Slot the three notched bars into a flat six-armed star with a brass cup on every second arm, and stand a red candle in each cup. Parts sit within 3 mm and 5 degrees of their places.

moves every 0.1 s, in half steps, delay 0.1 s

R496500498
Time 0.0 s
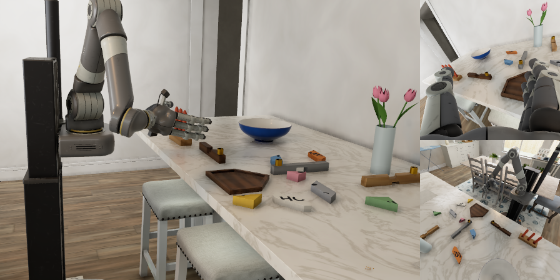C513 R481564611562507578572535440152t500408676i530590678m500590678r470590678e408478605

R496502498i500503499r500503499
Ri500513494r500513494
Ri500520490r500520490
Ri500528483r500528483
Ri500522485r500522485
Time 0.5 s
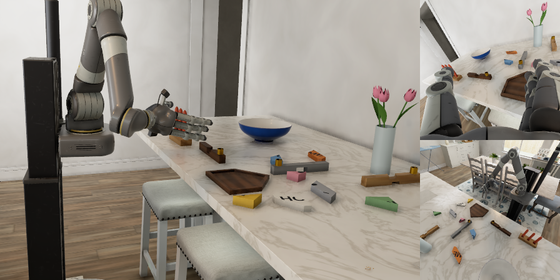C513 R481564611562507578572535440152t500408676i530606671m500590678r470606671e408478605

Ri500512491r500512491
Ri500506495r500506495
Ri500503497r500503497
Rt500501500m500499500
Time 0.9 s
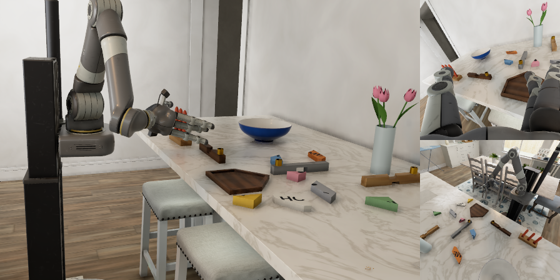C513 R481564611562507578572535440152t500407676i530623659m500590678r470623659e408478605

R506502507t500509500i500502498m500491500r500502498
R522506520497500501500t500512500m500488500
R542510535493502501500t500511500m500489500
R555512550490504504500t500509499m500490499
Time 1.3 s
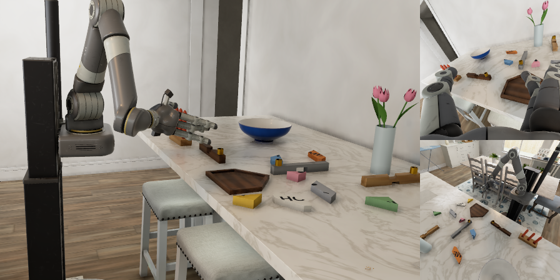C513 R487565615562509578572534439137t500418676i530622660m500578679r470622660e411477608

R564514560487504505500t500507499m500489499
R571516569484506506500t500507500m500489500
R571518574482506507500t500507500m500488500
R567518578479506508500t500507500m500488500
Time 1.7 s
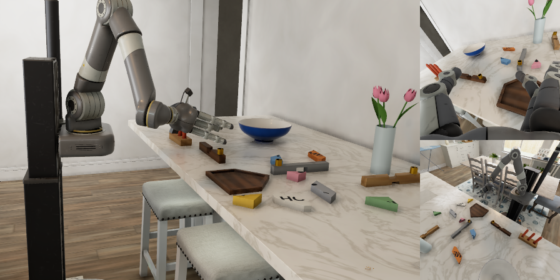C513 R503568630563521575568531434115t500426676i530622660m500565678r470622660e414475619

R566516580476508510500t500508500m500488500
R562516583476510510500t500508500m500488500
R559516586476510510500t500509500m500488500
R556516589476508511500t500509500m500488500
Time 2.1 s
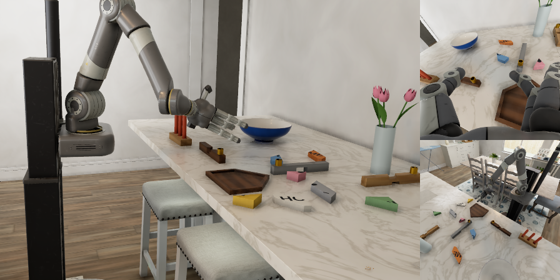C513 R516572646564535568564525427095t500434676i530622660m500552678r470622660e413472629

R552514592476508511500t500509500m500488500
R549514595476508511500t500510500m500495500
R544516597476508511500t500510500m500495500
R541516598476508511500t500509500m500496500
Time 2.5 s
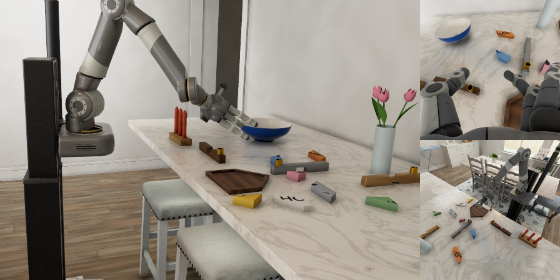C513 R528576667563552558558517421074t500444676i530622660m500541678r470622660e412470639

R537516601476508510500t500511500
R533516601478508510500t500512500
R526514596480508511500t500501500m500497500
R521514587483506508500t500505499i500501499m500489498r500501499
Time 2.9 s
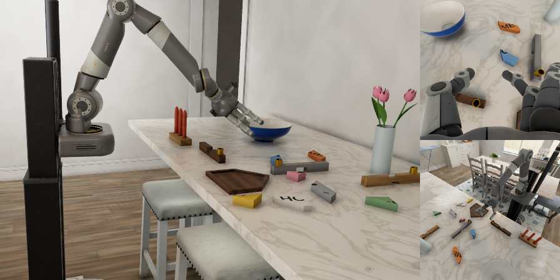C513 R537581691560568543552508415058t500456676i530622660m500537678r470622660e415471650

R518512580487504505500t500505499i500503497m500500499r500503497
R514512575489504506500t500507499i500502498m500495499r500502498
R511512576490504504500t500504500i500505496m500506501r500505496e540532576
R509514576491504505500m500504501e535536580
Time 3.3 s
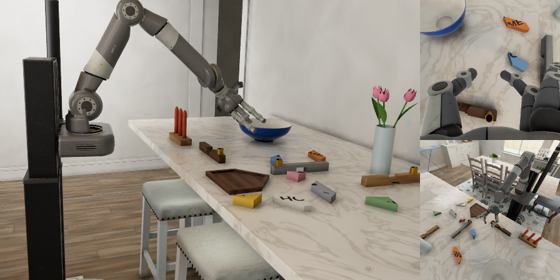C513 R541583708557574535550502413049t500461676i530622660m500533677r470622660e419475662

R508514569493504506500i500503497r500503497e531538585
R503510554495502502500e524536576
R500504526e522528546
R496502505e523520523
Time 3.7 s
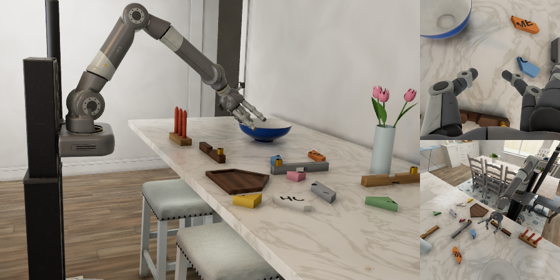C513 R543585720556577531548500413052t500461676i530624657m500537678r470624657e420478673

Re524518515
R498500499500500500500
R498500499
hold
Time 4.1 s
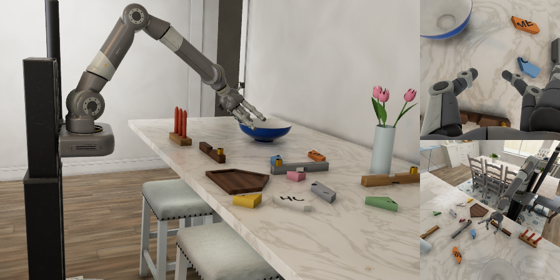C513 R543585720556577531548500412052t500461676i530624657m500537678r470624657e420478674

hold
hold
R494502498
hold
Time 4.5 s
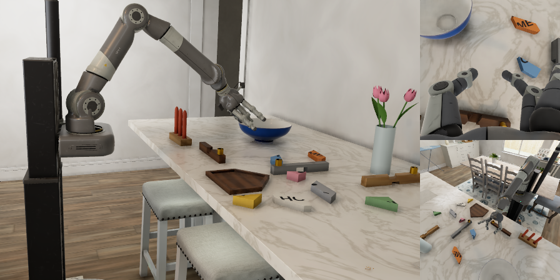C513 R543585720556577531548500412052t500461676i530624657m500537678r470624657e420478674

hold
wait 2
B500500497
B500500490
B500500482
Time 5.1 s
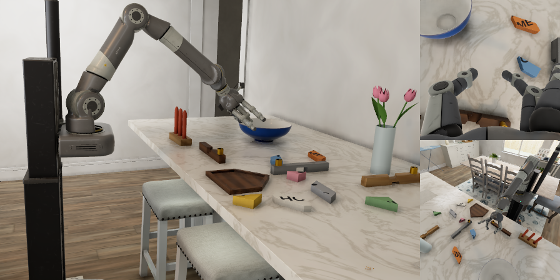C513 R543585719556577531548500412052t500461676i530624657m500537678r470624657e420478674

B500500474
R497500497 B500500466
R498500495 B500500459
B500500453
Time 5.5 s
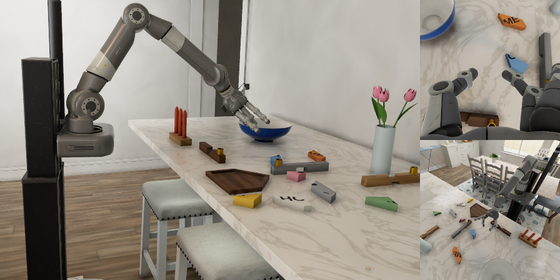C513 R548585705558577526541500409052t500461676i530624657m500537678r470624657e422478669

B500500446
B500500440
B500500435
R497500497500502500500 B500500431
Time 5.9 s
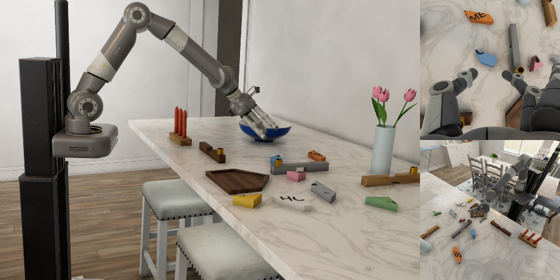C513 R557585669562577515523500403052t500461676i530624657m500537678r470624657e427478656

B500500427
B500500425
B498500424
B497500416
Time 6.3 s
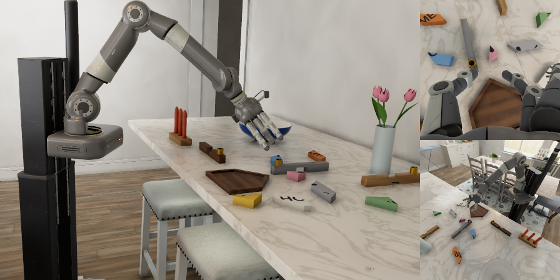C513 R560585632564577502503499400052t500461676i530624657m500537678r470624657e430478646

B499499416
B501499417
R479498474 B501499419
B501499421
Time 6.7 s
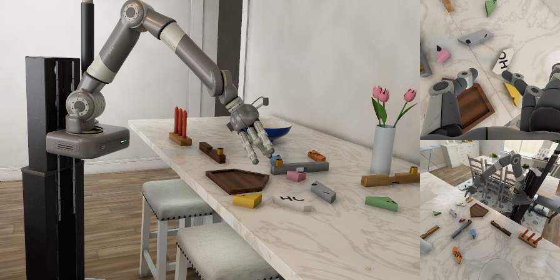C513 R550585581562577485477499403052t500461676i530624657m500537678r470624657e426478626

B501499425
B501499428
B501499432
B500499436
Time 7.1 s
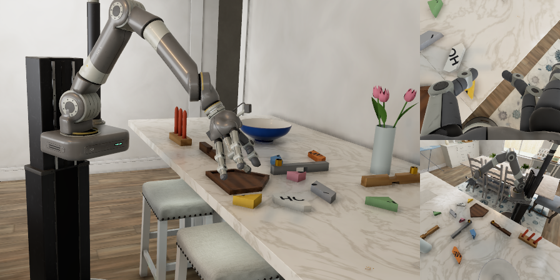C513 R531586536555577470453499412052t500461676i530624657m500537678r470625657e421478608

R473492491 B499499441
B499499446
B500499453
R500510500502500501500 B500499460
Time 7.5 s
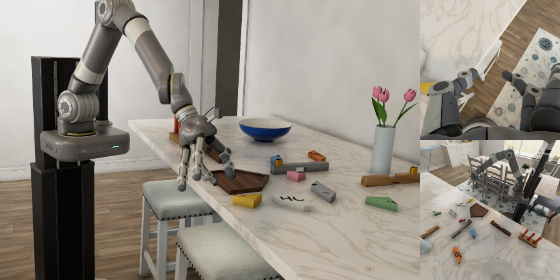C513 R509584510551577461439500420052t500461676i530625657m500537678r470625657e415478601

R490506498 B500499467
B499499474
R493504501 B499499483
R498506504 B500499491
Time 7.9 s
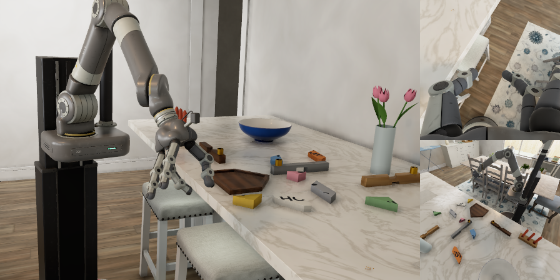C513 R494585495546577456431500428052t500461676i530625657m500537678r470625657e410478596

B503499497
B513499500
B527499502
B541500508
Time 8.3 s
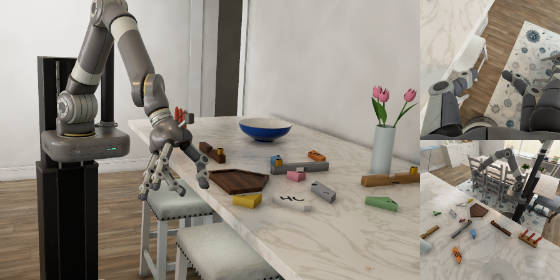C513 R492584491545577454429499429052t500461676i530625657m500537678r470625657e411478593

B550500511
B555500508
B555501508
B551501509
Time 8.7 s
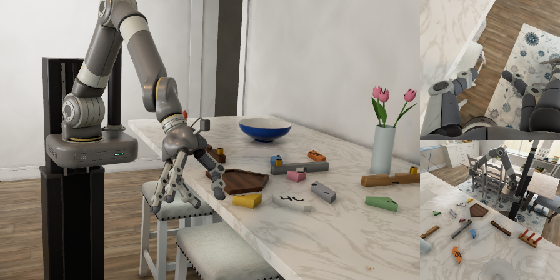C513 R506585471544577455429499430052t500461676i530625657m500537678r470625657e426478570

B542501507
R499510493 B529501506
B514501506
B504501507
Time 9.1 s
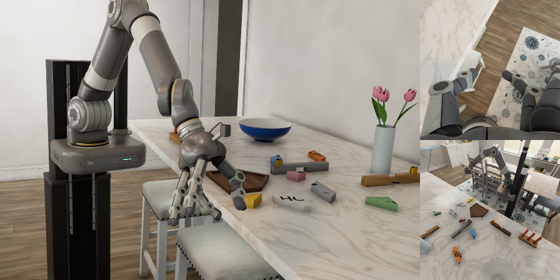C513 R515585459545577455430500429052t500461676i530625657m500537678r470625657e435480558

B501501512
B503501521
R496504505 B507501532
B509502542
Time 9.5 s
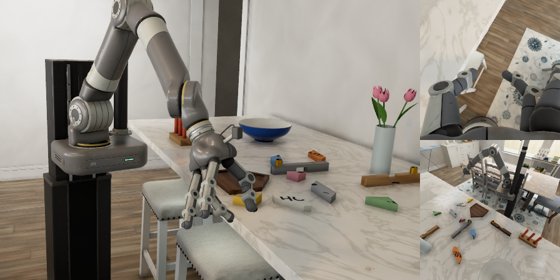C513 R522586461547577457432500426052t500461676i530625657m500537678r470625657e438480558

B510502550
R486498512 B512502556
B513502562
R493508495500498500500 B515502568
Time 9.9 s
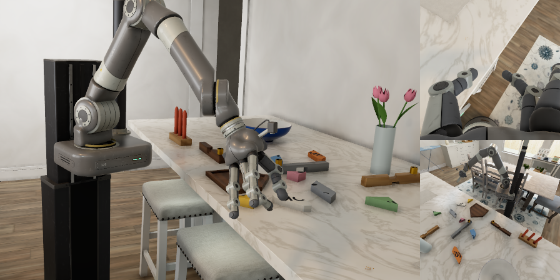C513 R549585484554577466447500415052t500461676i530625657m500537678r470625657e447478566

B516502571
R492504499 B517502574
B517503576
B516503577
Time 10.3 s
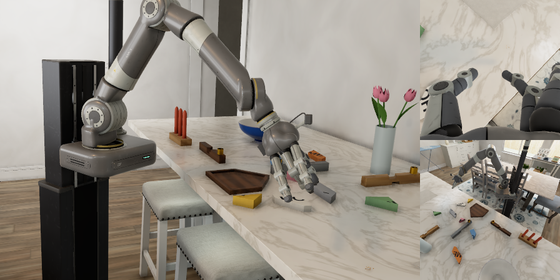C513 R574585513559577477465499406052t500461676i530625657m500537678r470625657e456478573

B516503574
B516503571
B515503567
R508502532 B514503563
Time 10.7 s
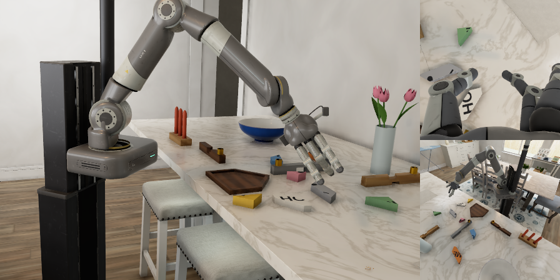C513 R593586551563577493488501401052t500461676i530625657m500537678r470625657e467478586

R507502540 B512503559
B511503552
B509503543
R497498488 B507503535
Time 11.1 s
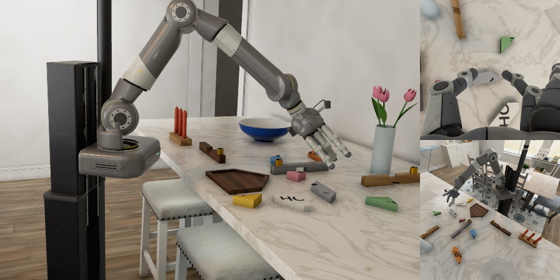C513 R605585593563577505509499400052t500461676i530625657m500537678r470625657e474478601

B505503526
R497500503 B503502518
hold
R497500492
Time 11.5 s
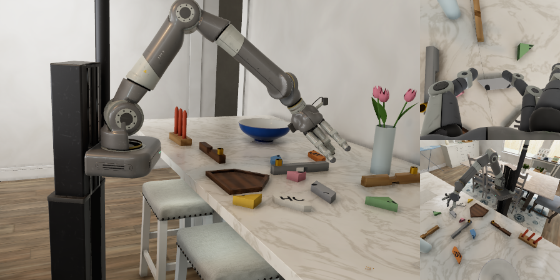C513 R607586606563577509516499401052t500461676i530625657m500537678r470625657e475478604

hold
hold
hold
hold
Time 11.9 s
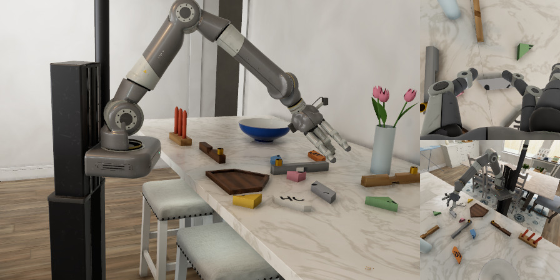C513 R607586605563577510516500401052t500461676i530625657m500537678r470625657e475478604

hold
hold
hold
hold
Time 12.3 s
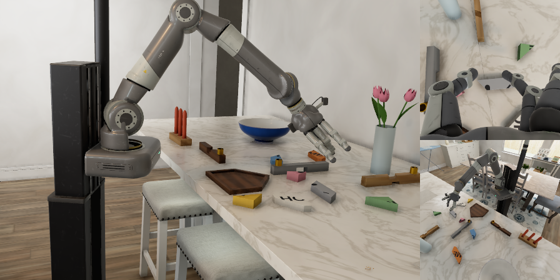C513 R607585605563577510516500401052t500461676i530625657m500537678r470625657e475478604

B500500500
hold
hold
hold
hold
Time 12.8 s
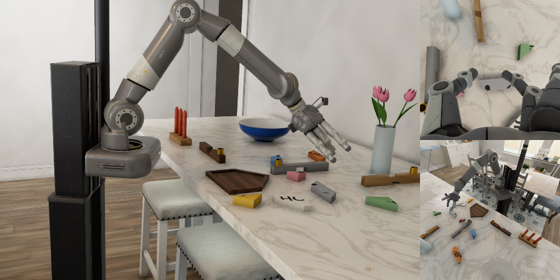C513 R607586606563577510516500401052t500461676i530625657m500537678r470625657e475478604

R512508507498500499500
R532516518497500497500
R551526528495500496500
R564530534494500493500
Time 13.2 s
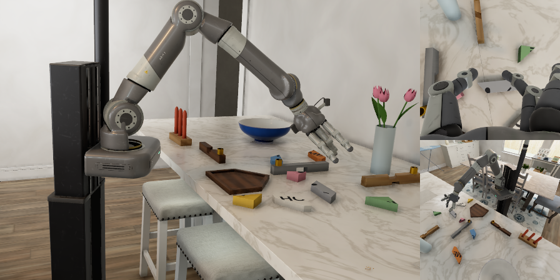C513 R612588608564577509516498401052t500461676i530625657m500537678r470625657e481483608

R572532540491500492500
R580536543489500489500
R583538546489500489500
R580538543489502489500
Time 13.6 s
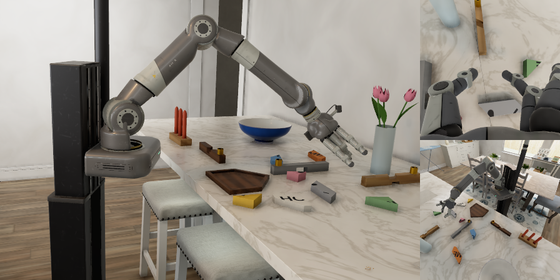C513 R629595617568574504516490402052t500461676i530625657m500537678r470625657e494497620

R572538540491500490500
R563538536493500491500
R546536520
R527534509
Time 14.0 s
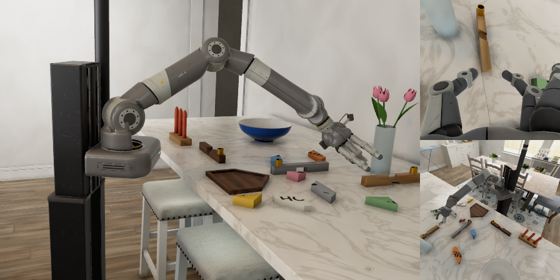C513 R644603624571570500515484402052t500461676i530625657m500537678r470625657e501511628

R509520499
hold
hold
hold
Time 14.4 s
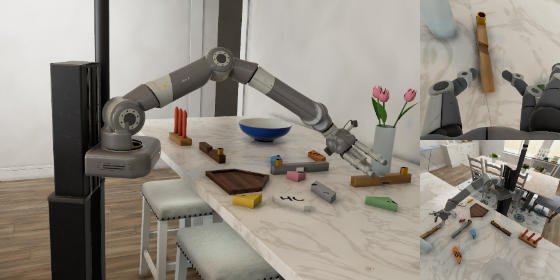C513 R648607625572570499515483403052t500461676i530625657m500537678r470625657e504517629

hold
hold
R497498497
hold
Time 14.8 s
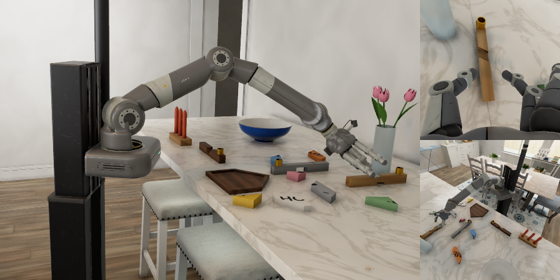C513 R648607625572569499515483403052t500461676i530625657m500537678r470625657e504517629

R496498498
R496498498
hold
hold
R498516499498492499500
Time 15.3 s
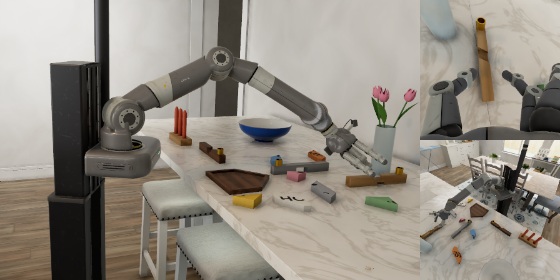C513 R648607625572569499515483403052t500461676i530625657m500537678r470625657e504517629

R500532500498484499500
R504540500500482500500
R511538500500484500500
R510534502
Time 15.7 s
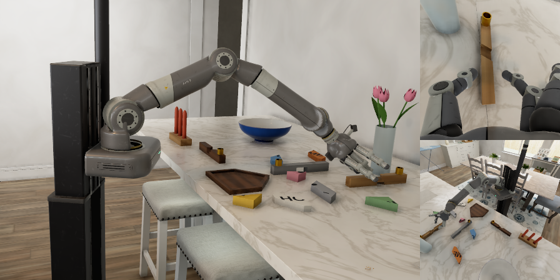C513 R649613626572569505524482405052t500461676i530625657m500537678r470625657e508518621

R507526503
R501514503
hold
hold
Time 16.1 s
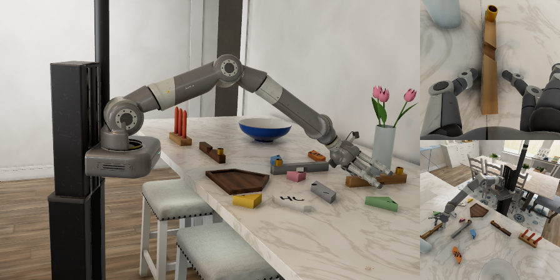C513 R652619627571570508527482406052t500461676i530625657m500537678r470625657e511522618

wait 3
Rt500508500m500492500
Rt500512500m500488500
R497500497t500512500m500488500
Rt500503499m500496499
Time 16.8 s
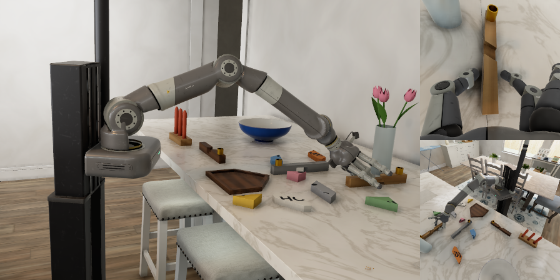C513 R652619627571570508527482406041t500466676i530625657m500531678r470625657e511522618

Rt500509498i500495504m500487496r500495504
Rt500502499i500500501m500497499r500500501
Rt500509498i500496503m500487497r500496503
Rt500516495i500493505m500477492r500493505
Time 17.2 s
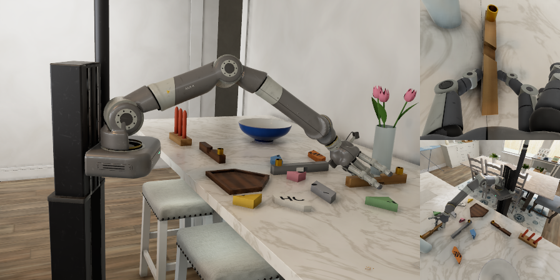C513 R652619627571570508527482406027t500473675i530622659m500523677r470622659e511523618

Rt500519493i500492506m500472488r500492506
Rt500518494i500492506m500475490r500492506
Rt500517494i500492505m500476490r500492505
Rt500515495i500492505m500478492r500492505
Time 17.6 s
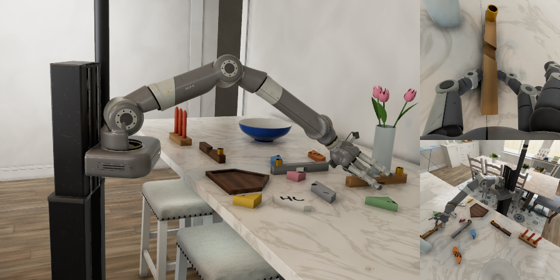C513 R652619627571570508527482405024t500474675i530614665m500522677r470614665e511522618

Rt500514495i500492505m500479492r500492505
Rt500513496i500493504m500480493r500493504
Ri500493504m500481493r500493504
R486498496500498500500t500512496i500493504r500493504
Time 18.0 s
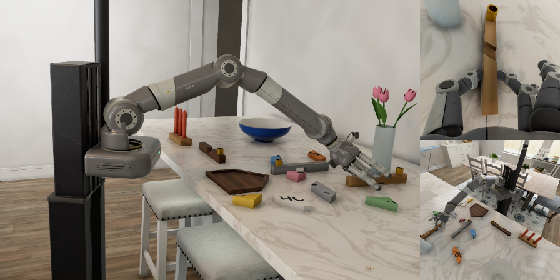C513 R652619627571570508527482405025t500474675i530603671m500522677r470603671e511522618

R469496496500498504500m500482493
R452494495498496510500i500495503m500483494r500495503
R441494496494494515500i500495503r500495503
R436496497493492517500
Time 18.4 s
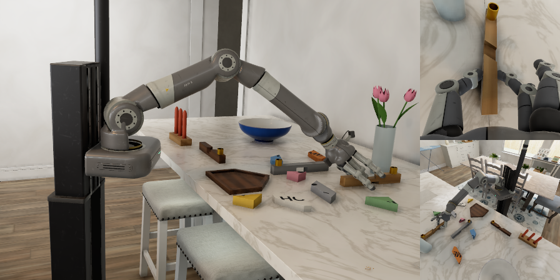C513 R643618626566574508532482407025t500474675i530597675m500522677r470597675e508515618

R434496496492492518500
R440498494493494517500t500512496
R451500497495496511500
R468502497497496507500
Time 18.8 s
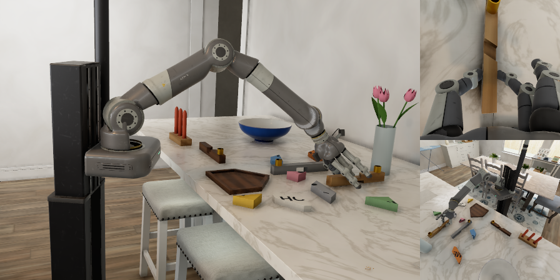C513 R631618626558581508538482409025t500474675i530595676m500522677r470595676e502508620

R486502498
hold
R496500498
hold
Rt500506498m500492497
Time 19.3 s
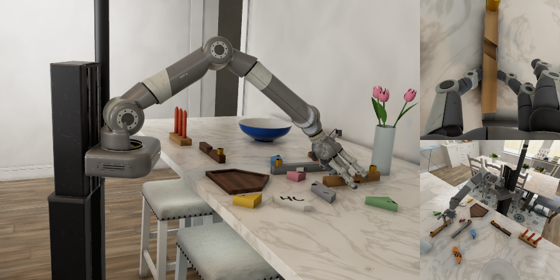C513 R629618626556582508539482410025t500474675i530595676m500522677r470595676e502508620

R498498499t500501500m500499500
Rt500498500m500501500
R496498500t500497500m500502500
Rt500496500m500503500
Rt500492500i500509496m500508500r500509496
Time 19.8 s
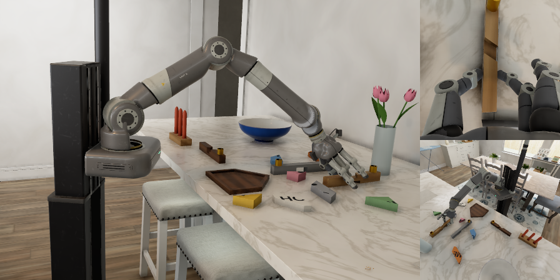C513 R629618626556582508539482410030t500472675i530595676m500525678r470595676e502507620

R496492498t500490500i500517491m500512500r500517491
R496480498i500519489m500510500r500519489
R496466498501502503500i500515490r500515490
R494454498499502506500i500512491r500512491
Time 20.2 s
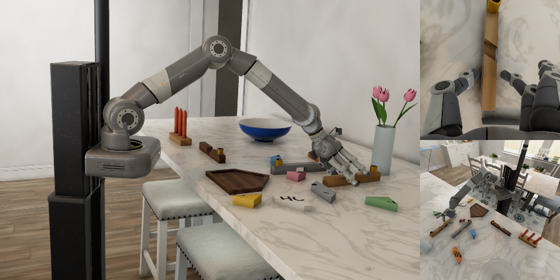C513 R629615626556583508539482410050t500463676i530612667m500536678r470612667e501506621

R491452496498500514500i500510492r500510492
R487458495499500523500i500507494r500507494
R484464491497500527500i500504496r500504496
R481466490498502525500
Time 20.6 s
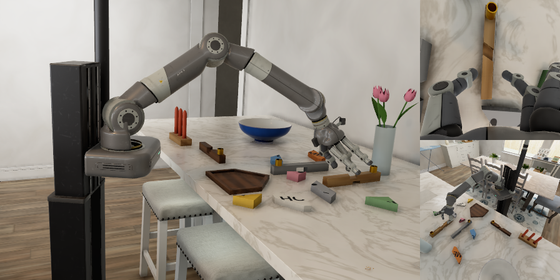C513 R627605625545589507541487410052t500461676i530623659m500537678r470623659e500506622

R482472490498502519500i500504497r500504497
hold
R496498498i500504496r500504496
Ri500501499r500501499
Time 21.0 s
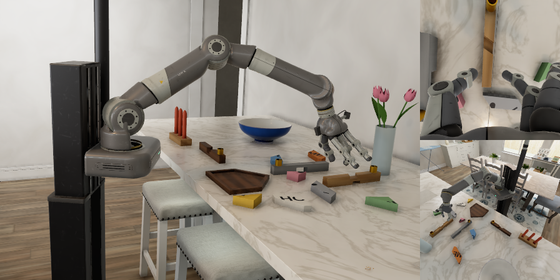C513 R625600623535594506541490409052t500461676i530623658m500537678r470623658e501507622

hold
hold
hold
R496502500
hold
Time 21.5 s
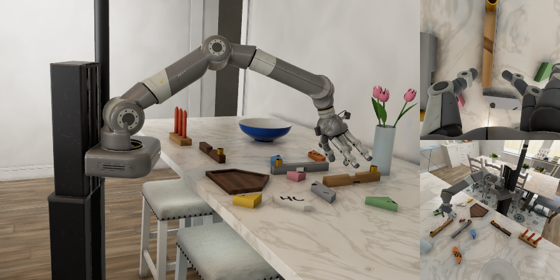C513 R625600623535594506541490409052t500461676i530625657m500537678r470625657e501507622

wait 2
Rt500497501i500499501m500503501r500498501
Rt500488504i500491508m500514504r500491508
Rt500464505i500479515m500534504r500479515
Rt500453501i500476517m500540501r500474517
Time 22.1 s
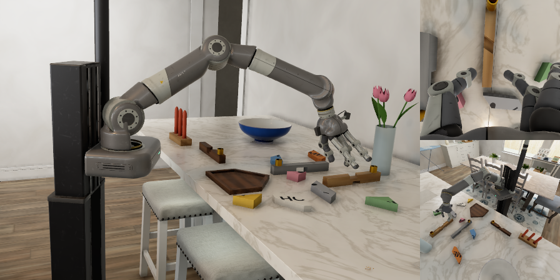C513 R625601624535594506541490409079t500449680i530616664m500552682r470616664e501507622

Rt500460497i500474514m500538496r500475514
Rt500478496i500484508m500523496r500484508
Rt500488496i500490503m500512497r500492503
Rt500492497i500497501
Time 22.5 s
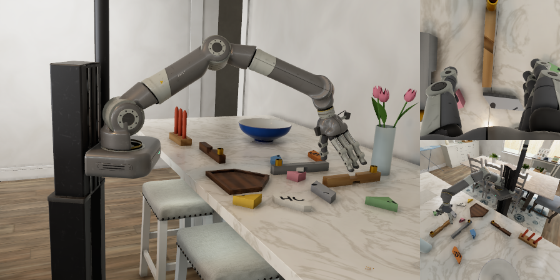C513 R625601624535594506541490409152t500413678i530593678m500588679r470593678e501507622

Rt500495498r500499500
R493500497499500506500t500506499i500492500m500492500r500492500
R486502492497500516500t500511500i500488500m500488500r500488500
R482508490498502521500t500511500i500489500m500489500r500488500
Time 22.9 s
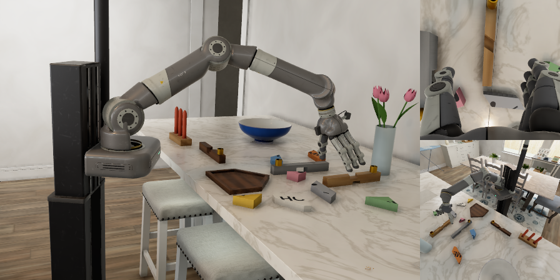C513 R623601623529596505542492409144t500415677i530583679m500582679r470583679e503509621

R485516494500502520500t500509499i500489499m500490499r500489499
R488522497500500515500t500507500i500489500m500490500r500489500
R493528497t500507500i500489500m500489500r500489500
R496524500t500507500i500488500m500489500r500488500
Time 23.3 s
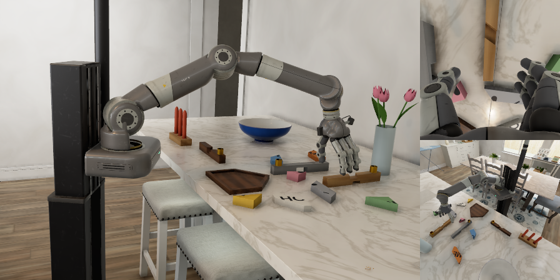C513 R622604622519598505542496409125t500423677i530571678m500571678r470571678e507515620

Rt500507499i500488500m500489500r500488500
Rt500507499i500488500m500489500r500488500
Rt500508499i500488500m500489500r500488500
R494500498t500509500i500488500m500489500r500488500
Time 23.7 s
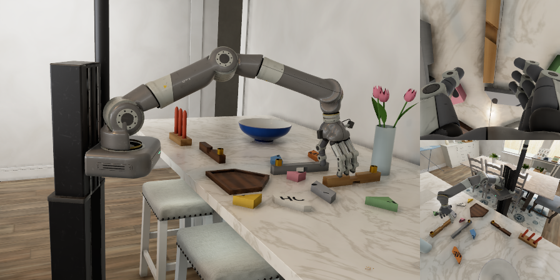C513 R622607622519598505542496409100t500432676i530555678m500556678r470554678e508517620

Rt500510500i500488500m500488500r500488500
Rt500511500i500488500m500488500r500488500
Rt500511500i500489500m500488500r500490500
Rt500511500i500495500m500495500r500495500
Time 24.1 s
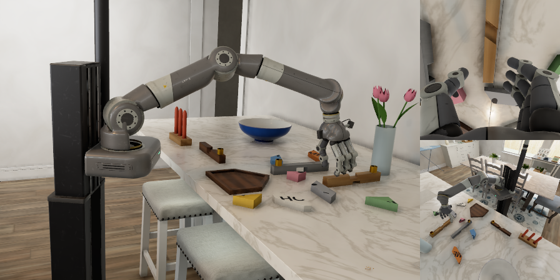C513 R622607622519598505542496409079t500442676i530542678m500544678r470542678e508516620

Rt500511500i500496500m500495500r500496500
Rt500512500r500498500
Rt500507500i500499500m500499500r500499500
Rt500504499i500497499m500496499r500497499
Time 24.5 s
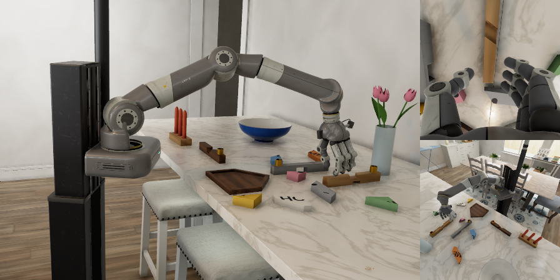C513 R622607622519598505542496409060t500454676i530538678m500538678r470537678e508516620

Rt500502500i500499500m500499500r500499500
Rt500503500i500498500m500498500r500498500
Rt500510498i500496499m500496499r500496499
Rt500504500i500501500m500501500r500501500
hold
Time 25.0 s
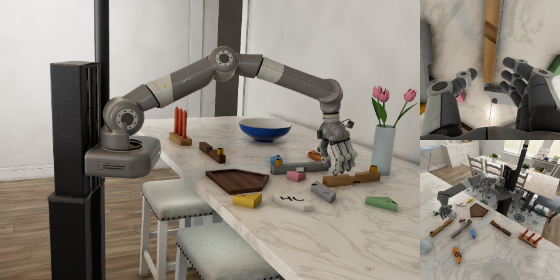C513 R622607622519598505542496409050t500461675i530534677m500535678r470534677e508516620

hold
R496516500t500504500i500496500m500495500r500496500
R496532500500502500500m500495500
R496544500m500495500
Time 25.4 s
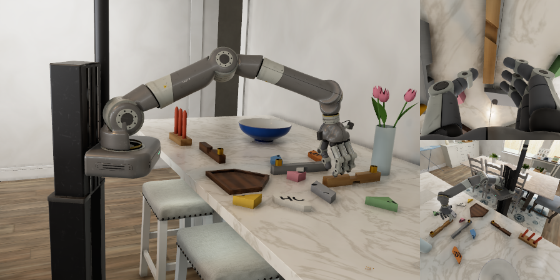C513 R622610622518598504541496409046t500464676i530534678m500533678r470534678e509518620

R496544500501502498500t500504500i500495500m500495500r500496500
R494538499t500504500m500495500r500496500
R496526500t500504500i500496500m500495500r500496500
R496514500t500504500i500496500m500495500r500496500
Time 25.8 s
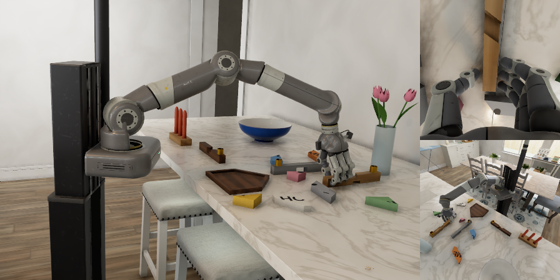C513 R622618622519598505540497409038t500467675i530529678m500529678r470530678e510520620

Rt500504500i500496500m500495500r500496500
R494500498t500504500i500496500m500495500r500496500
Rt500504500i500496500m500495500r500496500
Rt500504500i500496500m500501500r500496500
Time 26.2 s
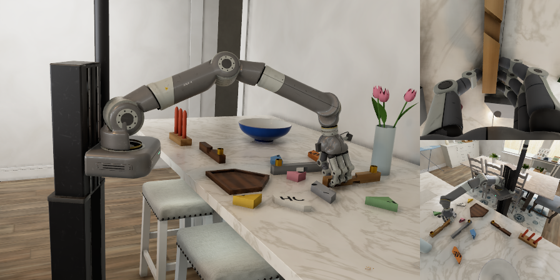C513 R622619622519598505540496409028t500472675i530524678m500523678r470525678e510521620

Rt500499500i500496500r500496500
Ri500501500r500496500
Rt500504499i500498499m500496499r500499499
Rt500513496i500495498m500492498r500497498
Rt500520493i500491497m500489497r500493497
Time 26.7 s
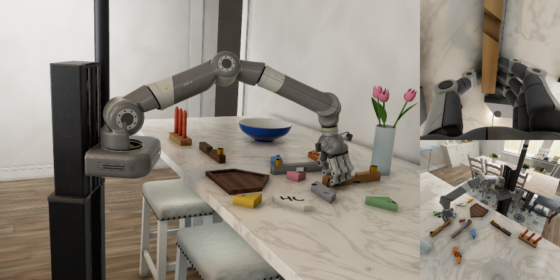C513 R622619622519598505540496409028t500472676i530523678m500523678r470522678e510521620

Rt500520493i500490497m500490497r500491497
Rm500489497
R496496498i500490497
R496478498
R495456502500498500500
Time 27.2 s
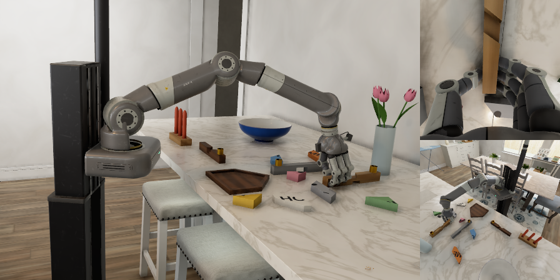C513 R622618622519598505540496409024t500475675i530523678m500522678r470522677e510520620

R485434509500488500500
R475420518499476497500
R461428531501468498500
R449446543501466498500
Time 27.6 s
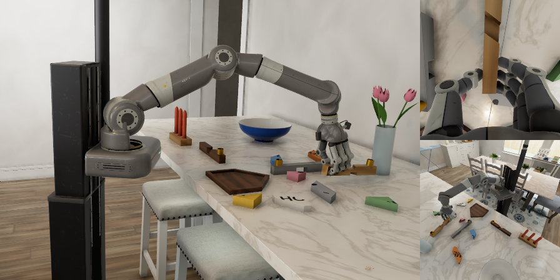C513 R620606624519598506549496413024t500475675i530523678m500522678r470522677e506513620

R444466550500464500500
R444476550500462500500
R445486546501462498500
R449492543501464498500e498500506
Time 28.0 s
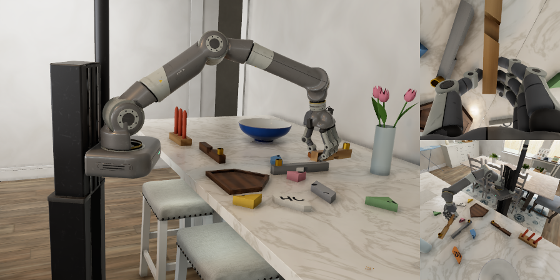C513 R608597635517598511571496430024t500475675i530523678m500522678r470522677e497502621

R451496544502464501500e502506505
R451498544502462501500
R452500541502462501500
R453500539502464501500
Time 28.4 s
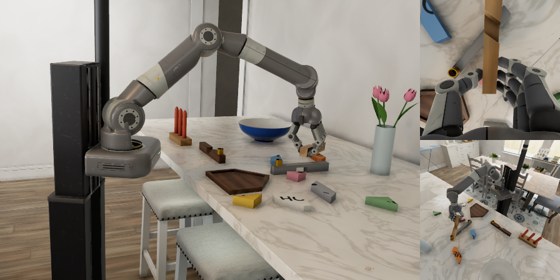C513 R598596645513598516588496453024t500475675i530523678m500522678r470522677e491496622

R455500539500464500500
R455500539501464498500
R456500538503464499500
R456500536502462501500
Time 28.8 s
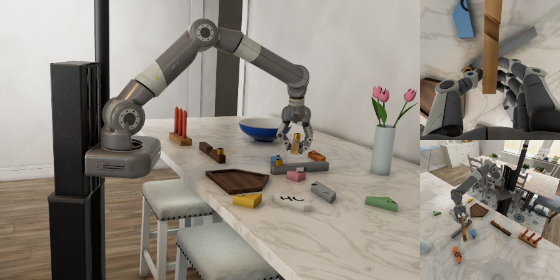C513 R588596654508598519598495480024t500475675i530523678m500522678r470522677e488492621

R458502537502462501500
R458502538502464501500
R456500538502464501500
R456500538502464501500
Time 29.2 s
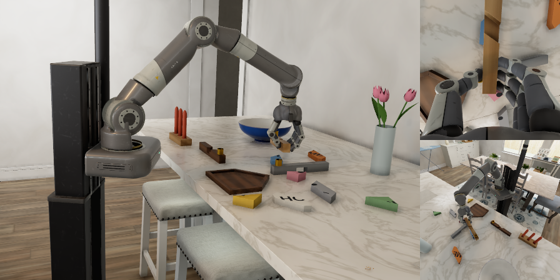C513 R580597662502598521599496509024t500475675i530523678m500522678r470522677e486491621

R458502537502464501500
R458502537502462501500
R458500538502462501500
R456500538501464503500
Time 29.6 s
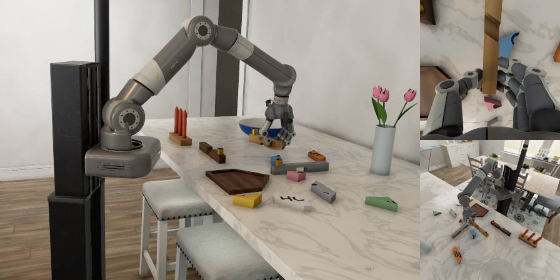C513 R571597671496598521593496537024t500475675i530523678m500522678r470522677e485490622

R455502539501464503500
R455502539502464501500
R454502541502464501500
R453500543501464503500t500517494i500489497m500488496r500492499
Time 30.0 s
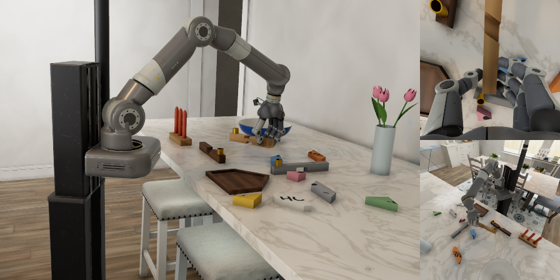C513 R561597680490598519578496562024t500475675i530523678m500522678r470522677e484490623

R451502544501462503500
R451502544502462501500
R447502547502464501500
R444504550501464503500
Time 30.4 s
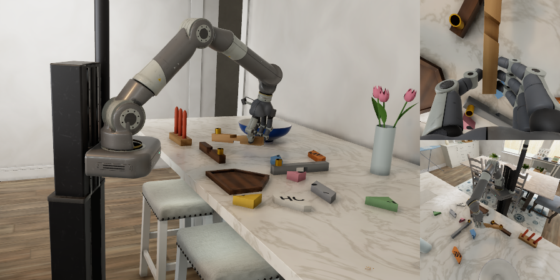C513 R551598690484597515557496582024t500474675i530523678m500522678r470522678e483491627

R442508554501464503500
R440510555501464503500
R437516556501466503500
R438524554502470501500e508534543
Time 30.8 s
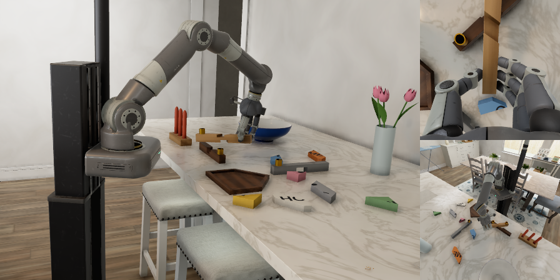C513 R539599701479597511532497595024t500474675i530523678m500522678r470522678e482493632

R456534538500478500500e511534535
R478538517500488500500
R494524504
R496508498
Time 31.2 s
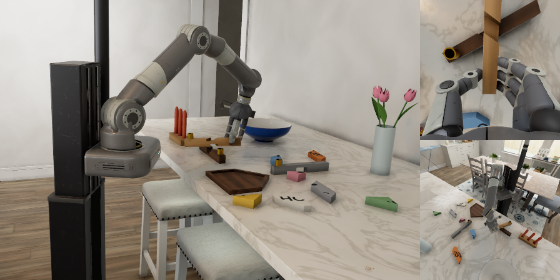C513 R530607710478597507515497599024t500474675i530523678m500522678r470522678e482497639

hold
hold
R497504497500500504500
R497508497501500507500
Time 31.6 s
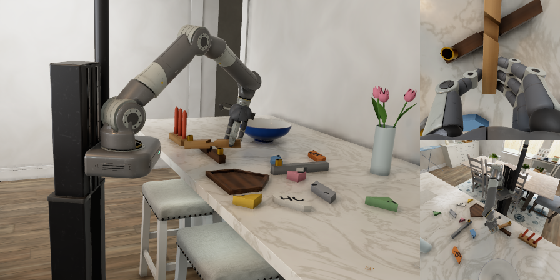C513 R530607710478597507515496599024t500474675i530523678m500522678r470522678e482498639

R496510498503500508500
R494512498505500509500
R495514496503500508500
R498516495503500508500
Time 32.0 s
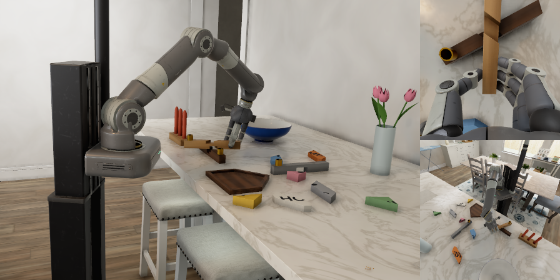C513 R529610710472596509515495599024t500474675i530522678m500522678r470522678e485500638

R496518498
R496518498500500504500
R496518498
R498518499
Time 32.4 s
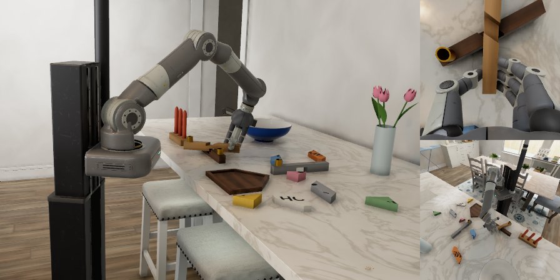C513 R529613709469595510515495599024t500474675i530523678m500522678r470522678e487502638

R496516498
R496514498
R496514498
R496512498
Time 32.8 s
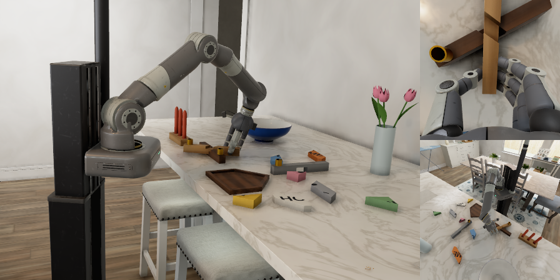C513 R529617710469594510515495599024t500474675i530523678m500522678r470522678e488504639

R496508498
R496504498
hold
hold
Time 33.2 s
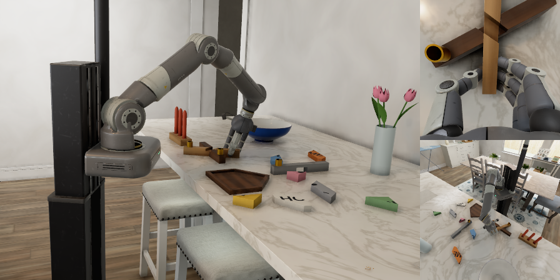C513 R529619709469594510515495599024t500474675i530523678m500522678r470522678e489504639

R496500498501500498500t500509498i500494498m500494498r500496499
Rt500499500i500499500m500499500r500499500
Rt500499500i500502500m500502500r500501500
Rt500498500i500503500m500503500r500503500
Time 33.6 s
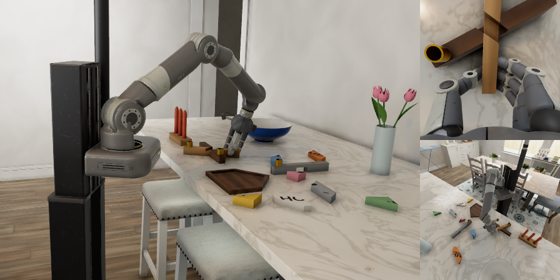C513 R529618709470595510515494599027t500473676i530523678m500523678r470522678e488504639

Rt500497500i500504500m500504500r500504500
R496498500t500492500i500509500m500509500r500510500
R497482501t500489500i500512500m500512500r500512500
R500466496t500492500
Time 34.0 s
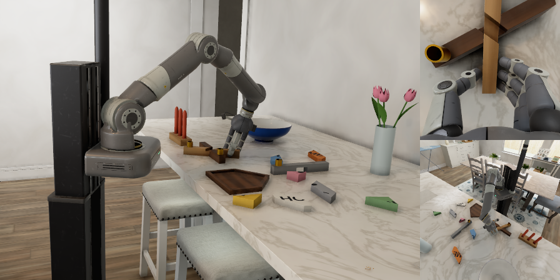C513 R529617710469595510515494599042t500466676i530532678m500531678r470531678e488503638

R514458478499498497500t500495500
R531460459499494493500
R547468442497488488500
R556478430496482483500
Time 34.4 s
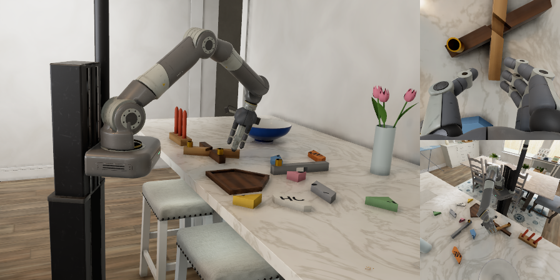C513 R535609703473596509512494599052t500461676i530537678m500537678r470536678e487499635

R560484426498480480500
R561486424499480476500
R560486421500478474500
R559488423500476474500
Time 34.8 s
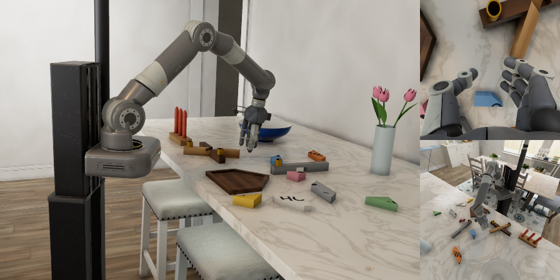C513 R549605687488599505496495600052t500461676i530537678m500537678r470536678e485493628

R561488424500476474500
R561490424502478475500
R561490424503480477500
R561492424504482480500
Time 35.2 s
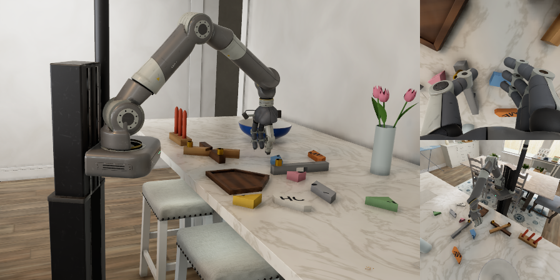C513 R564603669506600506477496597052t500461676i530537678m500537678r470536678e483487618

R557496428503486484500
R548502438503488488500
R527518462501494492500
R509532484
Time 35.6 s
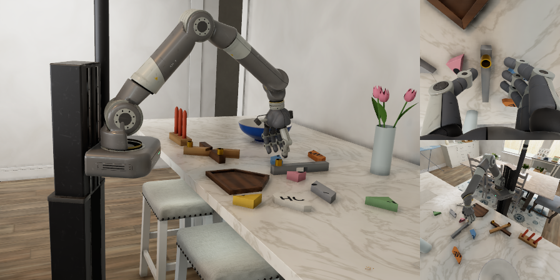C513 R576603654516598509466496594052t500461676i530537678m500537678r470536678e485485609

R500524500
hold
hold
R496500500
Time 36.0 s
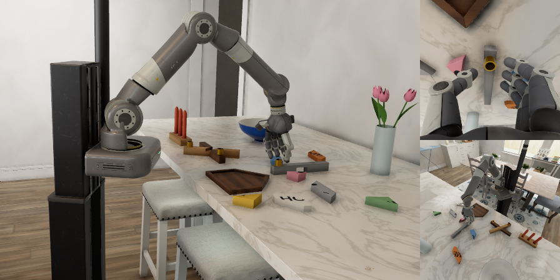C513 R577606654516598509467497594052t500461676i530537678m500537678r470536678e486486609

hold
hold
R496502500
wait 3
R497516501500498500500t500505500i500494500m500495500r500494500e527524509
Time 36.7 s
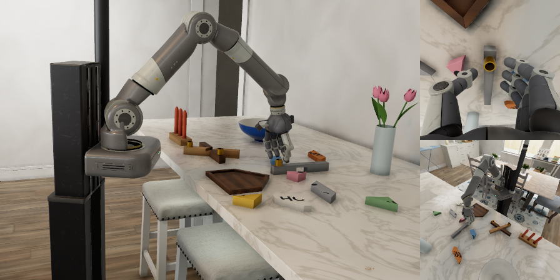C513 R577607654517598509467497594052t500461676i530537678m500537678r470536678e486486609

R497534501e532530511
R497544501t500505500i500494500m500495500
R496546498503500499500t500505500i500494500m500495500r500494500
R496538498t500505500i500494500m500495500r500494500
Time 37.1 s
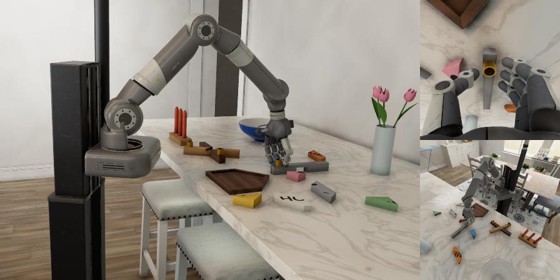C513 R577613655516598509466497594044t500465676i530532678m500532678r470531678e488489611

R496528498t500505500i500494500m500495500r500494500
R496516500t500505500i500494500m500495500r500494500
Rt500505500i500494500m500495500r500494500
Rt500505500i500494500m500495500r500494500
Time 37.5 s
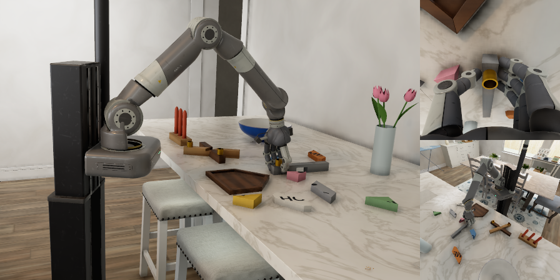C513 R577619654516598510466496594033t500471676i530525678m500527678r470525678e491491611

Rt500499500i500494500m500495500r500499500
Ri500499499m500495500
Ri500500499m500494500
Rt500502499i500498499m500499499r500498499
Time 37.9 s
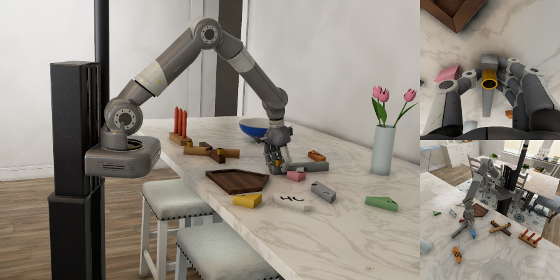C513 R577619654517598510466496594028t500470676i530521679m500521678r470522679e491491611

Rt500510497i500494498m500497498r500494498
Rt500518494i500490497m500494497r500491497
Rt500522492i500488496m500490496r500489496
Rm500490497
Rt500520493
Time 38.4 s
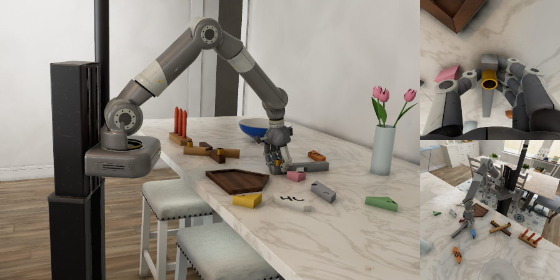C513 R577619654517598510466496594024t500472675i530520678m500520678r470520678e491491611

hold
hold
hold
R498498499
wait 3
R498480499
R497456501498502499500
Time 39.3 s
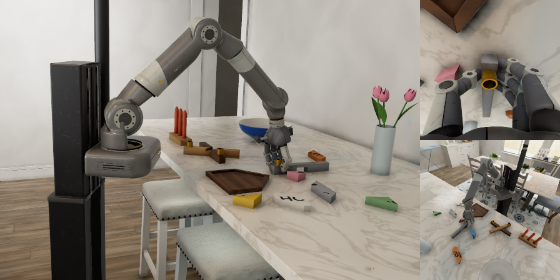C513 R577617654516598510466496594024t500472675i530520678m500520678r470520678e490490611

R491438507498514499500
R482430516501526498500
R477438529501532498500
R472452536500536500500
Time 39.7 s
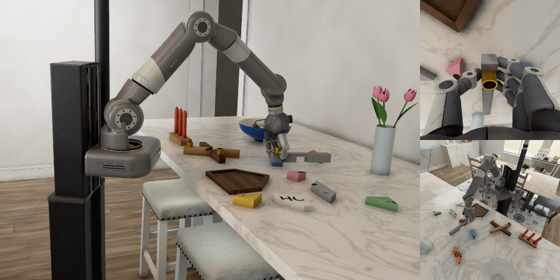C513 R574603658518598507482496598024t500472675i530520678m500520678r470520678e482484613

R468466541500536500500
R465478542499536497500
R466484540499538497500
R468488541501538498500
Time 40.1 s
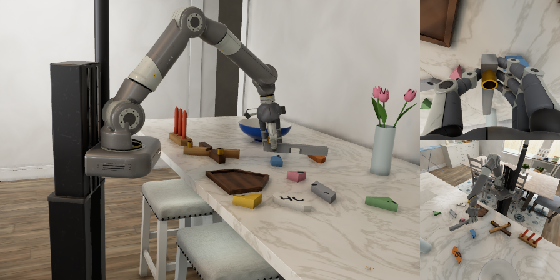C513 R568598666520598502507496600024t500472675i530520678m500520678r470520678e476483618

R470492539501536498500
R469494537498536499500
R469496537498536499500
R471498538499536497500
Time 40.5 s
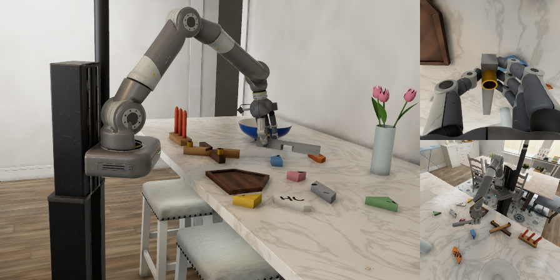C513 R562596674519598496535496593024t500472675i530520678m500520678r470520678e472483626

R472498536499536497500
R470498535499536497500
R471500533499536497500
R472500534501536498500
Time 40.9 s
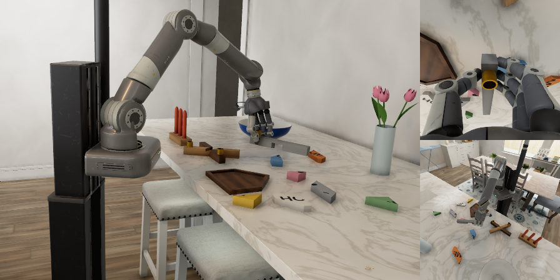C513 R556596683518598490563496578024t500472675i530520678m500520678r470520678e468485635

R472500534500536500500
R472502534498536499500
R472502534499536497500
R471502533499536497500e508536543
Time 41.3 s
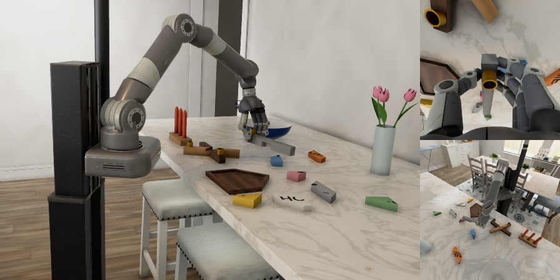C513 R551596690515598486580496560024t500472675i530520678m500520678r470520678e467488640

R473500532498536499500e511540541
R472502534498536499500e514540539
R473502532498536499500e515538537
R471500533498536499500e516540535
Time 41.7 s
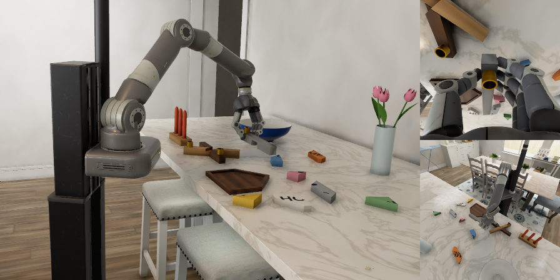C513 R545596697511598481594496535024t500472675i530520678m500520678r470520678e465493647

R472500534498536499500e516542533
R472502534498536499500e516544533
R472502534500536500500e517544531
R470502535500536500500
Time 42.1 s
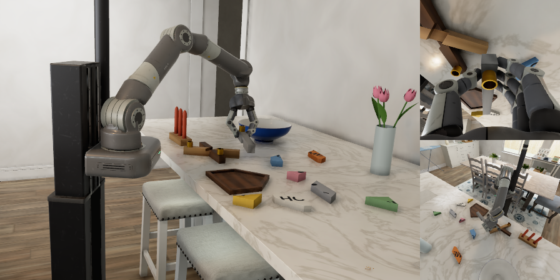C513 R539596706505598479600496503024t500472675i530520678m500520678r470520678e464499655

R469502537498536499500
R468504539498536499500
R466506538498536499500
R466506538498536499500
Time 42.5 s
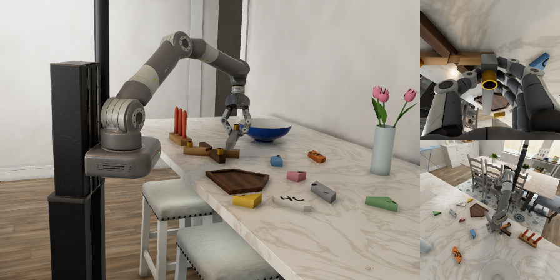C513 R534597714499597478598496478024t500472675i530520678m500520678r470520678e463504659

R465506542500536500500
R463510545499536502500
R460516548499536502500
R458524547500534500500
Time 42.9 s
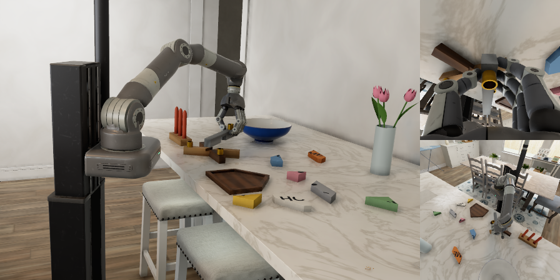C513 R526599724493597478588496452024t500472675i530520678m500520678r470520678e463511665

R469532532500524500500
R483536514498512499500
R494524504500506500500
R496508498
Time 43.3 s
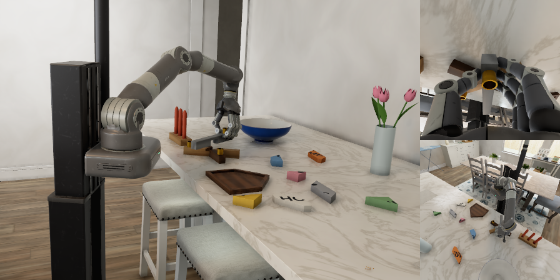C513 R521606731490597479579495439024t500472675i530520678m500520678r470520678e463519670

hold
R495500496499498502500
hold
hold
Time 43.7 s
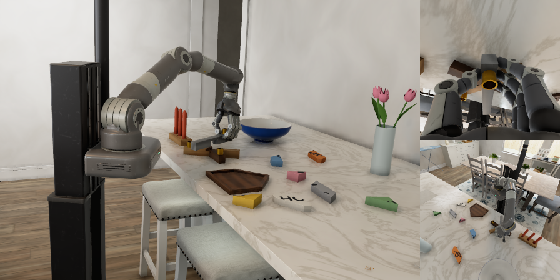C513 R521606731489597480579496439024t500472675i530520678m500520678r470520678e463519670

hold
hold
R496500494
hold
R495500496
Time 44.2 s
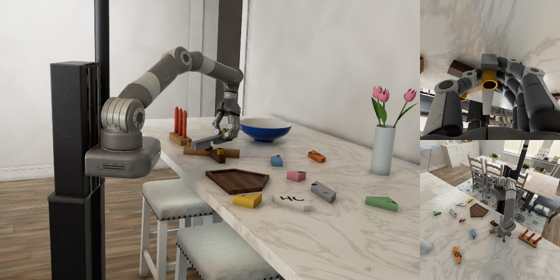C513 R521606731489597480579496439024t500472675i530520678m500520678r470520678e463519669

hold
hold
R499510497496502498500
R499518497494504498500
R499520497
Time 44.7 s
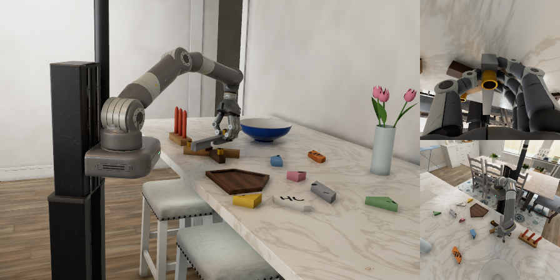C513 R521607730490597478578494438024t500472675i530520678m500520678r470520678e463520670

R497516497
R495516496
R495520496
R496522498
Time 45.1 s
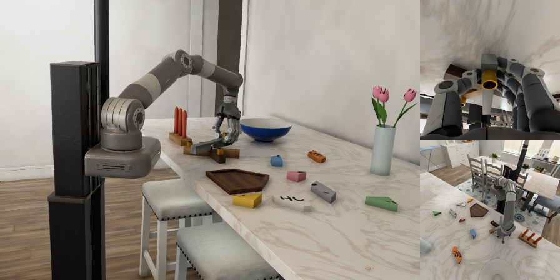C513 R522612730490597478578494438024t500472675i530520678m500520678r470520678e464522671

R496522498
R497520497
R497520497
R497518497t500519494r500488496
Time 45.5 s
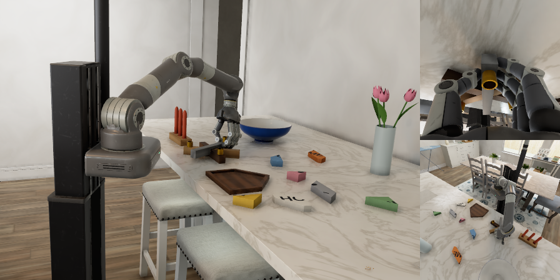C513 R522616731490597478578494437024t500472675i530520678m500520678r470520678e464524672

R495516496
R495512496
R496506498
R496502498
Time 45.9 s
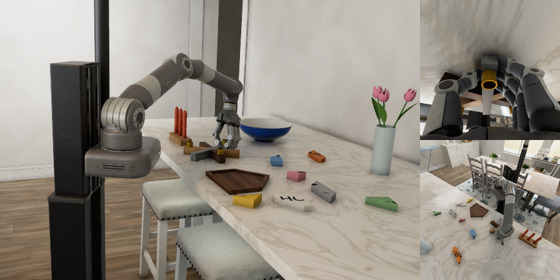C513 R522619730490597478578494438024t500472676i530519678m500520678r470520678e464525672

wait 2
Rt500510497i500494498m500495498r500494498
Rt500500499i500499500m500499500r500499500
Rt500498500i500501500m500502500r500501500
Rt500498500i500503500m500503500r500503500
Rt500497500i500504500m500504500r500504500
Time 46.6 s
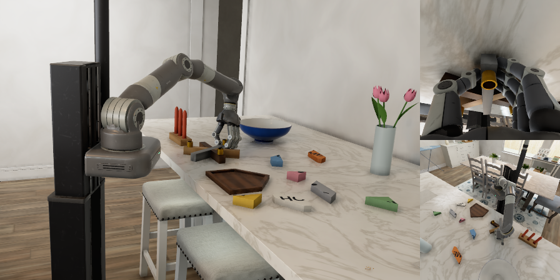C513 R522619731490597478578494438029t500470676i530521678m500522678r470522678e464525672

R497498497t500492500i500511500m500511500r500511500
R497484497t500488500i500515500m500514500r500514500
R495470496t500493500
R487454490503498497500t500497500
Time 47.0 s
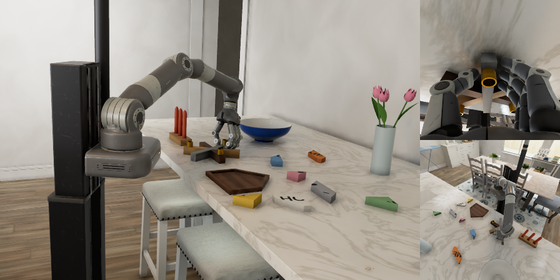C513 R522617731490597478578494438048t500462676i530532678m500533678r470533678e464525672

R477446484507498494500
R461446479510494491500
R448456474514492488500
R445460487516490487500
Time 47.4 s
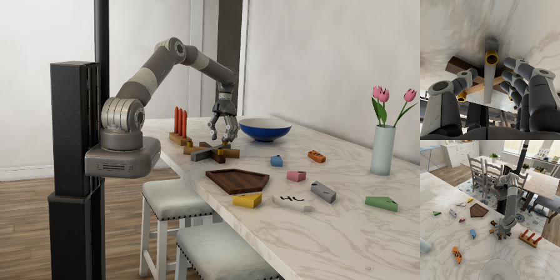C513 R514605726497599485580494440053t500460676i530537678m500537678r470537678e453504664

R451456518516490487500
R461458540515490489500
R471468547512492492500
R482480536507496494500
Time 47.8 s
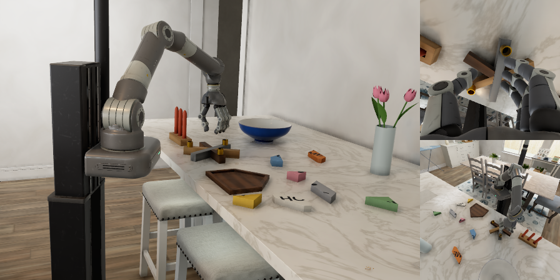C513 R507596732505600496583494445053t500460676i530537678m500537678r470537678e445495659

R493490517
hold
hold
hold
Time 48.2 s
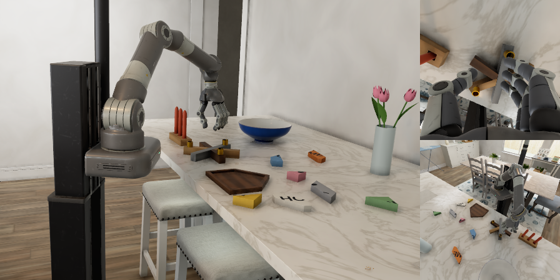C513 R506594736507600498584493446053t500460676i530537678m500537678r470537678e444495659

hold
hold
R497502501
R497502503
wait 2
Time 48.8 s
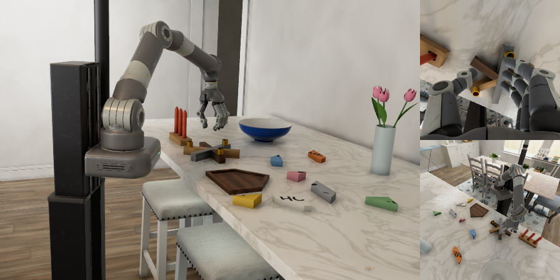C513 R506594736506600498584494446053t500460676i530537678m500537678r470537678e444496659

hold
Rt500498501i500504501m500502501r500503501
Rt500488504i500518503m500514503r500524503
Rt500467505i500550500m500531504r500555497
Rt500456501i500568488m500545500r500571485
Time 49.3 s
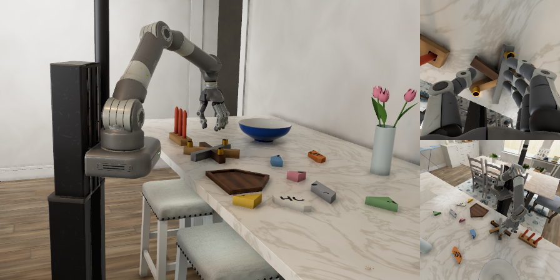C513 R506594736506600498584494446078t500449680i530557681m500551682r470561682e444496659

Rt500461498i500560481r500560478
Rt500474495i500534484m500525495r500530486
Rt500487496i500518489m500511497r500513491
Rt500493497i500509493r500508493
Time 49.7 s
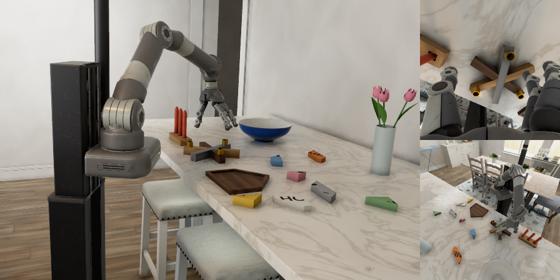C513 R506594736507600498584494446152t500411678i530617663m500589678r470618663e444496659

Ri500508494
R494494499503498499500t500505499m500492500
R487476501506496496500t500511500m500488500
R469460502512494492500t500511500m500489500
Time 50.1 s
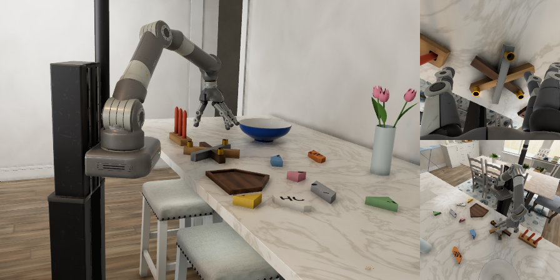C513 R505593736507600500584494446150t500412677i530622659m500585679r470624657e444495659

R447454506520490489500t500509499m500490499
R433456509526488485500t500507499m500489499e461446444
R429464509529486484500t500507500m500489500
R428472511529486484500t500507500m500488500
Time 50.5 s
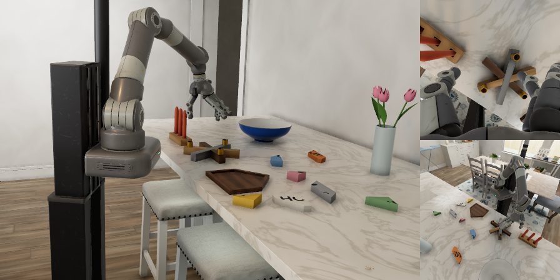C513 R494583739515597517588494452123t500423676i530623658m500570678r470624657e435484648

R430478511530486487500t500507499m500487500
R427482512531486487500t500508499m500488500
R425488514531486487500t500508499m500488500e501472446
R427504519529486488500t500509500m500488500e512482462
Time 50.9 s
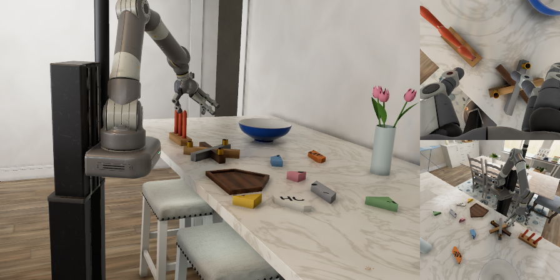C513 R477578742523587544593495462098t500433676i530623658m500554678r470624657e426473630

R434528526527486492500t500509500m500488500
R448546530522488494500t500510500m500488500
R473550523t500510500m500488500
R490540513504498500500t500510500m500490500
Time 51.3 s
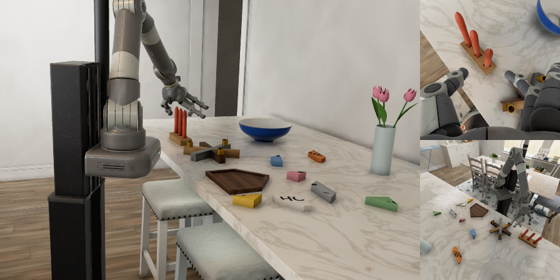C513 R467584748523578558595495469077t500441676i530623658m500542678r470624657e424473630

Rt500510500m500495500
R496506498t500512500m500497500
R494502498t500512500m500498500
Rt500512500
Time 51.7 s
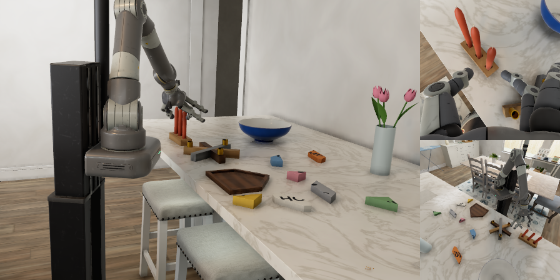C513 R467588749522578559595496470058t500453676i530623658m500534678r470624657e424475634

Rt500501500m500496500
Rt500507499i500499501m500487497r500498502
Rt500504500i500501498m500501500r500501500
Rt500506499i500501499m500496499r500499501
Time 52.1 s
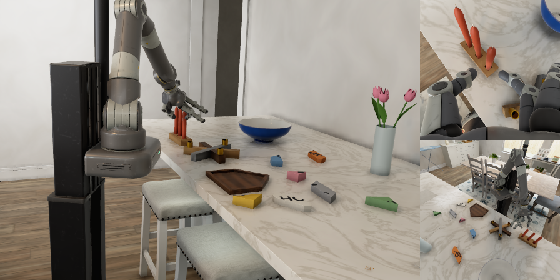C513 R467588749522578559595496470041t500462675i530622659m500526677r470624657e424475634

Rt500503500i500503497m500507501r500501500
Ri500505496
Rr500504496
Ri500503498r500503497
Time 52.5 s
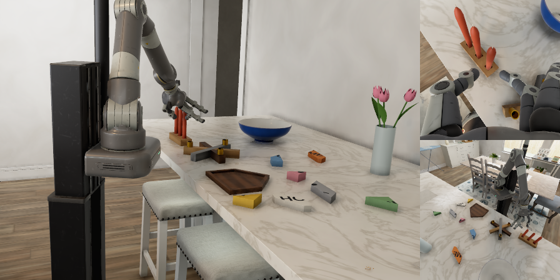C513 R467588749522578559595496470044t500465675i530624658m500532677r470622659e424475634

R498506506t500504501m500496501r500502498
R501514518499502497500
R506522533t500504500
R507526540t500505500m500494500
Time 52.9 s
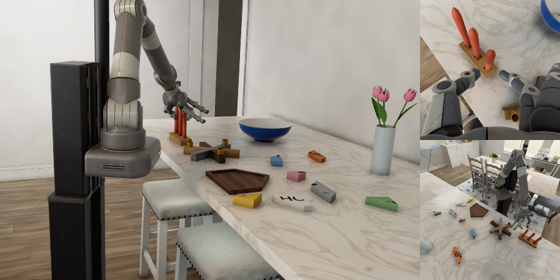C513 R468590753523578558595495469038t500468676i530624658m500529678r470622660e424477638

R510524537t500506500m500494500
R506518531i500501499m500494500
R502512520t500505500m500494500
R499508508t500505500m500494500
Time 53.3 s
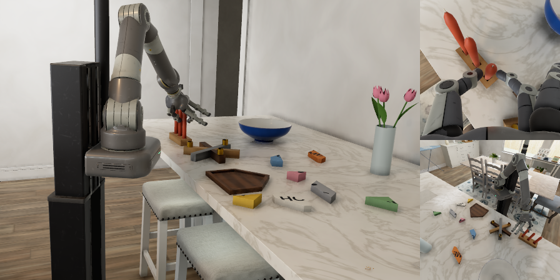C513 R471594760523578558595495469027t500473676i530623658m500523678r470622660e426481644

Rt500505500m500494500
Rt500505500m500494500
Rt500501500m500498500
Rt500507497i500500499m500489495r500501499
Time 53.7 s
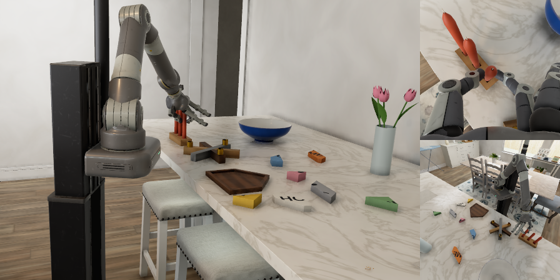C513 R471594761523578559595495469018t500477676i530623659m500518679r470622660e426481645

Rt500514494i500497503m500478489r500498502
Rt500520491i500493506m500470484r500494505
Ri500492506m500471486r500492506
Ri500492506r500492506
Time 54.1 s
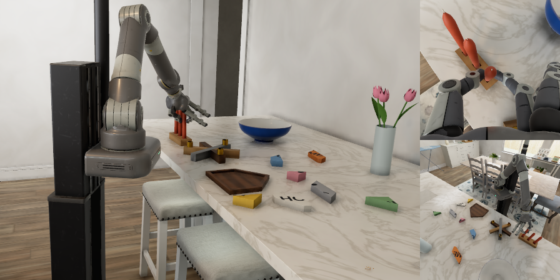C513 R471594761523578559595495469014t500479675i530616664m500516677r470616664e426481645

Ri500493505r500493505
Ri500493505r500493505
hold
R496492498
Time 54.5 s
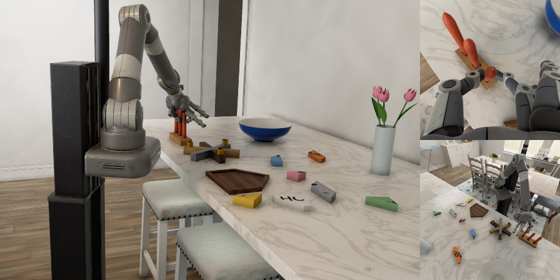C513 R471594761523578559595495469014t500479675i530608670m500516677r470608670e426481645

R496474498i500499500r500499500
R498458488500496500500
R503452467498488499500r500499500
R507458453498482499500i500496502r500496502
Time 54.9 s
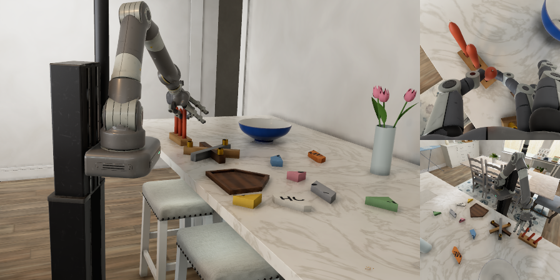C513 R472586757521578559596495473014t500479675i530606671m500516677r470606671e429477638

R507474453500482500500i500494503r500494503
R505488458500482500500i500493504r500494503
R503492462498482499500i500494503r500495503e565490456
R506490461498480499500i500495502r500495502e557492457
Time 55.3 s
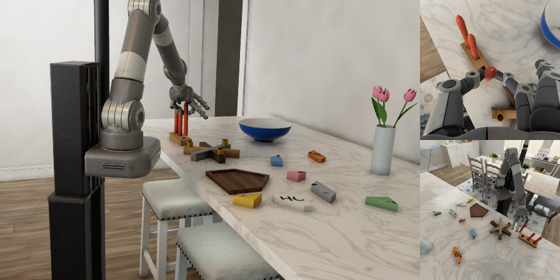C513 R474582749514578562599494485014t500479675i530600674m500516677r470600674e438473629

R506492459499480502500e555494458
R506494459499482502500i500497501e550496460
R507492457500482500500r500498501e541496461
R510490441498482499500e523492456
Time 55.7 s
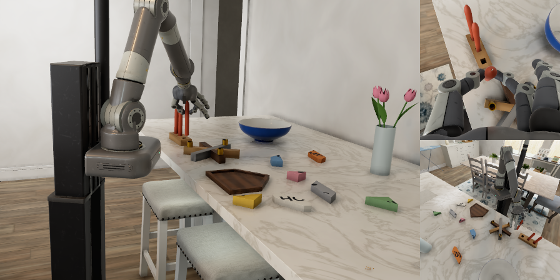C513 R476580738504578563600494501014t500479675i530595676m500516677r470596676e446470617

R515484424497482501500e504488450
R518484416499488502500e491488450
R517488418
R514502436500498500500
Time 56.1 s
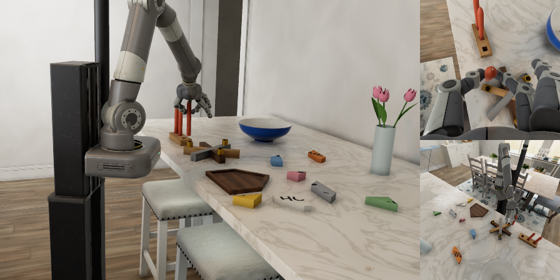C513 R479576723498578563599495510014t500479675i530595676m500516677r470594677e442467607

R506516461
R503518484
R500508496
hold
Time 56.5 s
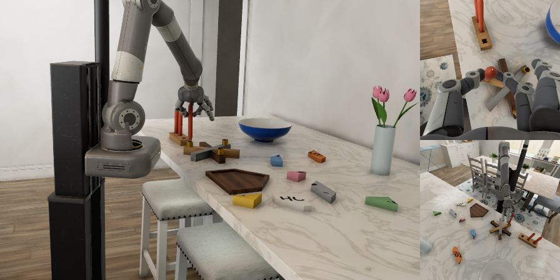C513 R481578715498578563599495510014t500479675i530595676m500516677r470594677e439466603

hold
hold
R497506501
R499510502499500502500
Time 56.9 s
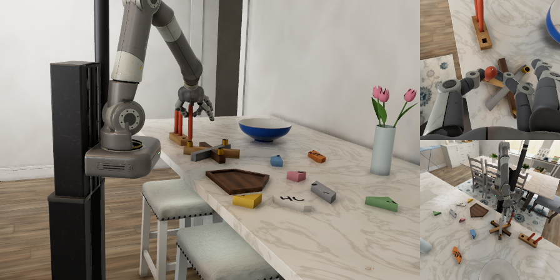C513 R481578715498578563599495510014t500479675i530595676m500516677r470594677e439466603

R498512504
R499512502
R497512501
R497512501
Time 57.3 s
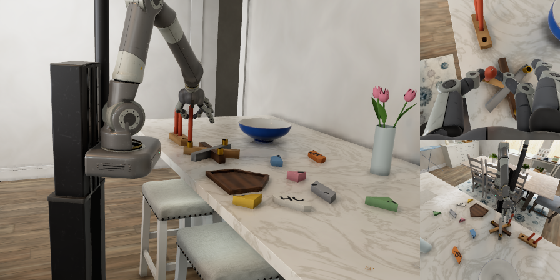C513 R482581715497578562599496510014t500479675i530595676m500516677r470594677e441466604

R497512501
R496512500
R496512498
R496514498
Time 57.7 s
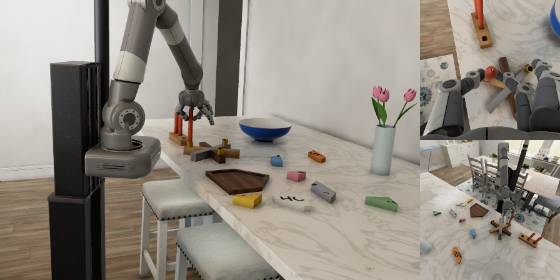C513 R481583715497578563599496510014t500479675i530595676m500516677r470594677e443467605

R497514501
R497514501
R496514500
R496514500
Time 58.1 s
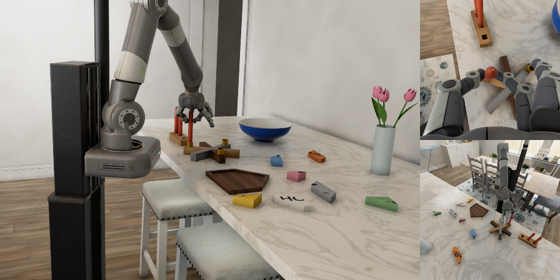C513 R482586715497578562599496510014t500479675i530595676m500516677r470594677e445467606

R497514501
R497514501
R497512501
R497506501
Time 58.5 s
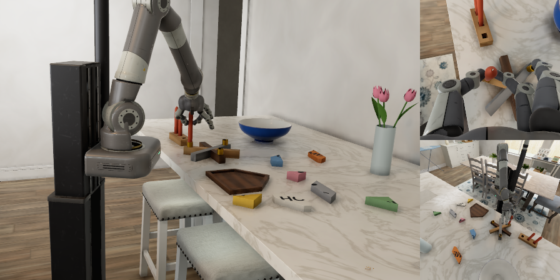C513 R481588716497578563599496510014t500479675i530595676m500516677r470594677e447468607

R497502501
hold
hold
hold
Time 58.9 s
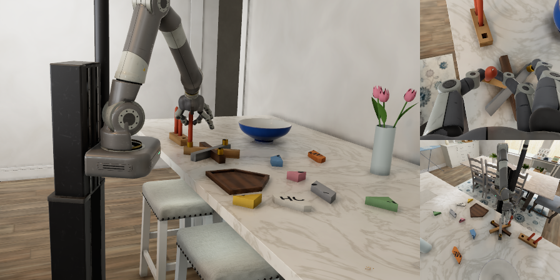C513 R481588716497578563599496510014t500479675i530595676m500516677r470594677e446468607

Rt500517493m500474488
Rt500508497m500488495
Rt500499500m500500501
R497502501t500498500m500501500
Rt500497500m500502500
R496498498t500496500m500503499
R496484494t500490500i500511494m500512499r500511494
R498466488t500488500i500519489m500514500r500519490
R499444482t500492501i500520488r500523486
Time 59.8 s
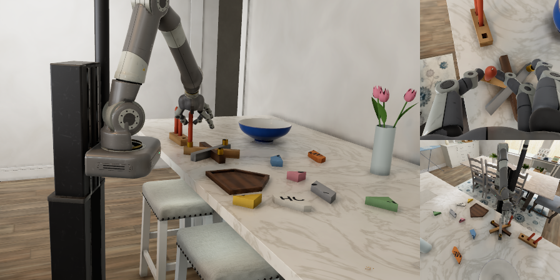C513 R481585715497578563599496510030t500471675i530600674m500525677r470599674e443467604

R500426478i500518488r500516489
R502412481i500511492r500511491
R502408490t500499500i500508494r500509492
R506424522i500504496r500508493
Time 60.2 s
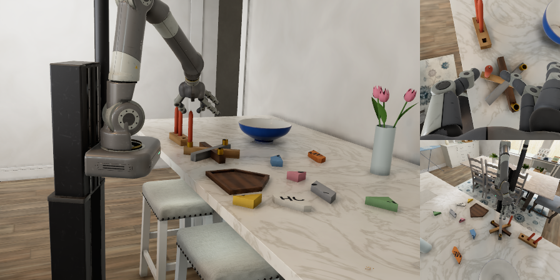C513 R482570711497578563599495510044t500465676i530620661m500533678r470617664e432465598

R506450557
R502494581i500501499r500504496
R494528591502504501500
R480544592506508501500r500503497
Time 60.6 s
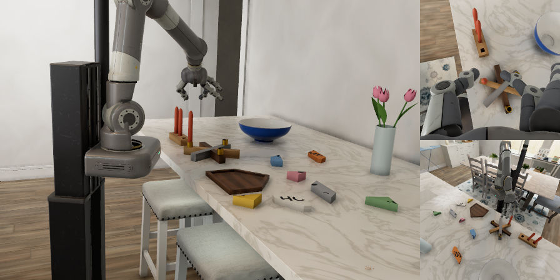C513 R484560721497578562599496510045t500465676i530624657m500533678r470622659e435465600

R466546590509510499500r500504496
R452546582509514499500
R441544577509514499500
R438546569509514499500
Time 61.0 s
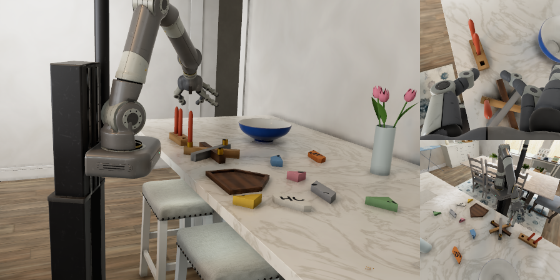C513 R477570742502575566600496501045t500465676i530624657m500533678r470622660e446470616

R440546564507514499500
R447550558507510499500
R455558555507508499500
R473556543505508498500
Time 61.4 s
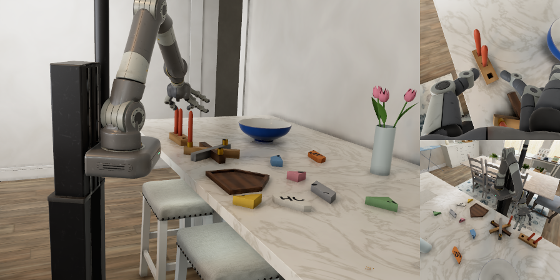C513 R466580756507571570600497493045t500465676i530624657m500533678r470622660e442475631

R487548529
R494530515
R496512505
hold
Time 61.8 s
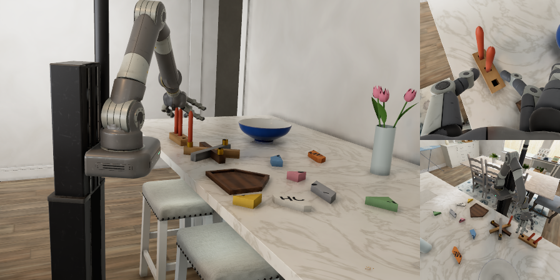C513 R464588762509570571599496491045t500465676i530624657m500533678r470622660e441478637

hold
R497510518t500502500m500499500r500503497
R498518534t500505500m500496500
R499524543498500499500
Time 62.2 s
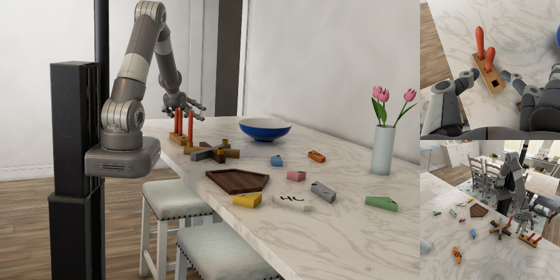C513 R464590764510570571599496491044t500465676i530624657m500533678r470621660e442480641

R498522545t500505500m500496500
R497518538t500505500m500496500
R499516528t500505500m500496500
R498510514t500505500m500496500
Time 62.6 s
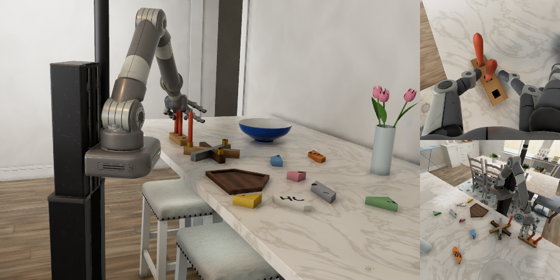C513 R465593772510571570599496491035t500470676i530624657m500528678r470621661e441484647

Rt500505500m500496500
Rt500505500m500496500
Rt500505500m500496500
Rt500505500m500496500
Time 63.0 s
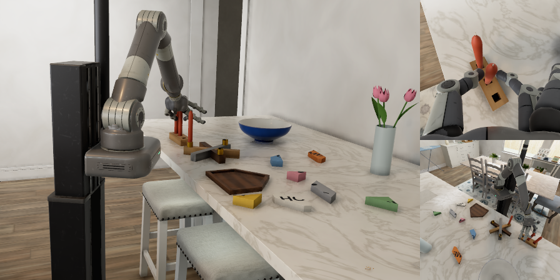C513 R465594774510571570599496491024t500476676i530624657m500524678r470621661e441485649

Rt500505500m500496500
Rt500502500m500496500
Rt500506498i500498502m500490497r500503498
Rt500513494i500493506m500479491r500499501
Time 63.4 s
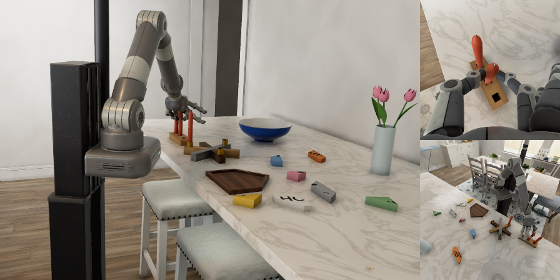C513 R465594774510570570599496491018t500480676i530624657m500521678r470621661e441485649

Rt500519491m500471486r500495504
Ri500492506r500492506
Rt500519492i500492506m500471487r500492506
R496498500i500492506r500492506
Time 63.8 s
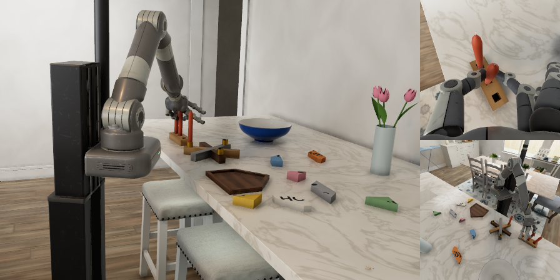C513 R465595774510571570599496491014t500482675i530617663m500519677r470617664e441485649

R496482500i500492505r500492505
R500464500i500492505r500492505
R518454493i500492505
R541454485i500492505r500494504e554486466
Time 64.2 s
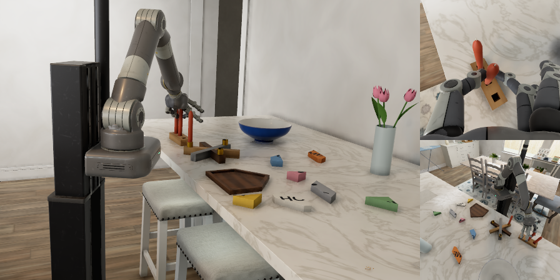C513 R465590774510570570599496491014t500482675i530607670m500519677r470607671e440484647

R568464477
R587476474
R591484469r500499500
R591488465
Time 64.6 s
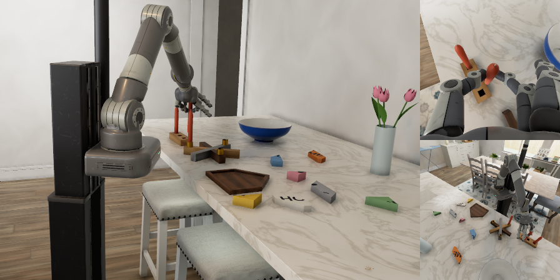C513 R480582769510571570599495490014t500482675i530600675m500519677r470601674e449481640

R587490454
R582490446m500471486r500498501
R577488437
R571488430r500496502
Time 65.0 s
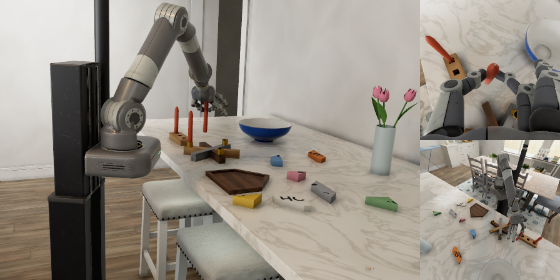C513 R502579758510570570599495491014t500482675i530600675m500519677r470600674e465480627

R563488423497500501500
R559490418
R553492422
R547498431
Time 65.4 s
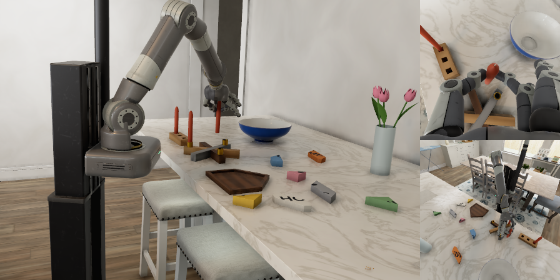C513 R514576743510571570599496491014t500482675i530600675m500519677r470598675e469478616

R533510453
R515520474
R504516491
hold
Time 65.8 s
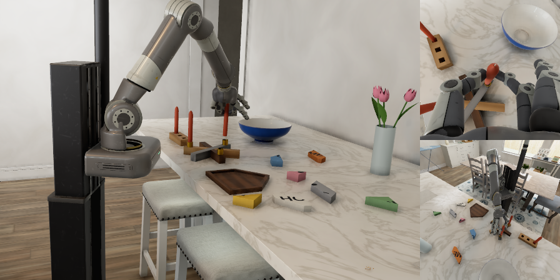C513 R522578731509571570599496491014t500482675i530600675m500519677r470597676e474478607

hold
hold
R496504500501500498500
R496508500502498496500
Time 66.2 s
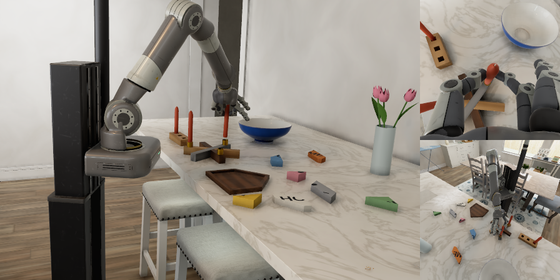C513 R522578731509571569599496491014t500482675i530600675m500519677r470597676e474478607

R494512499502498496500
R496512498
R496510500
R496512500
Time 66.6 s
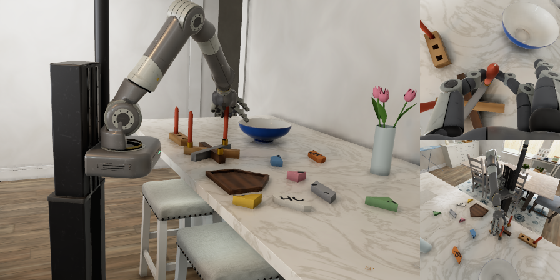C513 R522581731510571570599494492014t500482675i530600675m500519677r470597676e476479607

R496512500
R498512499
R498512499
R496512500
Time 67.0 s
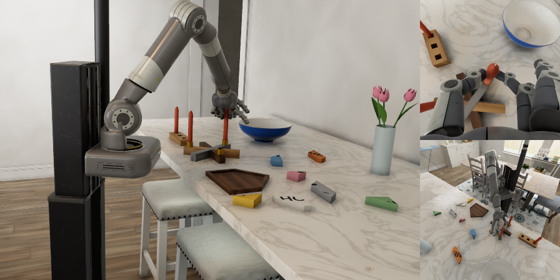C513 R522583731510570570599494492014t500482675i530600675m500519677r470597676e478480607

R496514500
R496514500
R498514499
R498514499
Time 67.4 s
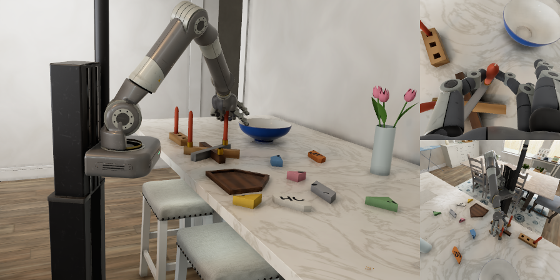C513 R522585731510570570599494492014t500482675i530600675m500519677r470597676e479481607

R496514500
R496514500
R497512501
R498504499
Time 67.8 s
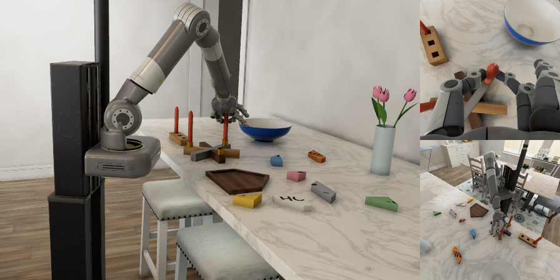C513 R522588731510570570599494492014t500482675i530600675m500519677r470597676e480482608

R498502499
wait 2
R497502501t500513495m500479491r500499500
R497500501t500504499m500493498
Rt500499500m500501500r500501500
Rt500498500m500502500r500501500
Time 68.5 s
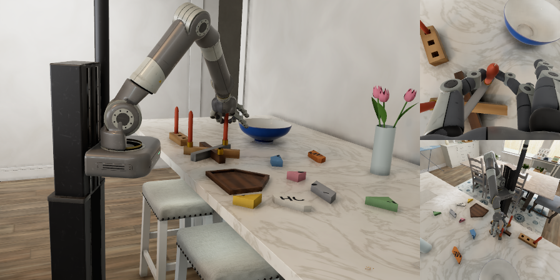C513 R522588731510571570599494492016t500481675i530600675m500520678r470596676e480482608

Rt500497500m500503500
R498498499t500495500i500502499m500503500r500501499
R497488488t500484500i500513492m500512500r500514492
R495472476t500487500i500518488m500510500r500517490
R497454486i500518488r500516490
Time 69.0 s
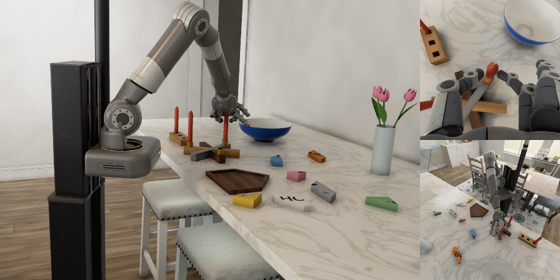C513 R522586730510571570599494492033t500472676i530606671m500528678r470605672e480481607

R498446510t500496500i500512491r500512491
R502460551i500508493r500509493
R507480586i500505496r500508493e520528565
R506496603i500503497r500505495e530542582
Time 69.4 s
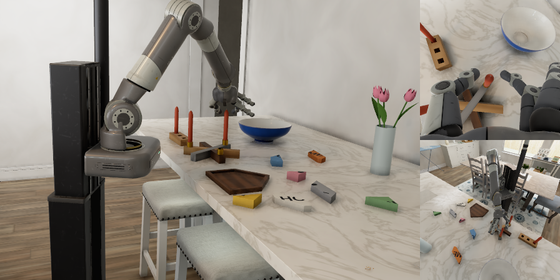C513 R523576739510571570600494492044t500465676i530622659m500533678r470622660e474479612

R507502605498500499500i500502498e528548588
R505502605r500505496
R503506606498500499500r500505496
R492508605
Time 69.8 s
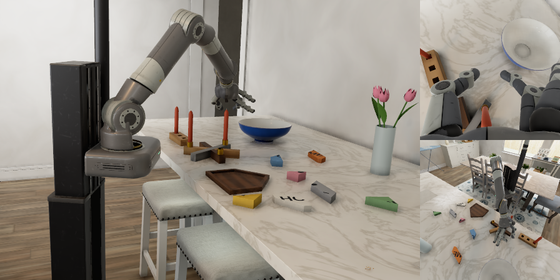C513 R525576759509572569600495492044t500465676i530624657m500533678r470621660e475486627

R477508601500500500500
R452508586
R431510571501498498500
R409508544
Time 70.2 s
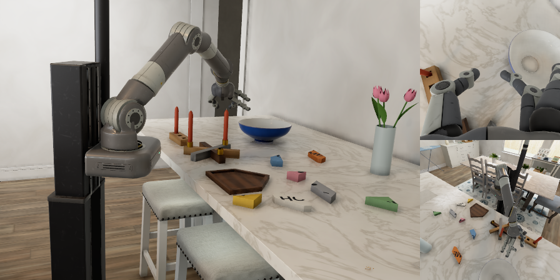C513 R518577780508573568600495494044t500465676i530624657m500533678r470625657e473495645

R396508514498500499500
R393506491
R394504479
R395506471497498501500
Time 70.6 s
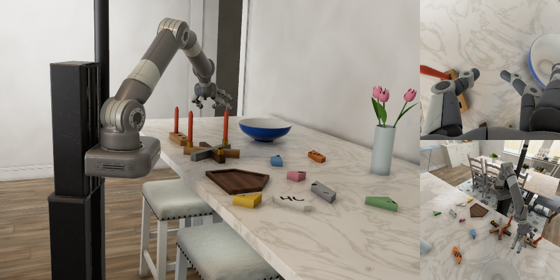C513 R493579782508573568600495494044t500465676i530624657m500533678r470625657e458490647

R396508469
R395512471
R397514471
R403520478
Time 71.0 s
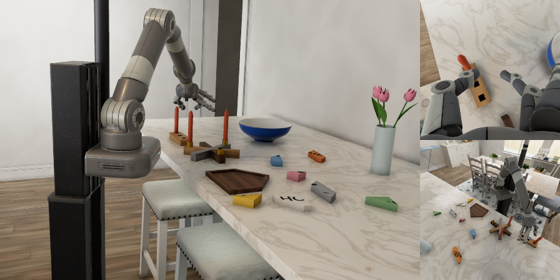C513 R474580776507573568600495495044t500465676i530624657m500533678r470625657e449484644

R414526487497498501500
R441532501
R471536512498500499500
R486526512
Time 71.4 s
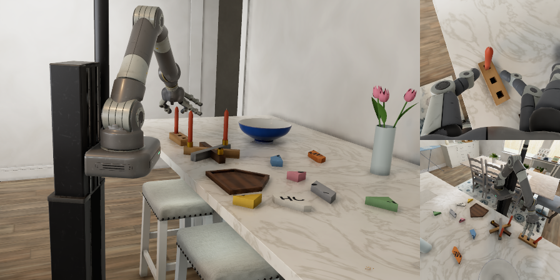C513 R459586774506574567600496496044t500465676i530624657m500533678r470625657e439482644

hold
hold
hold
R497512516t500503500m500497500
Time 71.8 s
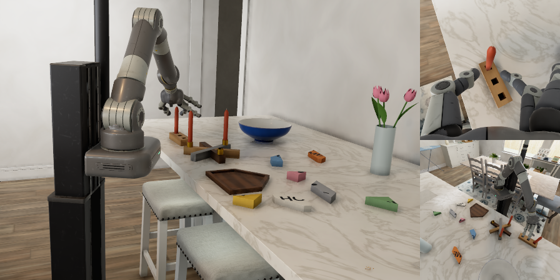C513 R458588775506574567600496496044t500465676i530624657m500533678r470625657e438483647

R499520532t500504500m500496500
R499526543t500504500m500496500
R498524545t500504500m500496500
R498520536t500504500m500496500
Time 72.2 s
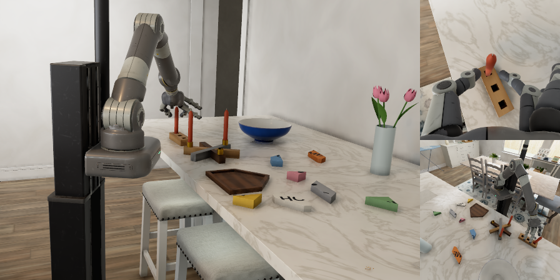C513 R459592784506574566600496496036t500469676i530624657m500529678r470625657e438489654

R499516528t500504500m500496500
R498510514t500504500m500496500
Rt500504500m500496500
Rt500504500m500496500
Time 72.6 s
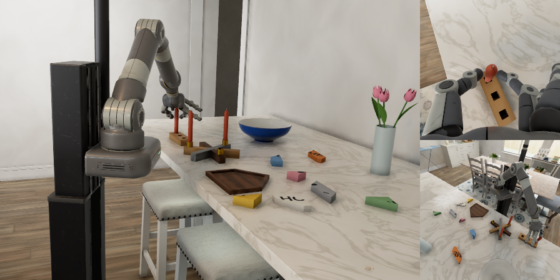C513 R459594788506574567600496496028t500473675i530624657m500525678r470625657e438493658

Rt500504500m500496500
Rt500504500m500496500
Rt500504500m500496500
Rt500504500m500496500
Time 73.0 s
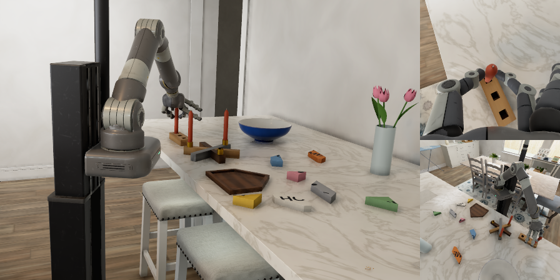C513 R459594788506574567600496496019t500478675i530624657m500520678r470625657e438492658

Rt500502499m500495498
Rt500509497i500495505m500484494r500497503
Rt500516493i500493506m500474488r500493506
Rt500518492i500493506m500472487r500492506
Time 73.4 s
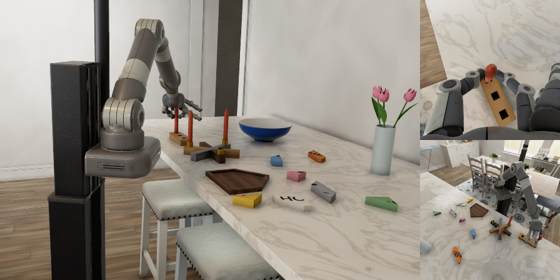C513 R459594788506574567600496496016t500479675i530623659m500518677r470623658e438492658

Rt500519492i500490508m500472487r500492506
R497498501i500493505r500492506
R497482501r500492505
R497460497i500497502r500492505
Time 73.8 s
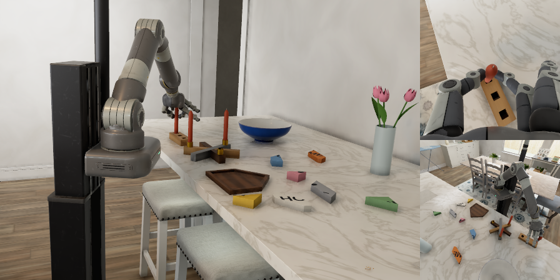C513 R459593788506574567600496496014t500480675i530608670m500518677r470612667e438492657

R502440486r500492505
R512430472500498500500r500492505
R526434448r500492505
R539444430500498500500r500493504
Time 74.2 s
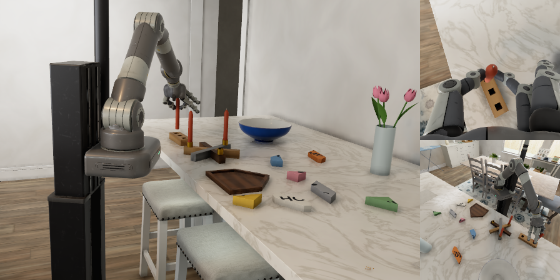C513 R463578781506574567600496496014t500480675i530606672m500518677r470602673e440484647

R542454418500496500500
R545464415498496499500
R548470414498496499500
R546474413497496501500
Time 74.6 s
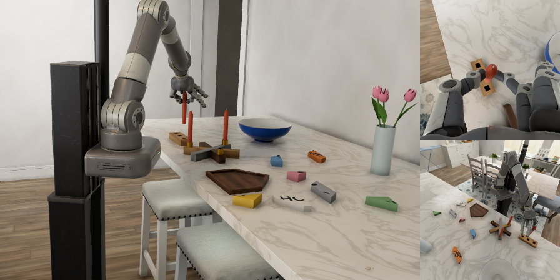C513 R473569763504574567600495499014t500480675i530606672m500518677r470598675e446475630

R546474413499496502500
R548476414500494500500
R548478414498494499500
R548476412497496501500
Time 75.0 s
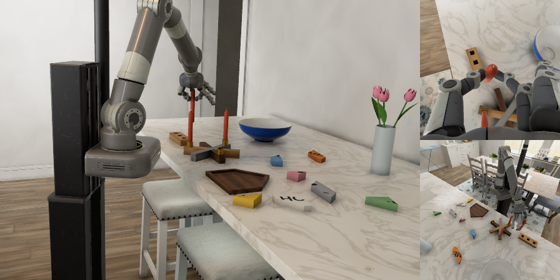C513 R484563743502574567600495502014t500480675i530606672m500518677r470598675e448469613

R548476412499496502500
R548476412499494502500
R549476410500494500500
R549476410498494499500
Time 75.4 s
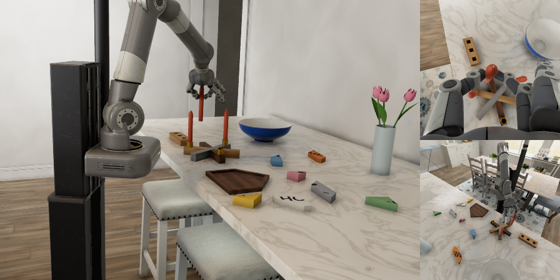C513 R495558723500574567600495506014t500480675i530606672m500518677r470598675e441466602

R549478410
R552484409499496502500
R551496411499496502500
R551512411499496502500
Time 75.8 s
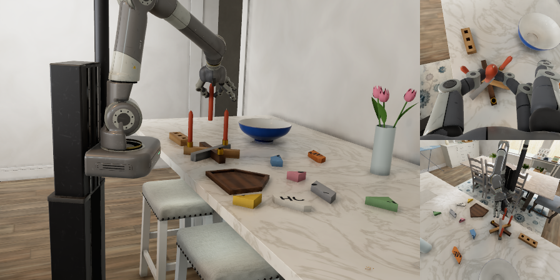C513 R505554706498574567600495508014t500480675i530606672m500518677r470598675e436465598

R545540419500496500500
R538564431500496500500
R524578454
R513582475498498499500
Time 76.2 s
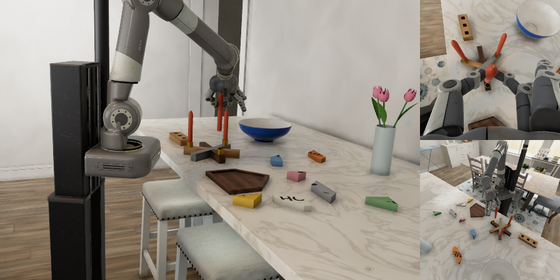C513 R515566689495574567599496511014t500480675i530606672m500518677r470598675e442466596

R502572490498498499500
R497554497
R496528498
hold
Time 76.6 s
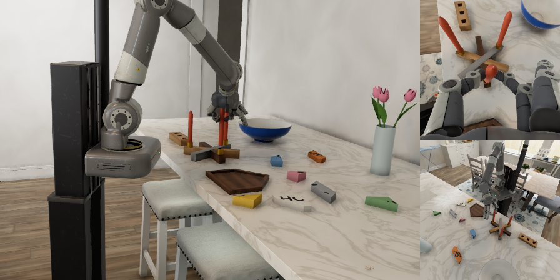C513 R516578687495574567599496513014t500480675i530606672m500518677r470598675e449467597

R496500498
hold
hold
R496506500
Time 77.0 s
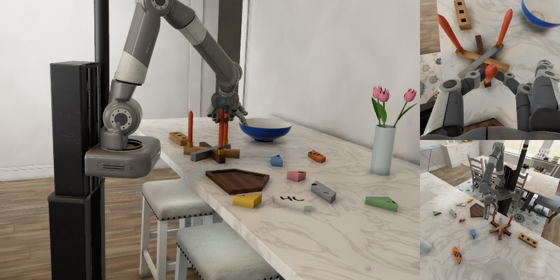C513 R516579687495574567599496512014t500480675i530606672m500518677r470598675e450467597

R496510500
R496512500
R496510500
R496510500
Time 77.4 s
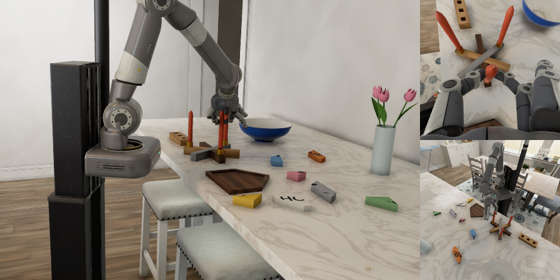C513 R516581687495574567599496512014t500480675i530606672m500518677r470598675e451468597

R497512501
R498512499
R496512498
R496512498
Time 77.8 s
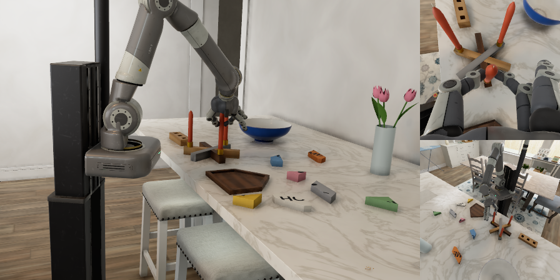C513 R516583687495574567599496512014t500480675i530606672m500518677r470598675e453468597

R496514500
R497516501
R497516501
R496514500
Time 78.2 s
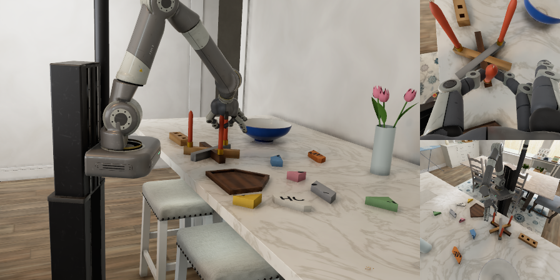C513 R516585687495574567599496512014t500480675i530606672m500518677r470598675e454469597

R496514498
R496516498
R496514500
hold
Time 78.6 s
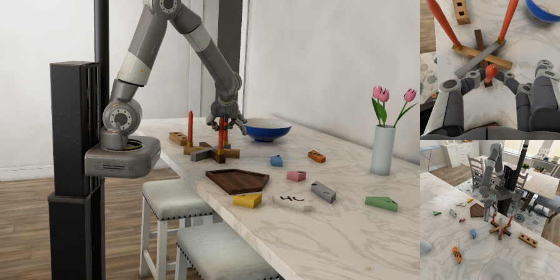C513 R516588687495574567599496512014t500480675i530606672m500518677r470598675e456469597

R496502500
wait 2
R497506501
R497508501498500499500
R497508501
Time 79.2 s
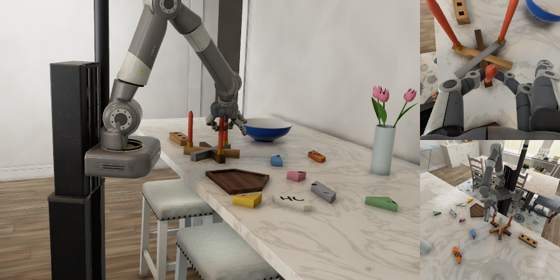C513 R516588687495574567599495512014t500480675i530606672m500518677r470598675e457469597

hold
hold
R497512501
R497514501
R497518501
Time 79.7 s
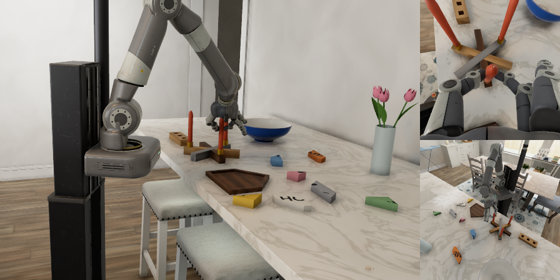C513 R516588687495575566599495512014t500480674i530606672m500518677r470598675e457469597

R497520501
hold
hold
Rt500509497i500501499m500485494
R497518501t500499500i500501500m500499500
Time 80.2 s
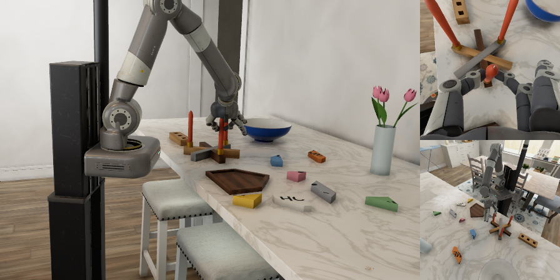C513 R516588687495574567599495512014t500481674i530605672m500518677r470598675e457469597

R497516501t500498500i500501500m500501500
Rt500497500m500502500
Rt500497500m500503500
R494500498t500492500i500505497m500509500r500508496
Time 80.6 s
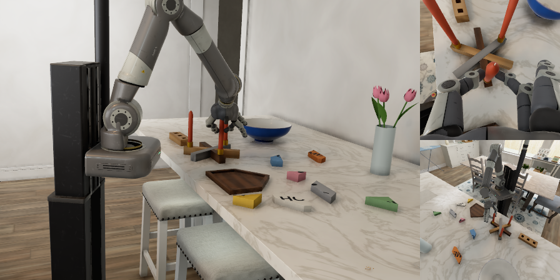C513 R516590687495575566599495512020t500477675i530605672m500521677r470598675e458470598

R498494484t500483501i500512491m500517501r500516491
R502484466t500482501i500510493m500518500r500516490
R503468447i500509493m500512500r500511492
R505454437i500510492m500506500r500505496
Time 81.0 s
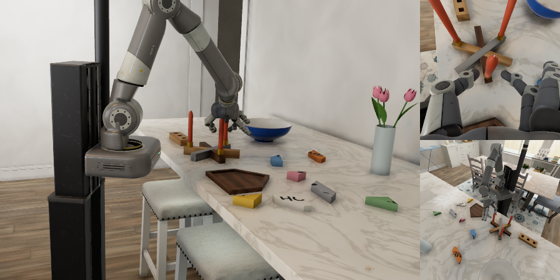C513 R517587682495575566599495512051t500463676i530615665m500537678r470612667e455469596

R504438439i500506495r500507495
R505424443i500507493
R504416445i500504496r500511490
R502418449i500503497r500506494
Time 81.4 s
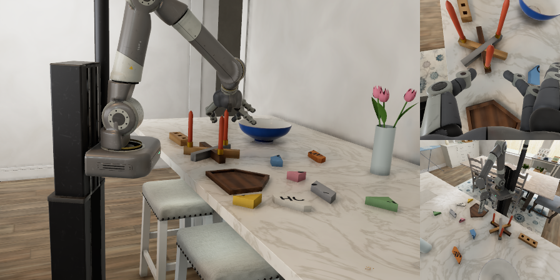C513 R518572669496575566599495512059t500458676i530621660m500540678r470618663e442466594

R503430458i500505496r500506495
R503446468
R501470483
Ri500501499
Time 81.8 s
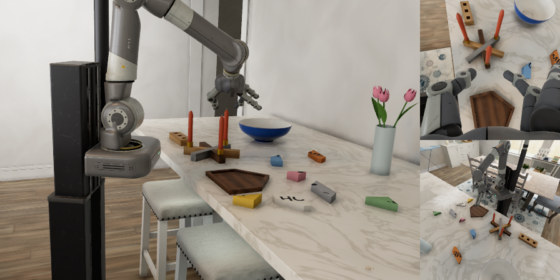C513 R519558660496575566599495512059t500458676i530624657m500540678r470625657e431464593

R497500501
hold
R496500500
hold
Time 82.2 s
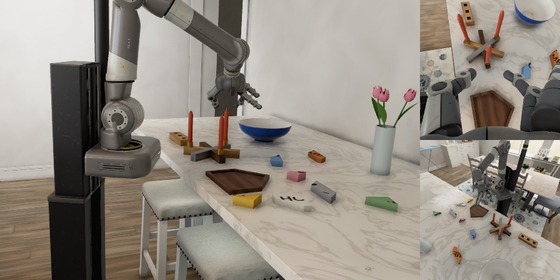C513 R519558660495575566599495512059t500458676i530625657m500540678r470625657e431464593

hold
R496500500
hold
hold
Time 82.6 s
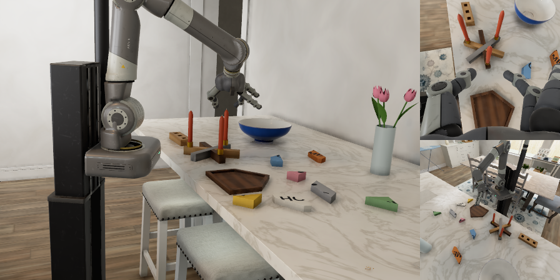C513 R519558660495575566599495512059t500458676i530625657m500540678r470625657e430464593

hold
hold
hold
hold
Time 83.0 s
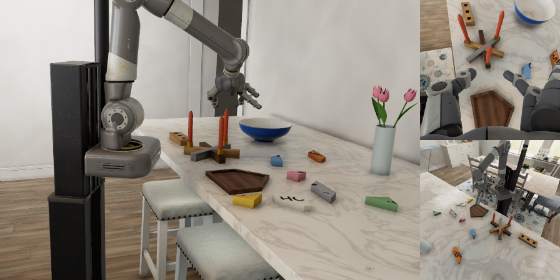C513 R519558660495575566599495512059t500458676i530625657m500540678r470625657e430464593

done
